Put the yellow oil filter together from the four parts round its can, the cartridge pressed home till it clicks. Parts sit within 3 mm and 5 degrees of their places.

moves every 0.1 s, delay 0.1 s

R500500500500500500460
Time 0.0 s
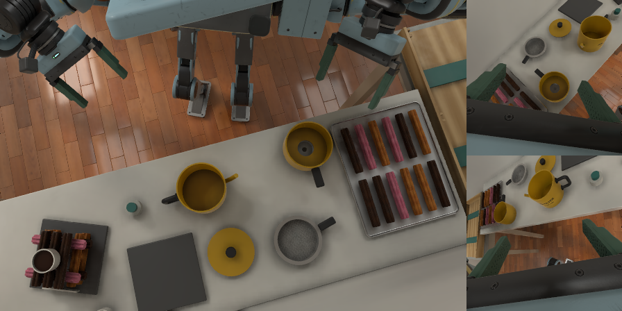C580 R432695319557567453418543462110e348713354 L557681312474568432427532560110e626692373

R506502500499498500460
R515505499498495500460
R526510498497491500460
R537514498495487501460
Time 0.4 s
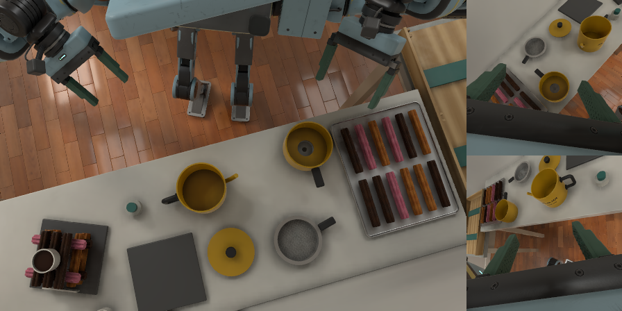C580 R436696319559566454420542457074e350714352 L557681312474568432427532560110e626692373

R545516498494484501465
R548517498494483500500
R548517498494483500500
R548517499494483500500
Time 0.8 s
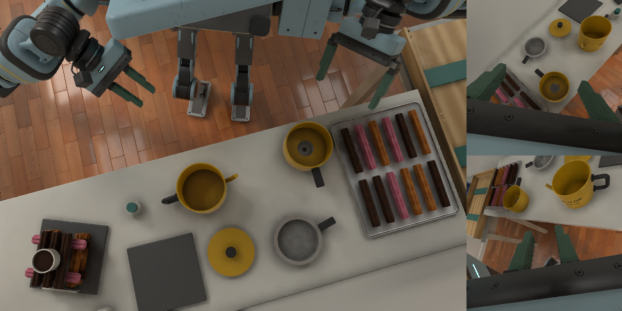C580 R458704318570563465434536433032e363721337 L557681312474568432427532560110e626692373

R548518499493483501500
R548518498493484501500
R547518498494483500500
R547518498494483500500
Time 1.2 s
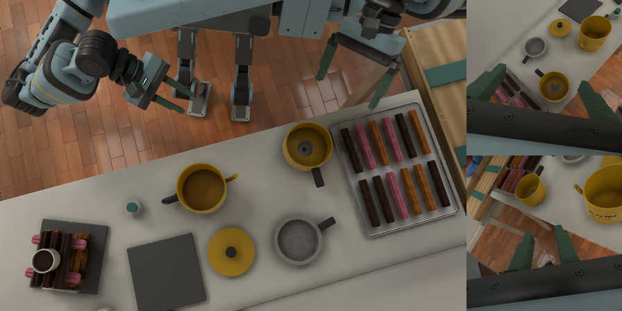C580 R479712317576561478454528416032e379728327 L557681312474568432427532560110e626692373

R547518498493483500500
R547518498493483500500
R546518498494484501500
R546518498494484501500
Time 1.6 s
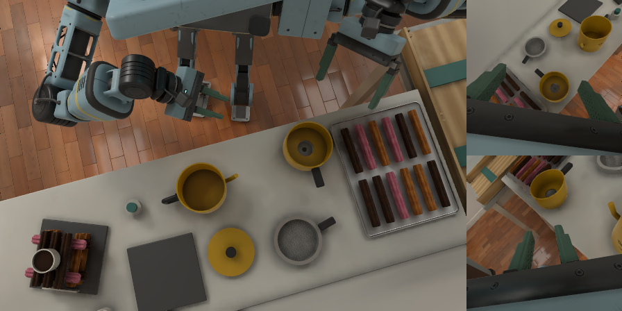C580 R497719316579560491474520406032e391732323 L557681312474568432427532560110e626692373

R546518498494483501500
R546518497494483501500
R546518497493484500500
R546518497493484500500
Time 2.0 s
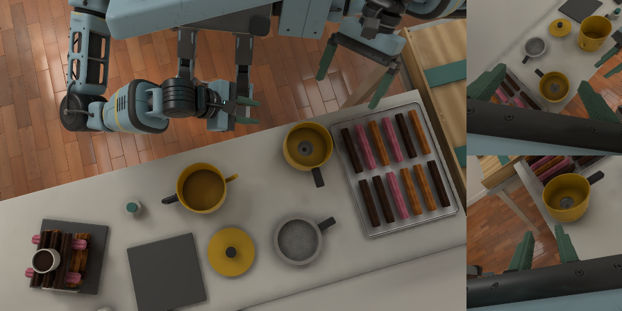C580 R520728315579561507501510400032e412735318 L557681312474568432427532560110e626692373

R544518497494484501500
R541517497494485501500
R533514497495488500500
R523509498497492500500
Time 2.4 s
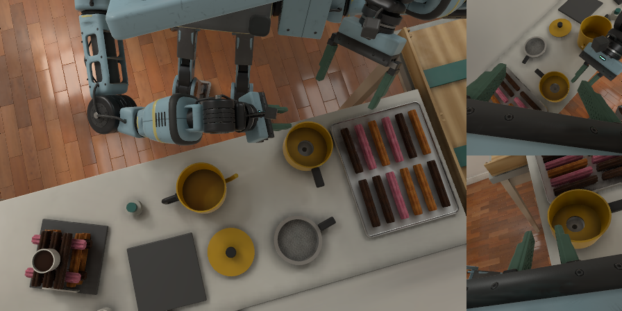C580 R538735314576563519523502403032e429734318 L557681312474568432427532560110e626692373

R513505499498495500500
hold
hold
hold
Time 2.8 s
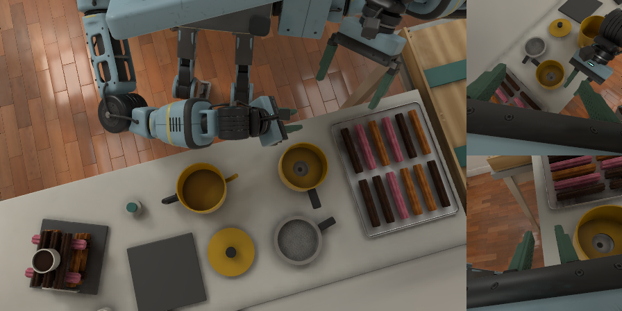C580 R541737314575563522528500404032e432733319 L557681312474568432427532560110e626692373

hold
hold
R498500491
R496500481
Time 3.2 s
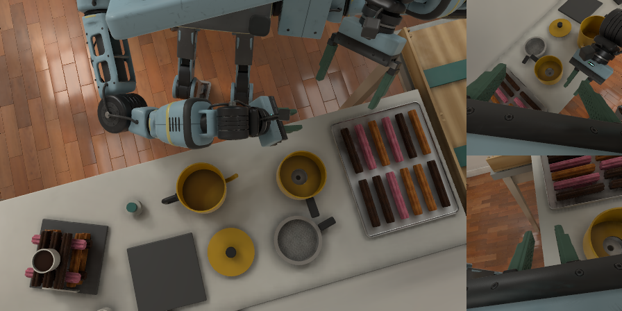C580 R541737314575563522528500404032e432733319 L557681312474568432427532560110e626692373

R493500472
R492501468500499500500
R493501472
R495500481500499501500
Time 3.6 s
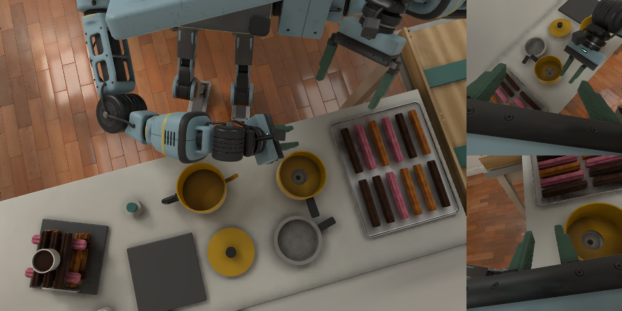C580 R538737302575563522529500404032e432731318 L557681312474568432427532560110e626692373

R498500491
hold
R500500500
hold
R500501499
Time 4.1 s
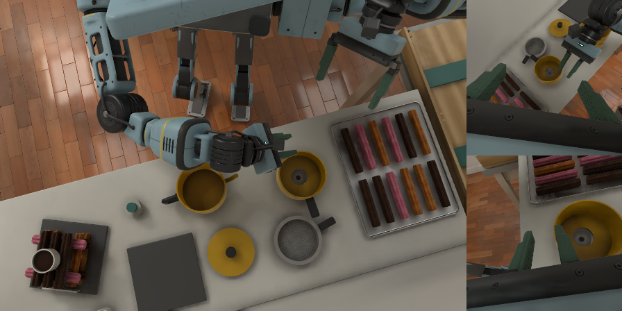C580 R537737298574563523529500404032e433730318 L557681312474568432427532560110e626692373

R502504495
R504509491
R507514492
R509518495
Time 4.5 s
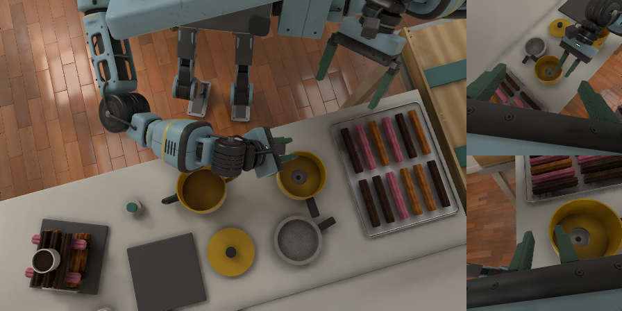C580 R539739296574563523529500404032e434730318 L557681312474568432427532560110e626692373

R510518499
R510517502
R509514503
R507511502
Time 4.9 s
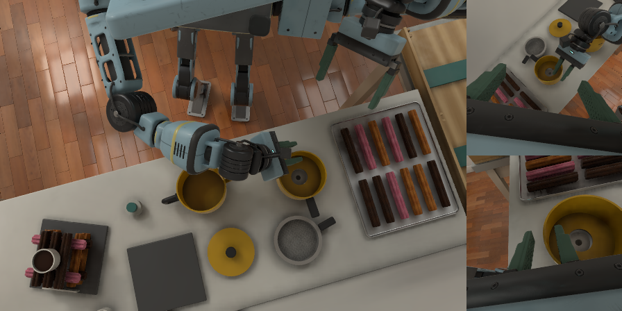C580 R543748296574563523529500404032e438733320 L557681312474568432427532560110e626692373

R505506501
hold
R500501500
hold
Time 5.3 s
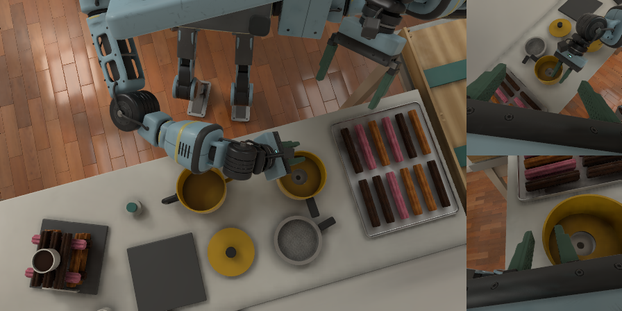C580 R545749296574563523529500404032e439734320 L557681312474568432427532560110e626692373

R499500500
hold
R500500500500500500468
hold
hold
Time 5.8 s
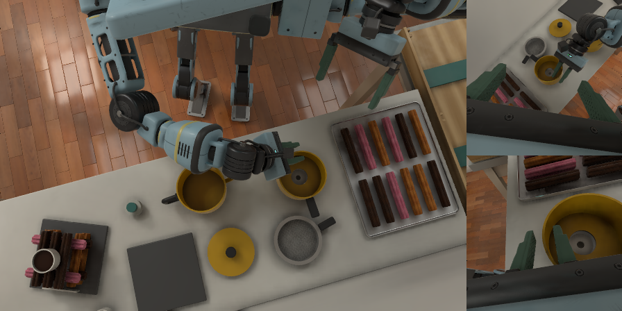C580 R544749296574563523529500404021e439734320 L557681312474568432427532560110e626692373

hold
hold
hold
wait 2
R500490500
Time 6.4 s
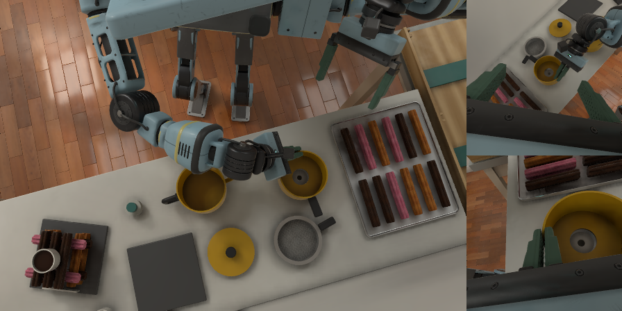C580 R544749296574563523529501404005e439734320 L557681312474568432427532560110e626692373

R499478500499501499500
R497466498499505499500
R493460495499510499500
R490463494499514499500
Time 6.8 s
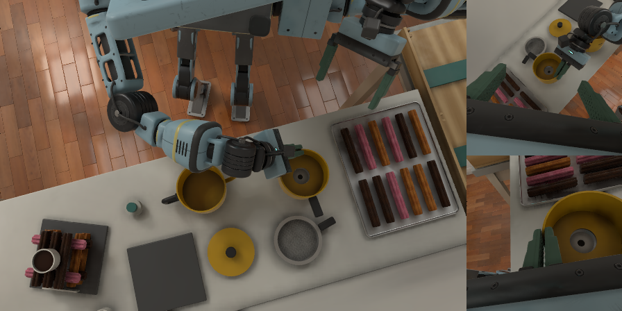C580 R544741296575563520526500403005e438730319 L557681312474568432427532560110e626692373

R488472493500517499500
R488480492500518499500
R488483492499518499500
R487485492499518499500e485497498
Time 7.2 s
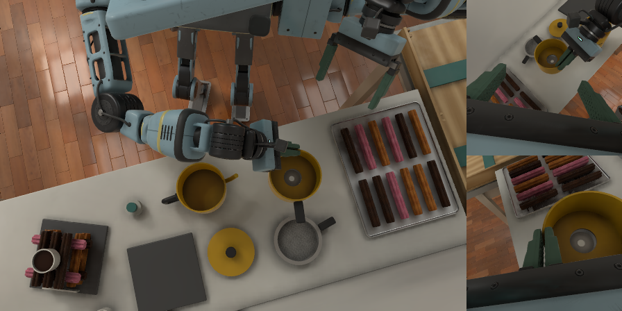C580 R538728292578563499498500400005e429724316 L557681312474568432427532560110e626692373

R486486492500518499500e488495498
R486487492500518499500
R485489492500518500500
R484490492500518500500
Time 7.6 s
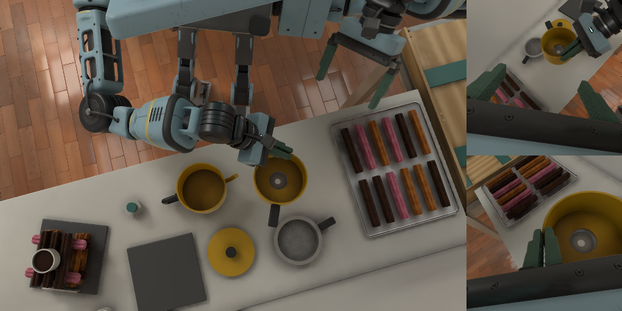C580 R533723289575563480474500403005e424722315 L557681312474568432427532560110e626692373

R484491492499519500500
R483492492499519500500
R483493492500518499500
R482495491500518499500
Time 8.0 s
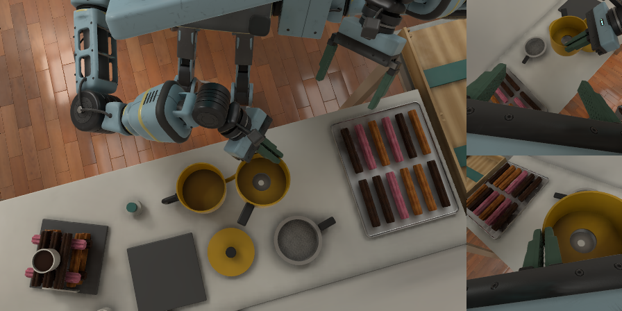C580 R525719285565563458445501416005e421718314 L557681312474568432427532560110e626692373

R481496491499518500500
R481496492499518500500
R481497492500518500500
R480498492500518500500
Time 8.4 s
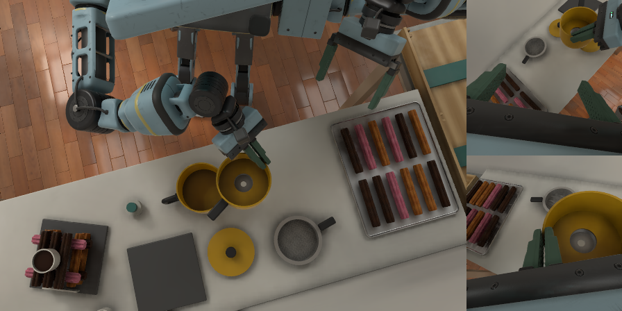C580 R517717281552563442424501435005e420716314 L557681312474568432427532560110e626692373

R480498492499518501500
R481498493499517501500
R482499494500516500500
R486500495500512500500e498491499
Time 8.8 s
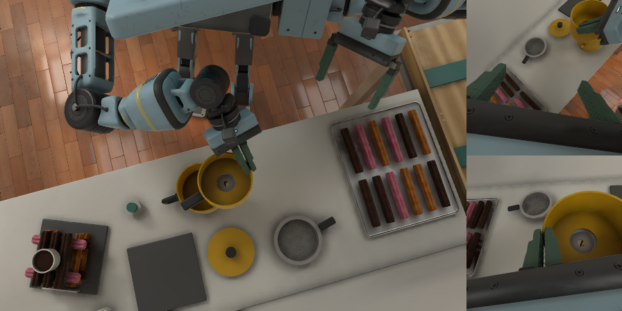C580 R508717278534563430410501457005e420715314 L557681312474568432427532560110e626692373

R490501496500508500500e498488499
R495500498499504501500
hold
R500499501500500501500
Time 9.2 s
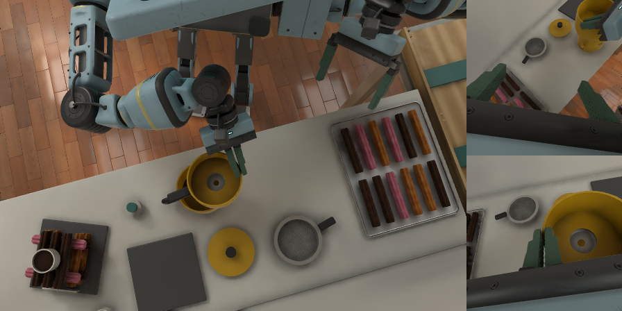C580 R505717277527563427406501467005e419712314 L557681312474568432427532560110e626692373

hold
hold
R490500497500501501500
R481502494501503501500
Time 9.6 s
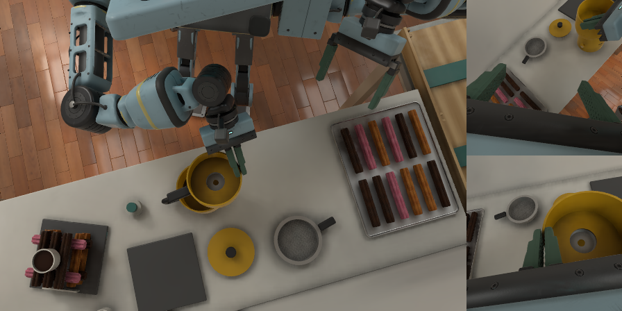C580 R505717277526563427406501467005e419712314 L557681312474568432427532560110e626692373

R477506493501503501500
R480509494501502501500
R488512496
R496514499500501501500
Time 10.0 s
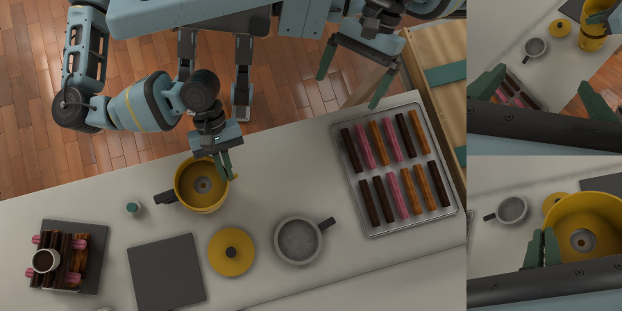C580 R495720274523565427405501470005e412715314 L557681312474568432427532560110e626692373

R500515501
R500515501
R500514500
R500512500
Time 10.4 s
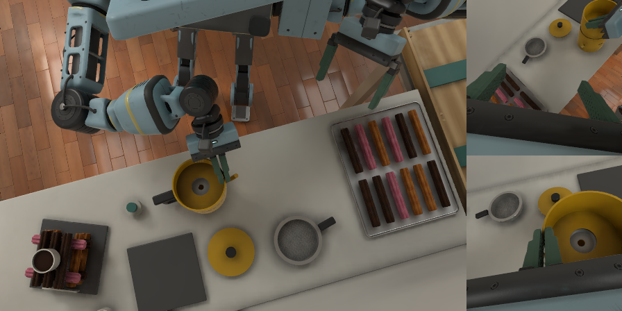C580 R495727274522565427404500471005e411718315 L557681312474568432427532560110e626692373

R500507501
hold
hold
hold
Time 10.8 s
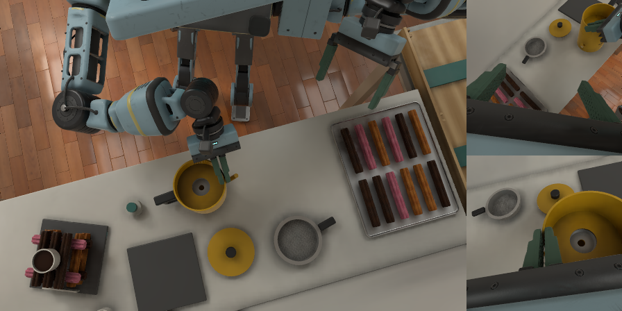C580 R495729274522565427404500471005e411719315 L557681312474568432427532560110e626692373

R500501500500500500523
hold
hold
hold
hold
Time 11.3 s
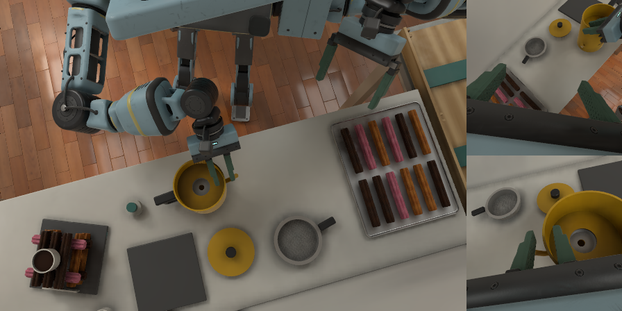C580 R495730274522565427404500471028e411720315 L557681312474568432427532560110e626692373

hold
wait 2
R498494506500500500520
R494487514
R484482520501499500500e484482500
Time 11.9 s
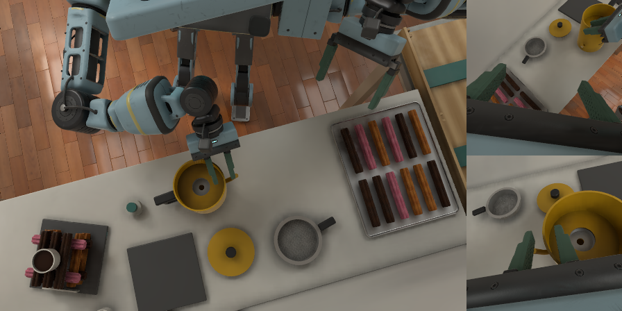C580 R495728276522565427404500471039e411719315 L557681312474568432427532560110e626692373

R474482521503498501500e473476502
R461489513505497502500e462486507
R453497503506495503500e453499513
R449502497507495503500
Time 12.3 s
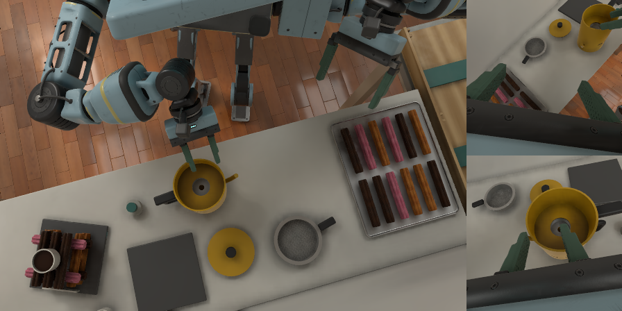C580 R482722283524568431405500467048e400712316 L557681312473568432427532560110e626692373

R448504496507495504500
R449507494507495504500
R451510491507494504500
R453516487507494504500
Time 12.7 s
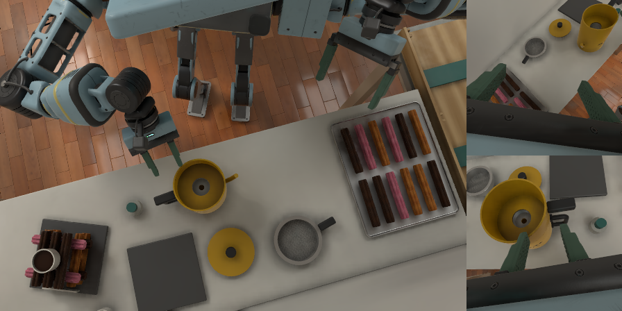C580 R457724280526577442409499458048e375715327 L557681312473568432427532560110e627692373

R456521483508494504500
R460525480508494504500
R464528477507495504500
R470530476506495504500
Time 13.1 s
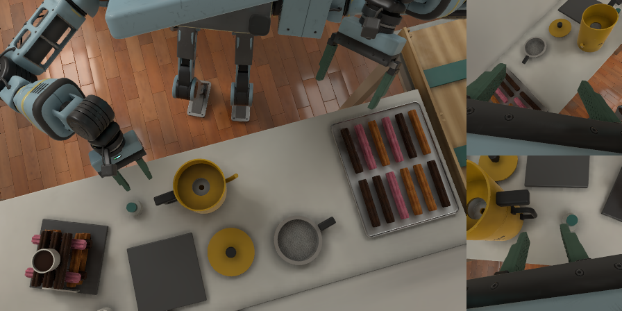C580 R439735272526584453413499450048e366719335 L557681312474568432427532560110e627692373

R475529478506495503500
R482522483504497502500
R488515488503498502500
R495508494
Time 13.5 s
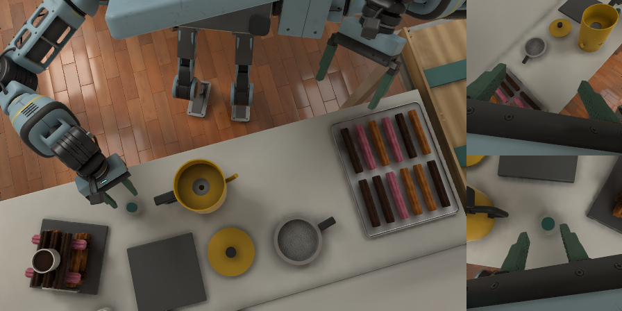C580 R431745264526588461416500445048e365722336 L557681312474568432427532560110e627692373

hold
hold
hold
R502506498
R504513495
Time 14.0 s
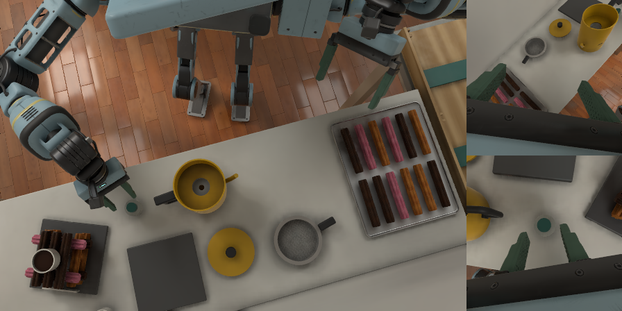C580 R431745263526588461416500445048e365723336 L557681312474568432427532560110e626692373

R506519493
R507521492
R507518493
R504514494
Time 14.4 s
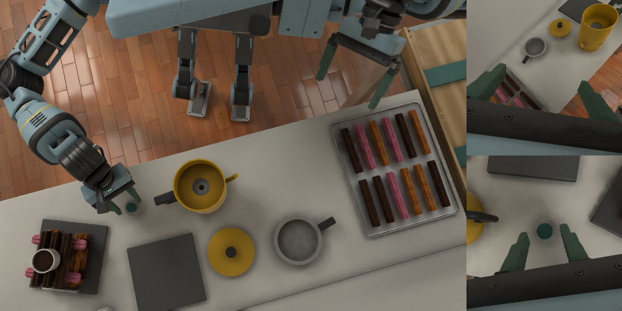C580 R433754260526588461416500445048e368726334 L557681312474568432427532560110e626692373

R502506497
R501502499
hold
hold
R500500500500500500460
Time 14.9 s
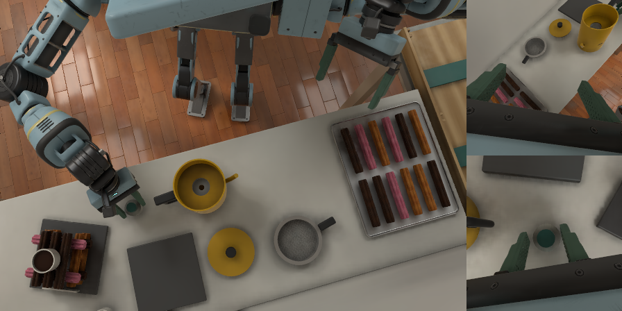C580 R434756259526588461416500445048e369727334 L557681312474568432427532560110e626692373

R500500500500500500460
R500500500500500500460
hold
hold
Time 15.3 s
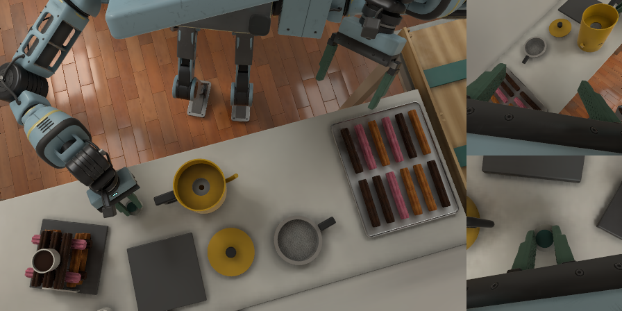C580 R434756259526588461416500445024e369727334 L557681312474568432427532560110e626692373

hold
R500490500
R500479500
R502465500500499500500
R505457501500498500500
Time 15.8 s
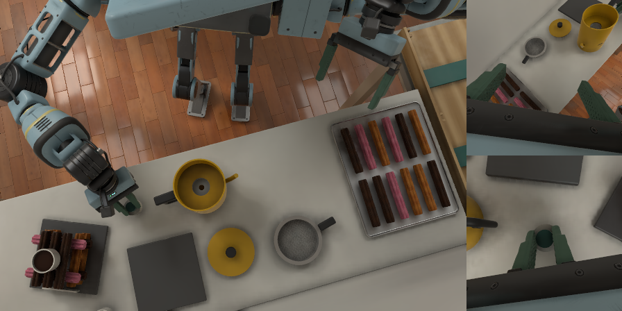C580 R434750259526588461417500445024e369724333 L557681312474568432427532560110e626692373

R510452502500497500500
R515452504500495500500
R520452505500493501500
R523454506500492501500
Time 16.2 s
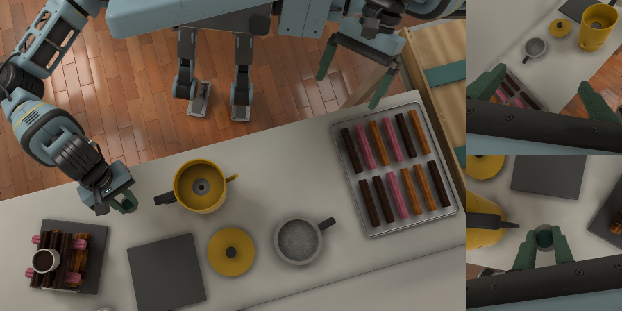C580 R438732260528588462419500441024e372716329 L557681312474568432427532560110e626692373

R529458507500492500500
R535464509500492500500
R542474511500491500500
R548484512500491500500
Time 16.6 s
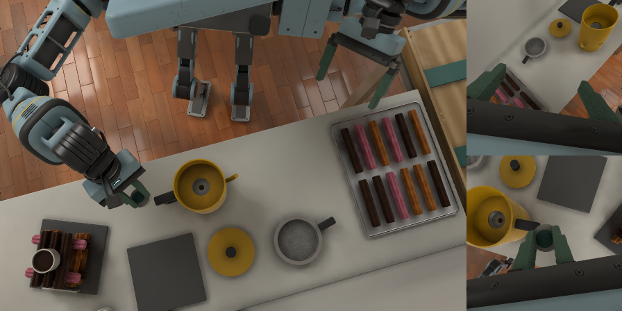C580 R451714264532588466427500431024e382705323 L557681312474568432427532560110e626692373

R550494512500492500500
R549501512500493500500
R543510511500494499500
R534520509500495499500
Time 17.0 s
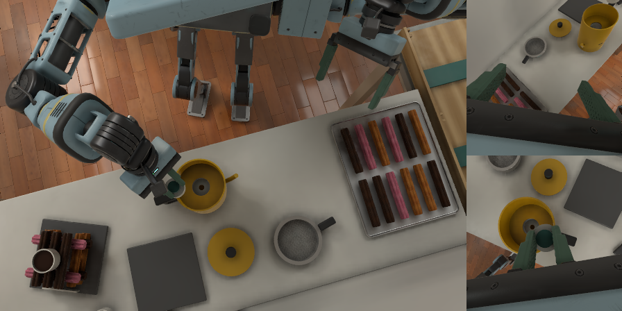C580 R474711269536589471437500422024e398702317 L557681312474568432427532560110e626692373

R518529505500497500500
R506532502500498500500
R500527500
R499519500
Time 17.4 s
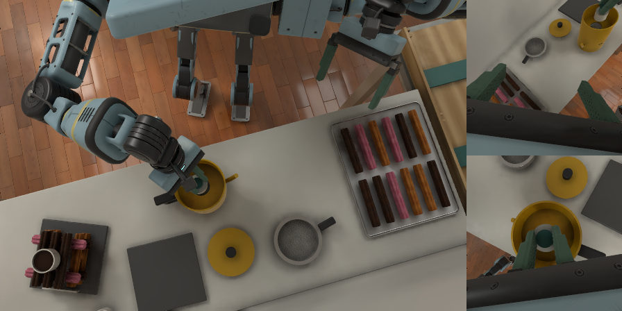C580 R481721271537589472440500420024e399707316 L557681312474568432427532560110e626692373

R500511501
hold
hold
hold
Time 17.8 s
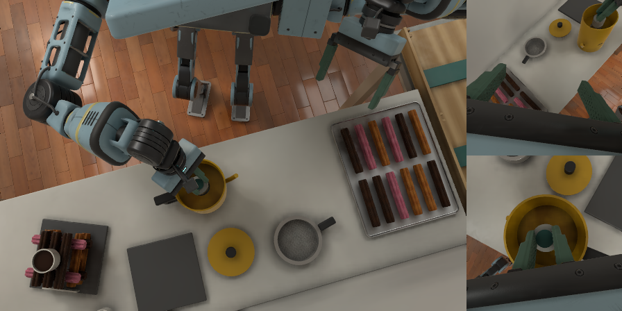C580 R481727271537589472441500420024e398711316 L557681312474568432427532560110e626692373

R501503499
R502507500499500499500
R502509500
R500508500
R500510500
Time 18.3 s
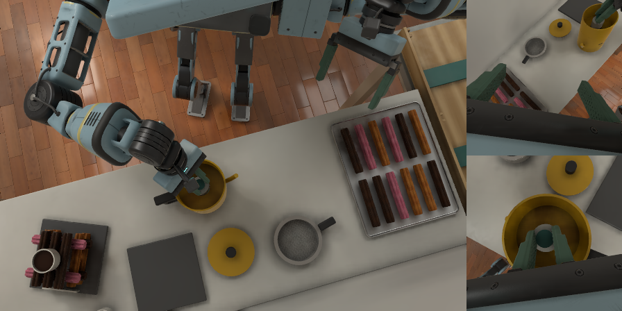C580 R482730271538588472440500420024e398713317 L557681312474568432427532560110e626692373

R500512500
R500512500
R499511500
hold
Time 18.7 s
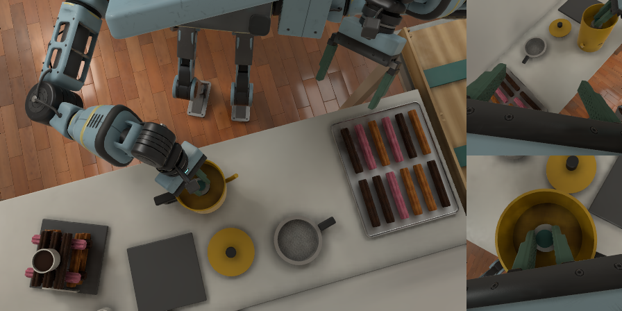C580 R482734271538588472440500420024e397716317 L557681312474568432427532560110e627692373

hold
R500505500501500501500
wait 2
R500509500
R500513500
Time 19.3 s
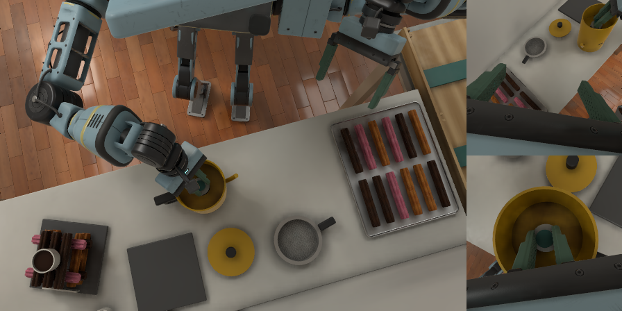C580 R482734271538588471440500420024e397716317 L557681312474568432427532560110e626692373

R500518500
R500522500
R500526500
R500528500
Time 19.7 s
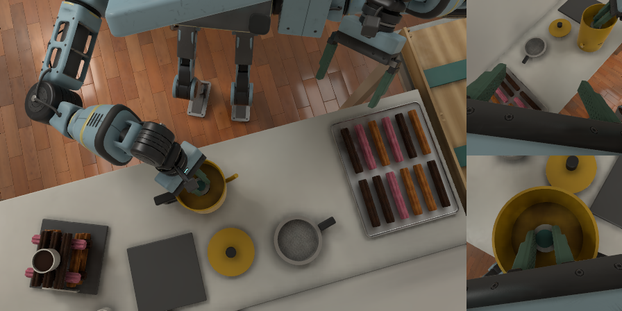C580 R482735271540587470440500420025e396717318 L557681312474568432427532560110e627692373

R500528500
hold
hold
R500522500502500503500
R500517500
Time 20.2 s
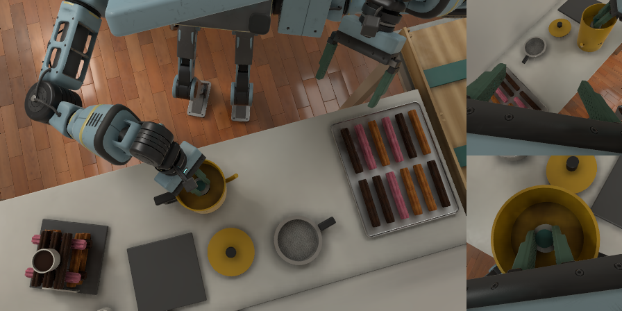C580 R482735271541586469440500420024e395718318 L557681312474568432427532560110e627692373

R500510500501500502500
R500504500501500501500
R500499500
R500495500500500500500
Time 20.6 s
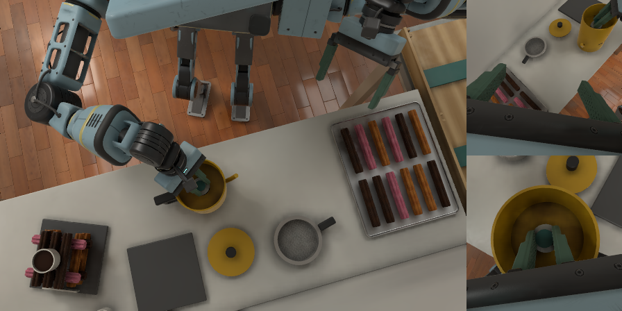C580 R482735271541586470440500420024e395718318 L557681312474568432427532560110e626692373

R500494500
hold
hold
hold
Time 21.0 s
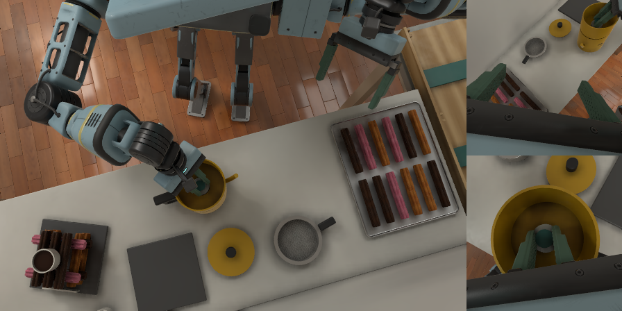C580 R482734271541586470440500420024e396717318 L557681312474568432427532560110e626692373

R500502500
R500505500
R499504500
hold
hold
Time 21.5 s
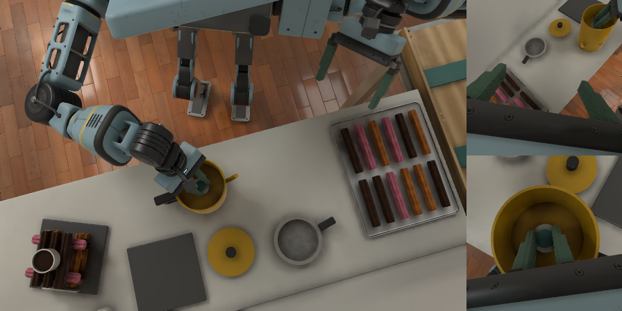C580 R482735271541586470440500420024e395718318 L557681312474568432427532560110e626692373

hold
R500500500499500500520
hold
hold
hold
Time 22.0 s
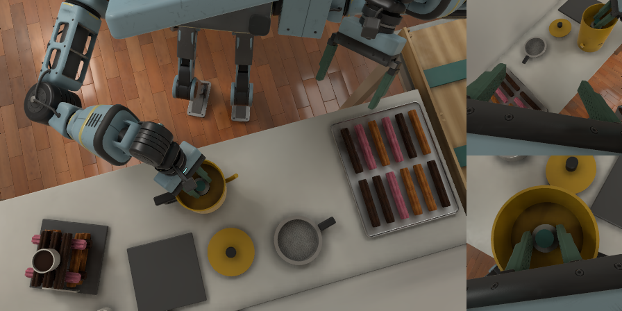C580 R481735271541586469440500420044e395718318 L557681312474568432427532560110e626692373

hold
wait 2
Le500498505
Re498498500
Le500496509
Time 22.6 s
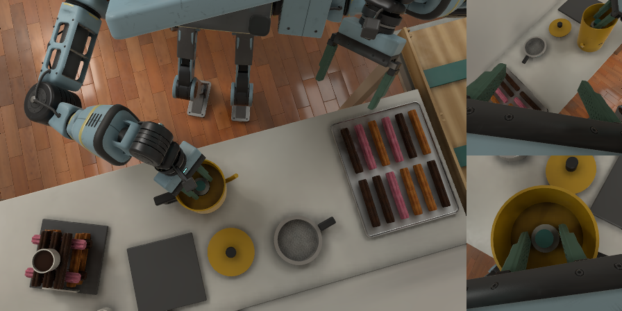C580 R481735271541586469440500420044e395718318 L557681312474568432427532560110e626692374

Le500494512
Le500494512
Le499493512
Le499493514
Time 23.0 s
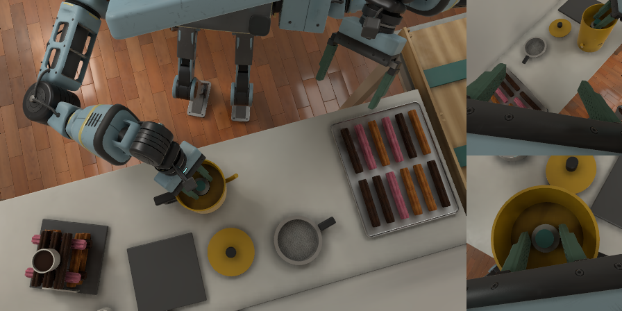C580 R482735271541586469440500420044e395717318 L557681312474568432427532560110e626689379

Le498491517
Le496487522
Le495486524
R500497500 L501502499500499500460e495488521
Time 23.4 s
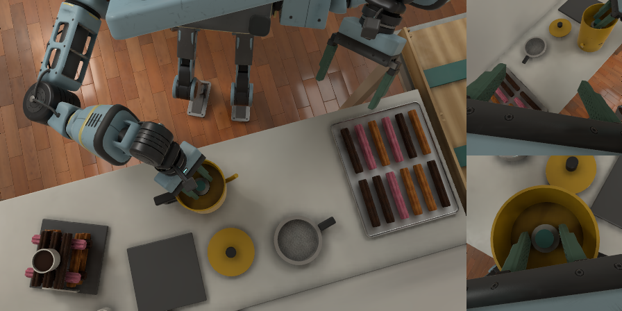C580 R482735271541586469440500420044e395717318 L557681312474568432427532560110e625685386

R499489501 L506508494500497501460e499500510
R497478502 L514515488500495502460e503513499
R494466503 L522523480500491502460e506519498
R488462505499500499500 L528529475500489502461e503514506
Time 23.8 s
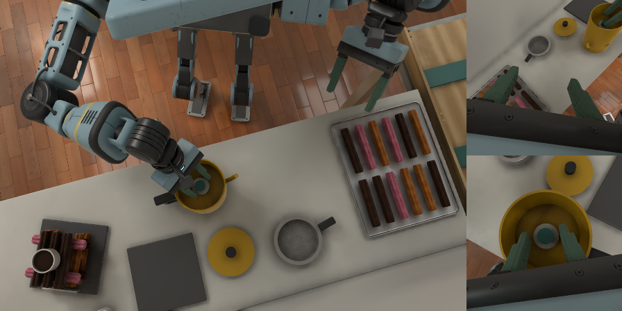C580 R480726272541586469440500420044e395712317 L563687307478568430422531554061e625687390

R473474510497500496500 L530532474501488503500e500505514
R459489513496500493500 L530533473501487503500e498498514
R452498514495499491500 L529534472500486503500e498497508
R452501514494499491500 L528534470500485503500
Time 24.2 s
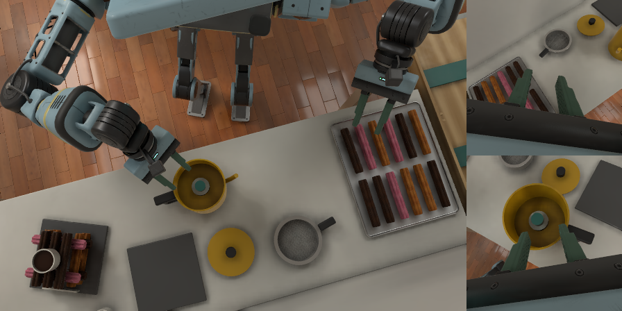C580 R467719276547581465440500420044e384712322 L574700297486568428413527541037e625688394

R454501514494500492500 L524533468500483503500
R454502513494500492500 L518533467501482503500
R455502512495499492500 L509529467501481504500
R460502511496499493500 L500525468500481504500
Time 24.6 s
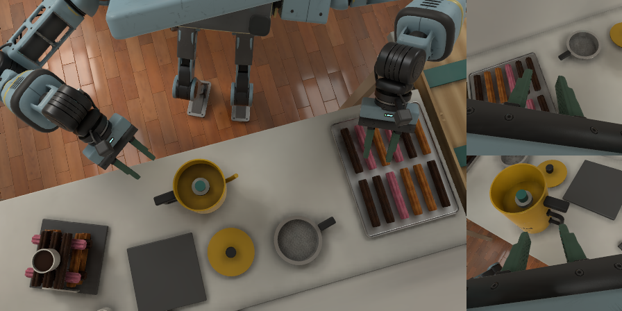C580 R444719283558569457440500420044e358722342 L583716282503568427404521516037e627691383

R472501509497500495500 L494521469500482504500
R483501505498500497500 L489518471500482504500e490563428
R492500502 L484516472500481504500e478558427
L476513472500481504500e467546428
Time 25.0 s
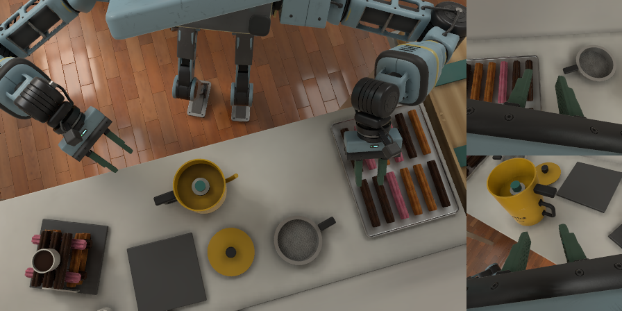C580 R436720285561565455441500420044e351724352 L578724269518569430402515490037e623714354

L471510473501481504500e463532434
L468510474501482504500e460515441
L467509474501482504500e462500450
R500500500 L467509474500482504500e460496455
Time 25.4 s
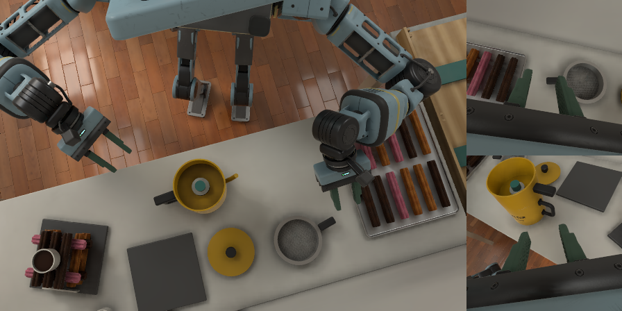C580 R436720285561565455441500420044e351724352 L567728259530571437406510467037e611722334

L466510474500482504500e456501459
L466512474501482504500e455498463
L465514474501482504500e457489468
L465516474501482504500e456488472
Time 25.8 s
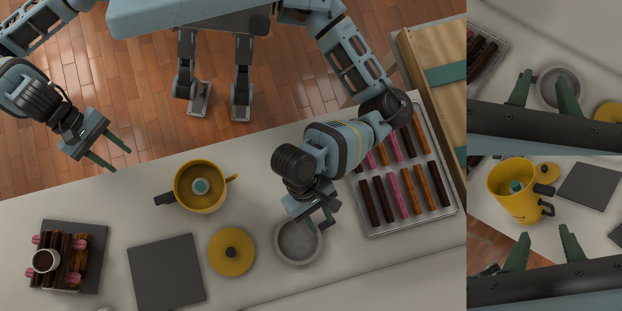C580 R436720285561565455441500420044e351724352 L550734246544574449421505439037e588720312

L464518473501483504500e452493475
L463521473501483504500e450494479
L465523475500484504500e451488482
L468521478500486504500e455484487
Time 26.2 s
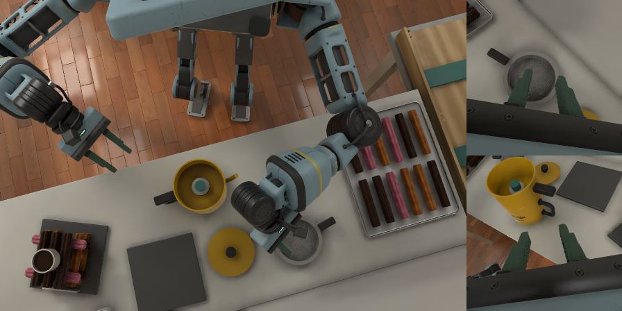C580 R436720285561565455441500420044e351724352 L537741236551577461437502423037e572717304

L476516483500490504500e464485491
L485511489500493503500e475490495
L494506495
L498502498
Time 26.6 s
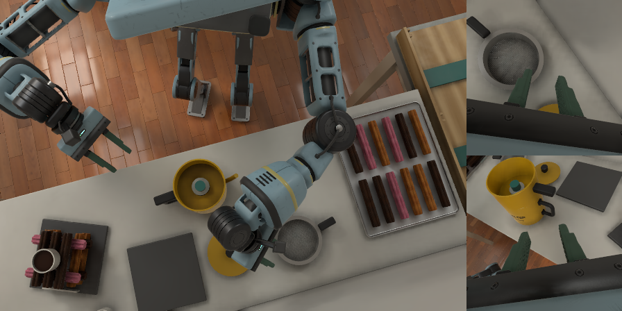C580 R436720285561565455441500420044e351724352 L528747229553578469449500414037e555711300

hold
L500501500
hold
hold
L503503499500498500500
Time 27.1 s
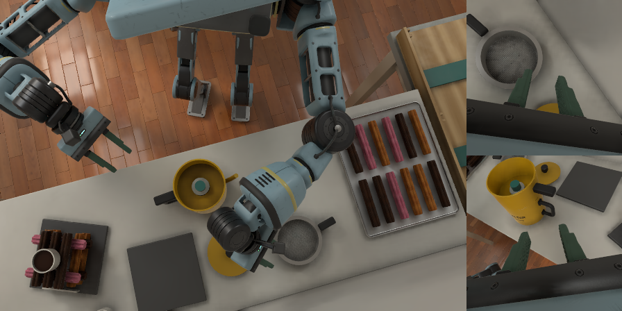C580 R436720285561565455441500420044e351724352 L528747229553579468449500414037e555711300

L507508498500495500500e498496499
L513514496500492500500e499498500
L518518494500490500500e497504500
L520522493501491500500
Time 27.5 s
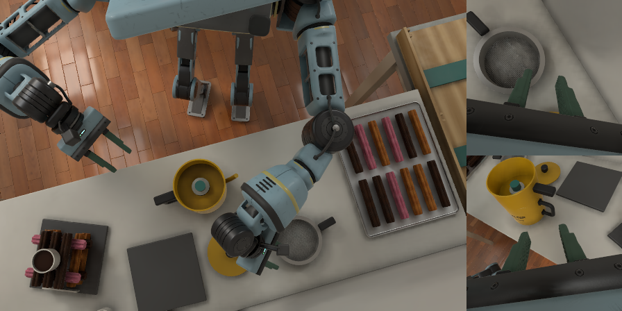C580 R436720285561565455441500420044e351724352 L532751228556579473456500410037e554710300

L518521493500494500500
L515517495500497500500
L512512496
L508508497
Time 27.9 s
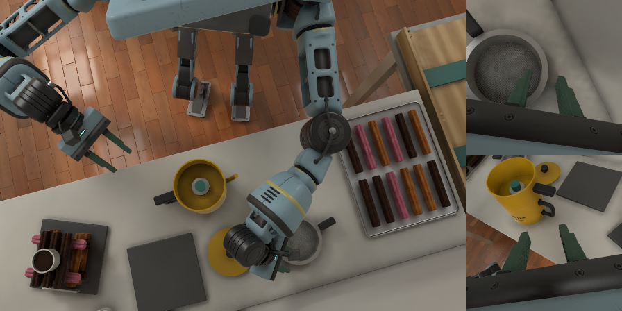C580 R436720285561565455441500420044e351724352 L540760225558579478464500407037e554715300

hold
hold
hold
hold
L500500500500500500463
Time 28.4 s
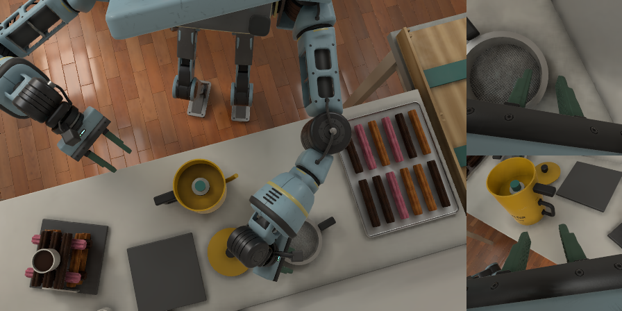C580 R436720285561565455441500420044e351724352 L541761225558579478464500407037e554715300

hold
hold
hold
hold
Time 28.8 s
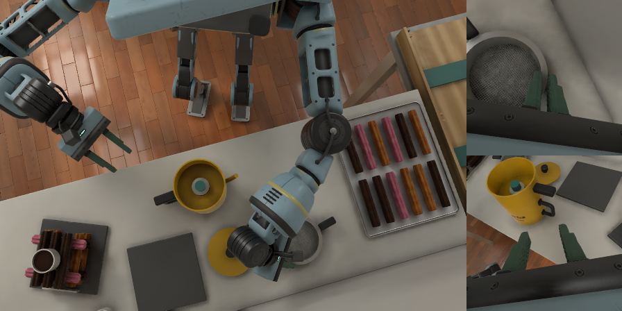C580 R436720285561565455441500420044e351724352 L541761225558579478464500407009e554715300

hold
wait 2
L500490500
L499478500500501500500
L497467502500506500500
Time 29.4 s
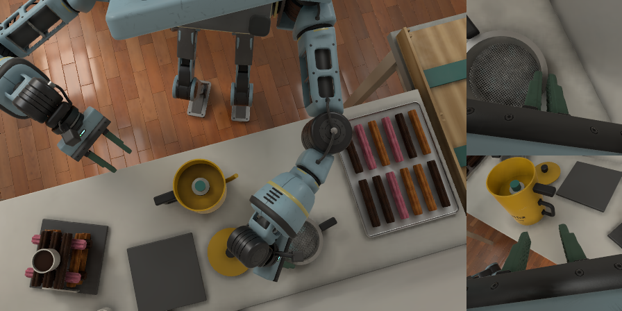C580 R436720285561565455441500420044e351724352 L541758225557579477463500407009e555714300

L495463505500511500500
L494467507500515500500
L492476508500518500500
L491484508500519500500
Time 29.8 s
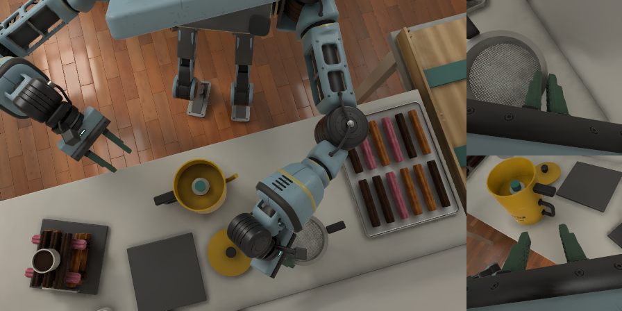C580 R436720285561565455441500420044e351724352 L538743227551579465444500417009e564707301

L491486507500519500500
L490488508500519500500
L490489508500519500500
L490490508500518500500
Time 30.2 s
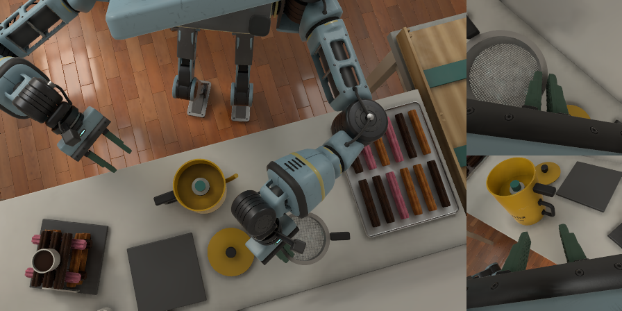C580 R436720285561565455441500420044e351724352 L534739230541579454425500434009e571705303

L490490508500518500500
L490490509500519499500
L490489509500519499500
L490489509500519500500
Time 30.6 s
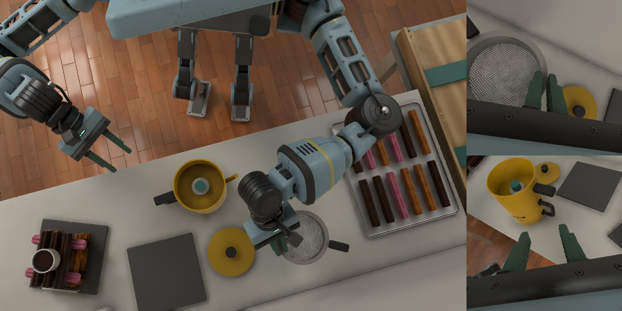C580 R436720285561565455441500420044e351724352 L529734234526579444409500458009e578704306

L490490509500519500500
L490491509500519500500
L489491509500519500500e513496507
L489492510500519500500e512495507
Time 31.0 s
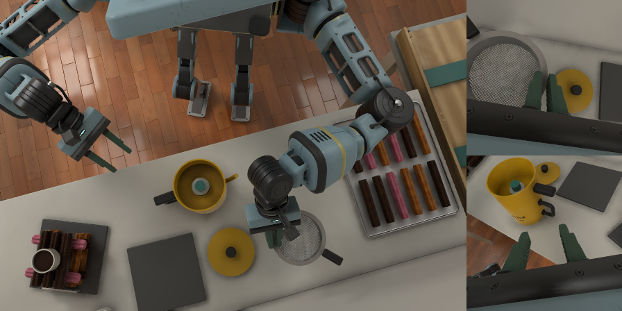C580 R436720285561565455441500420044e351724352 L524730238507579439401500489009e586703310

L490493511500519500500
L489492511500519500500
L489493510500519499500
L489493510500519500500
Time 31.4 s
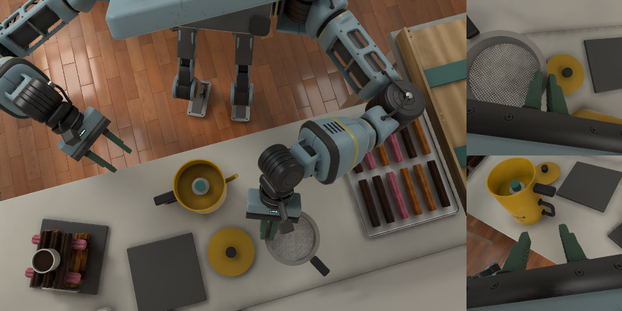C580 R436720285561565455441500420044e351724352 L520727242492579439401500514009e590703312

L490493511500518500500
L490494511500518500500
L490494511500519500500
L490495512500519500500
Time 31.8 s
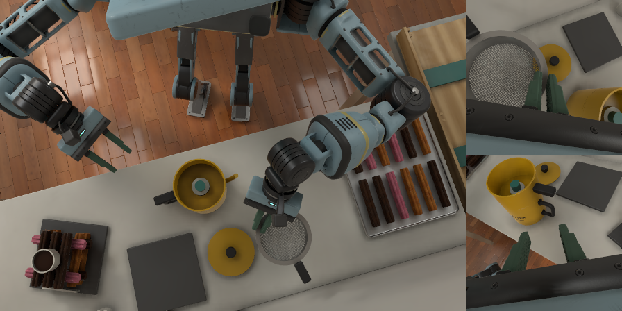C580 R436720285561565455441500420044e351724352 L515724247475579444409500541009e593703314

L490494512499519500500
L490495512499519500500
L490495512500519500500
L490495512500519500500e501497501
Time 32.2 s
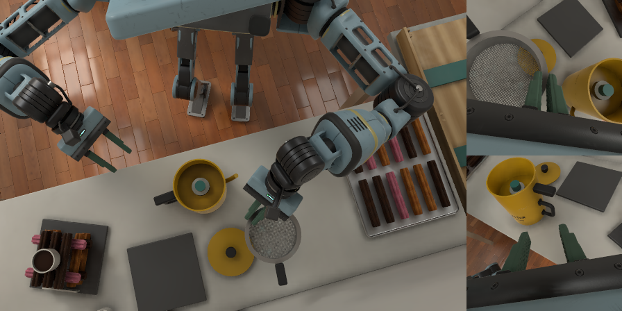C580 R436720285561565455441500420044e351724352 L511722252460578453424500565009e595704316

L490495512500519499500
L491495512500519500500
L491496512500519500500
L491496512499519500500
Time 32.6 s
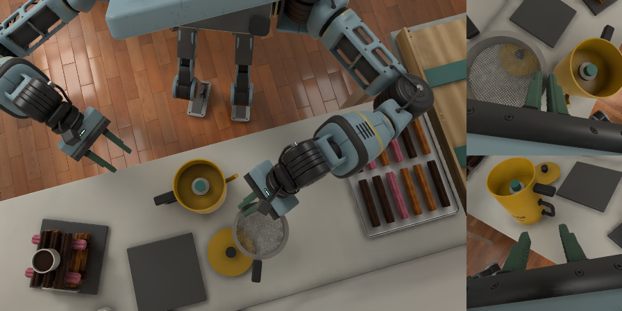C580 R436720285561565455441500420044e351724352 L506720258447579469449500586009e595704316

L491496513499519500500
L491496513500519500500
L492497513500519500500
L492497513499519500500
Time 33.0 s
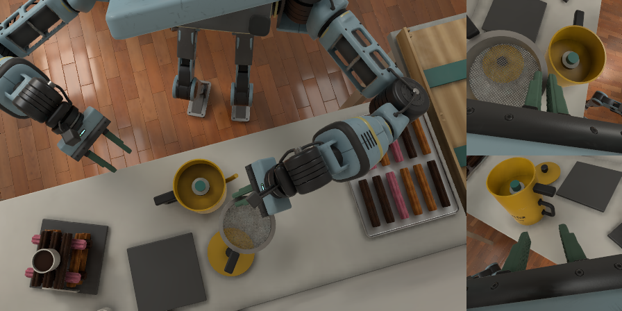C580 R436720285561565455441500420044e351724352 L502719263440579485475500597009e593705314

L492496513499519500500
L492497513500519500500
L492497513500519500500
L493497513500518500500
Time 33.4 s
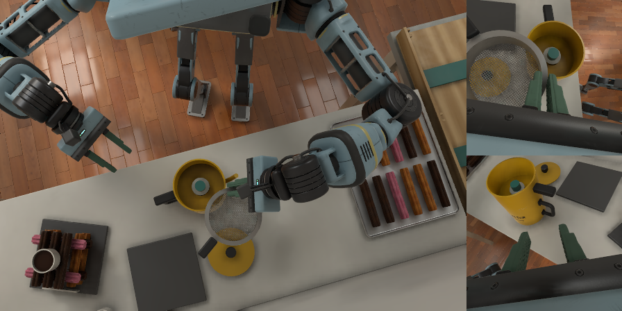C580 R436720285561565455441500420044e351724352 L499717269438579502504500600009e588706311

L493497513499518500500
L493497513499519500500
L493497513500519500500
L493498512500518500500
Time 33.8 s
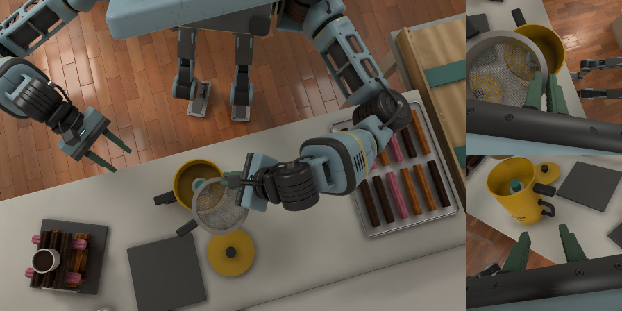C580 R436720285561565455441500420044e351724352 L496716274441579517528500596009e584706309

L494498511500516500500
L496498508500512500500
L498499505499508500500e494495497
L499499503499504500500
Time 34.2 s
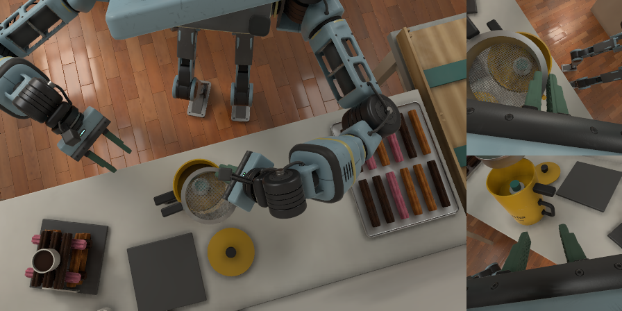C580 R436720285561565455441500420044e351724352 L494715278446579530549500587009e578706306

hold
hold
hold
L494501506
L489502512501500500500
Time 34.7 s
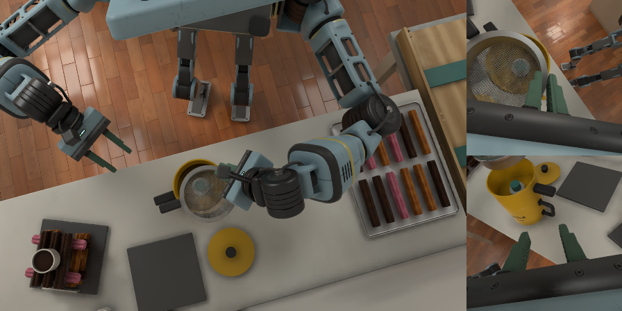C580 R436720285561565455441500420044e351724352 L493715279446579530549501587009e578705306

L486504515
L487507513
L491510508
L496512503500500500500
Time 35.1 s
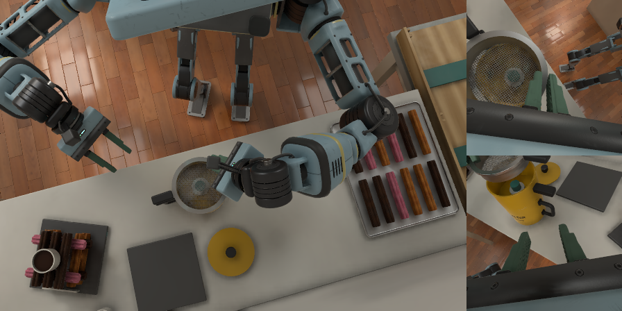C580 R436720285561565455441500420044e351724352 L488717284447579531550500587009e577707305

L500513501
L501513500
L500513500
L500513500
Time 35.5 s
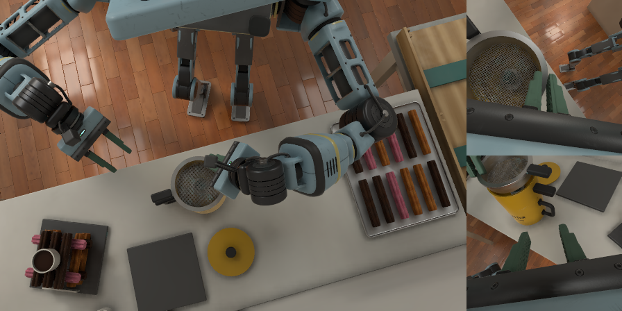C580 R436720285561565455441500420044e351724352 L487724285447579531550499587009e577710306

L500512499
L500510499
L500506500
L500502500
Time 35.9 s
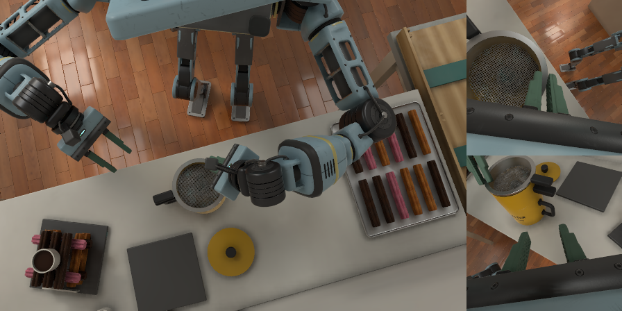C580 R436720285561565455441500420044e351724352 L487728285447579531550499587009e578712306

hold
hold
L500502500500500499524
hold
hold
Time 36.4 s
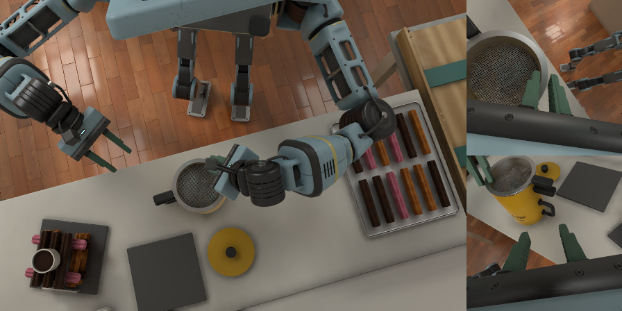C580 R436720285561565455441500420044e351724352 L487729285447579531550499587021e578712306

hold
hold
hold
L505492497500500500521
L511484492
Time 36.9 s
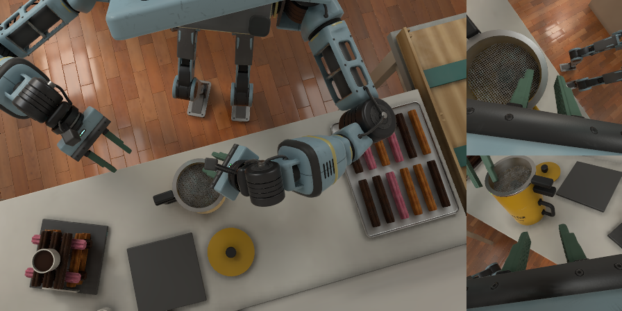C580 R436720285561565455441500420044e351724352 L488728285447579531550499587033e578713306

L517479483500497501500
L521480474501493502500
L521490464501489504500
L517501458500485505500
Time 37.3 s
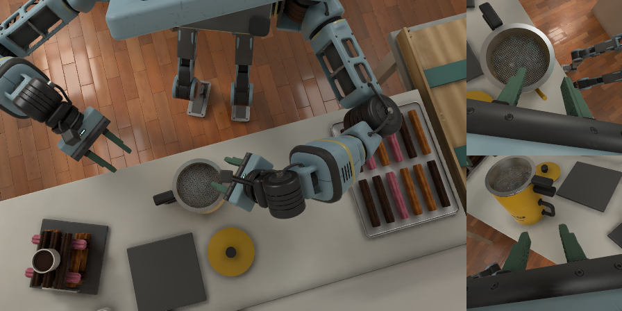C580 R436720285561565455441500420044e351724352 L496720274442577526541500591054e580709307

L515512457500482505500
L514517459501482505500e509508505
L513522460501482505500e508510505
L512525462500482505500e507512504
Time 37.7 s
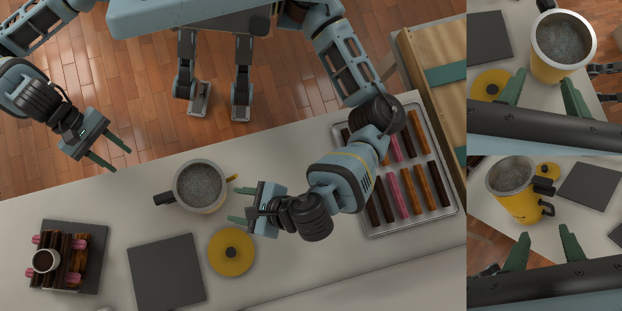C580 R436720285561565455441500420044e351724352 L503727256432572510516501599054e584712309

L512528463500482505500
L512528464500482505500
L511528467501483505500
L511527470501484505500
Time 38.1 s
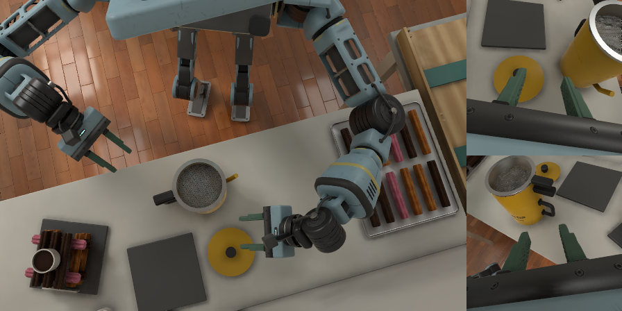C580 R436720285561565455441500420044e351724352 L507738242427568494493501600054e586717310

L508521477500488503500
L505514485500492502500
L502507493
hold
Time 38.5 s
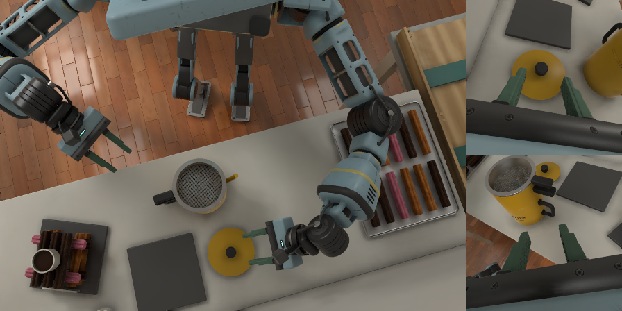C580 R436720285561565455441500420044e351724352 L511746233425564483477500597054e586723311

L500500500
hold
L499501500
L495506499
L491512497
L485519496
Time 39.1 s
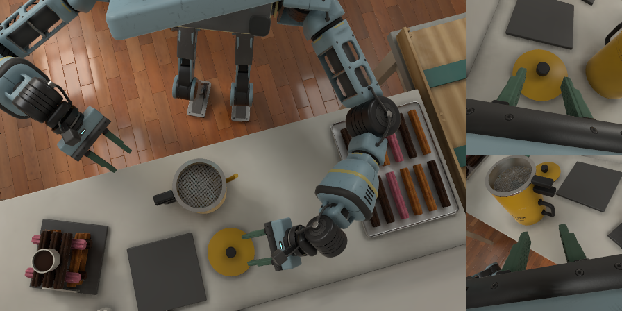C580 R436720285561565455441500420044e351724352 L509749233425564483477500597054e584724311

L482522495
L482522496
L484519496500499500500
L487515497
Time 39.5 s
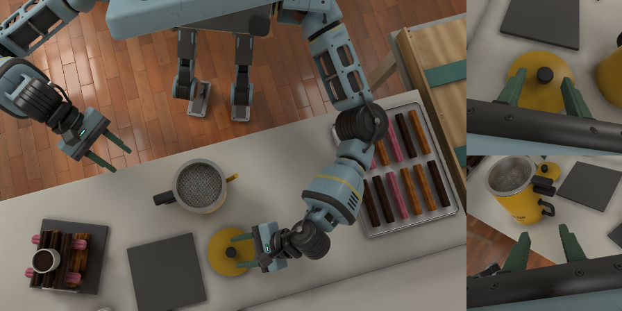C580 R436720285561565455441500420044e351724352 L501758231426564483477500597054e578728309

L491511497
L495506499
hold
hold
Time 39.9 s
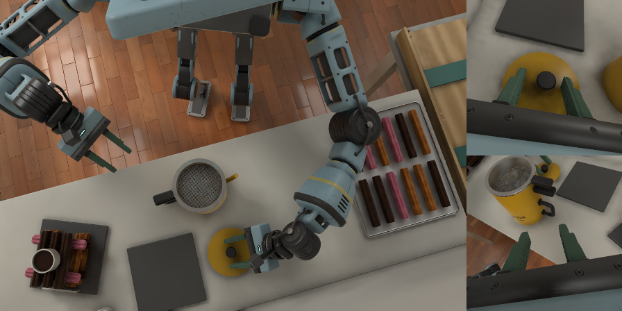C580 R436720285561565455441500420044e351724352 L499761230426565482477500597054e576729308

L500500500500500500460
L500500500500500500460
L500500500500500500460
L500499500500500500468
hold
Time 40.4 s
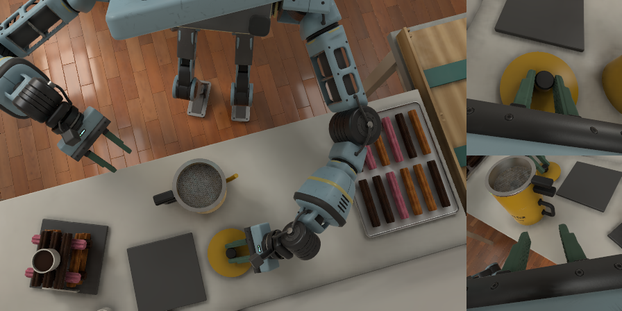C580 R436720285561565455441500420044e351724352 L499761231426565482477500597027e576729308

hold
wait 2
L500490500
L500478500
L499464501500499500500
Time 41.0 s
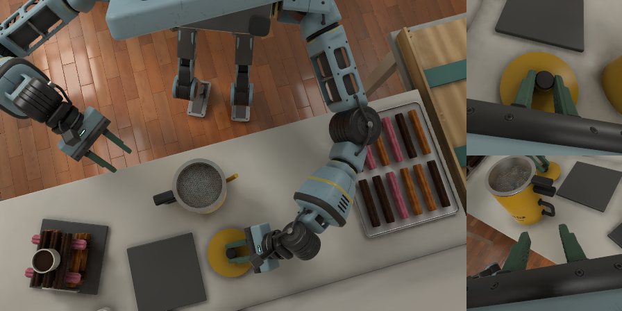C580 R436720285561565455441500420044e351724352 L499758230426565482477500597027e576727308

L497454501500497500500
L495449501500494500500
L492449502500492500500
L489449505500490500500
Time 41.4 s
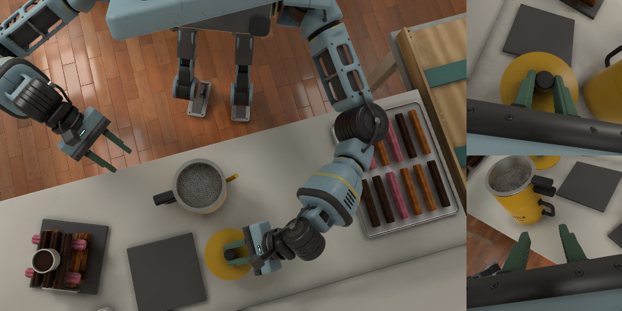C580 R436720285561565455441500420044e351724352 L497738231427565478470500596027e578718306

L488451509500488500500
L489459521500486500500e514474505
L489468533500485500500
L490478543501485500500
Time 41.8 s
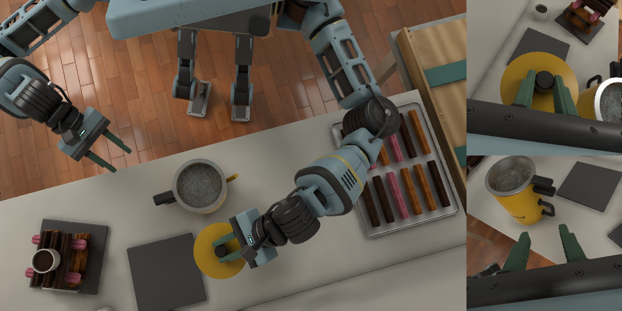C580 R436720285561565455441500420044e351724352 L492719237433565464453501588027e583707308

L490487547501486500500
L491494547501488500500
L493498544501490500500
L495499533501492500500
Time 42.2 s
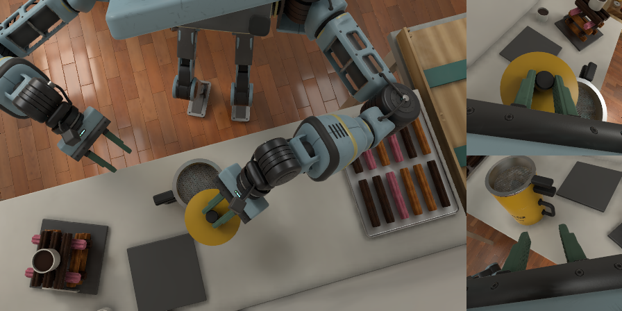C580 R436720285561565455441500420044e351724352 L488714257441565451437500577027e588702311

L497500522500495500500
L498500511500498500500
hold
hold
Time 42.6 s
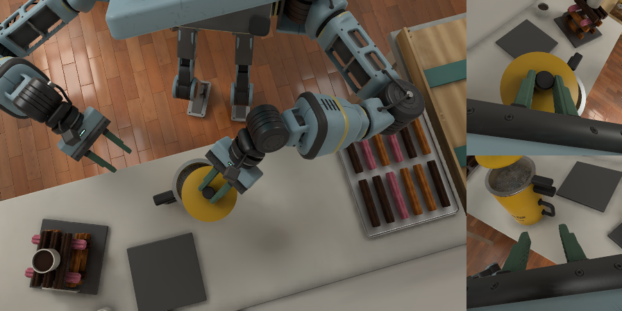C580 R436720285561565455441500420044e351724352 L487714265444565448432500573027e589701312

hold
L494501505
L488502511501499501500
L485504513
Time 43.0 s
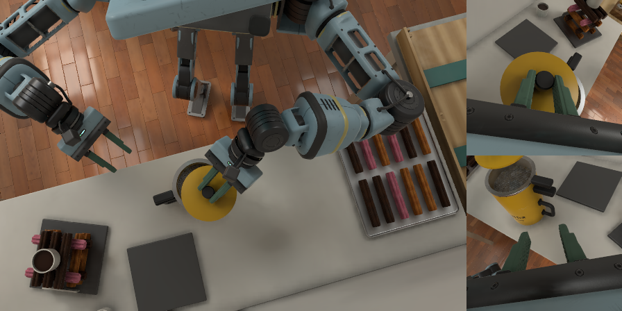C580 R436720285561565455441500420044e351724352 L485714266444565448432500573027e587701311

L486506512
L491509508
L497512504
L499513501e503504501
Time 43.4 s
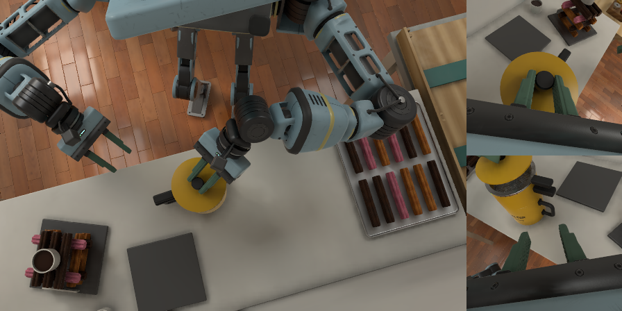C580 R436720285561565455441500420044e351724352 L480717270444565448431499572027e585703309

L500512500
L500510500
L500510501
L500505500
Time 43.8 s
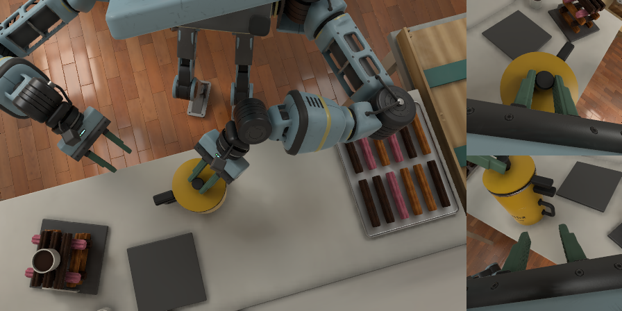C580 R436720285561565455441500420044e351724352 L480722271444565448431499573027e585704309

L500503500
hold
hold
L500503500501500500523
hold
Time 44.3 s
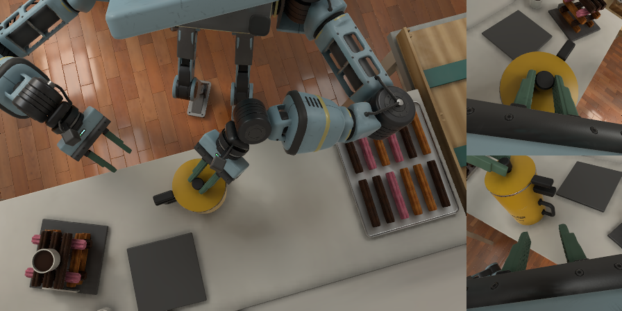C580 R436720285561565455441500420044e351724352 L480722271444564447431500573027e585704309

hold
hold
hold
hold
L504496504
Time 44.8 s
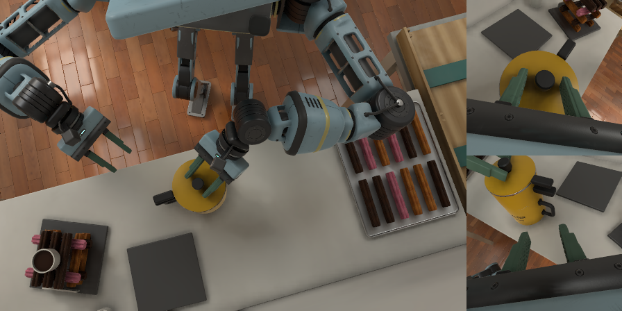C580 R436720285561565455441500420044e351724352 L480723271444564448431499573050e585705309

L510490509
L516482515
L521477520
L525475523
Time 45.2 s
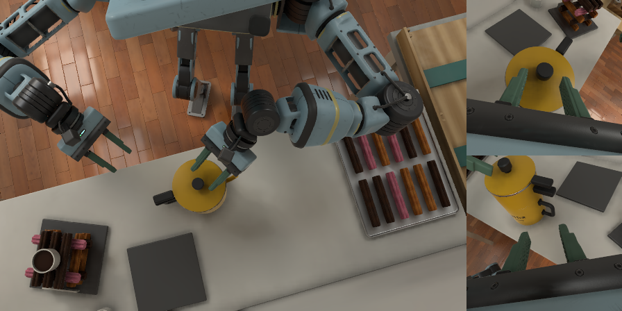C580 R436720285561565455441500420044e351724352 L486716277444564448431499573050e591702313

L527475524
Re500501500 L526477523e523486519
L522479521
L516485516
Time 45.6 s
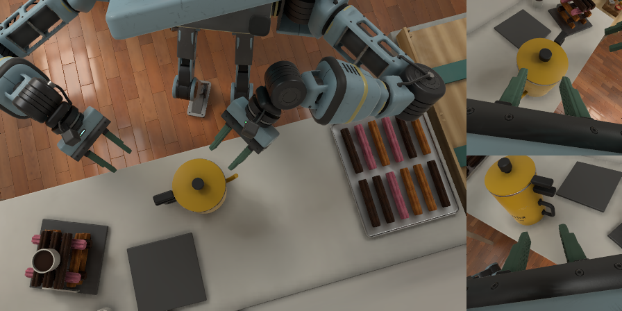C580 R436720285561565455441500420044e351724352 L496707285444564448431499573050e599698319

L511490510
L505495504
L502499501
L500501500
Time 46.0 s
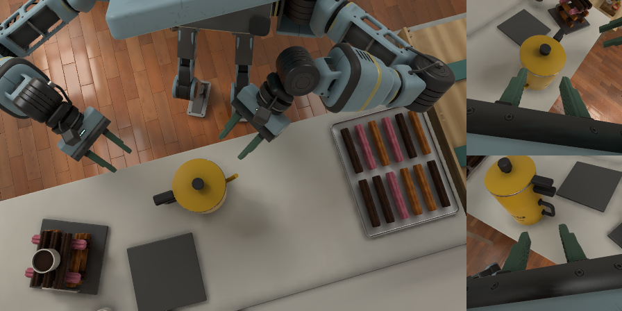C580 R436720285561565455441500420044e352724352 L500703289444564448431499573050e603695323

hold
hold
hold
hold
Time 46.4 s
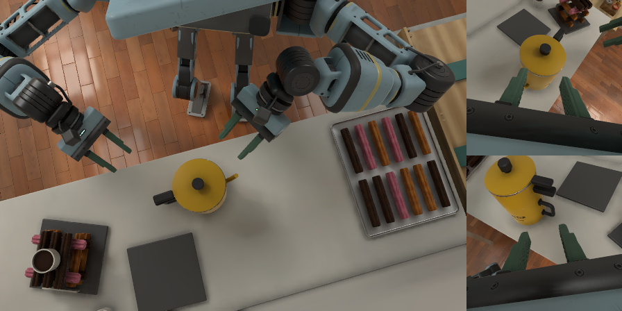C580 R436720285561565455441500420044e352724352 L500703289444565448431499573050e603695323

hold
hold
hold
hold
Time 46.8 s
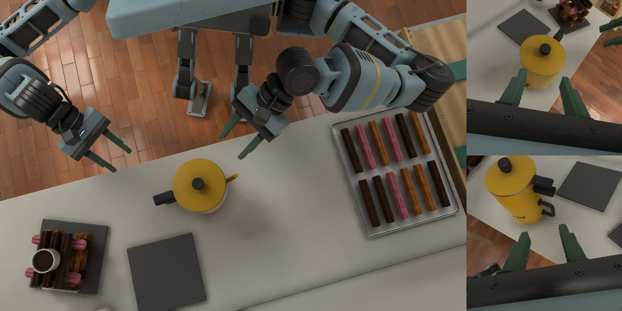C580 R436720285561565455441500420044e352724352 L500703289444565448431499573050e603695323

done
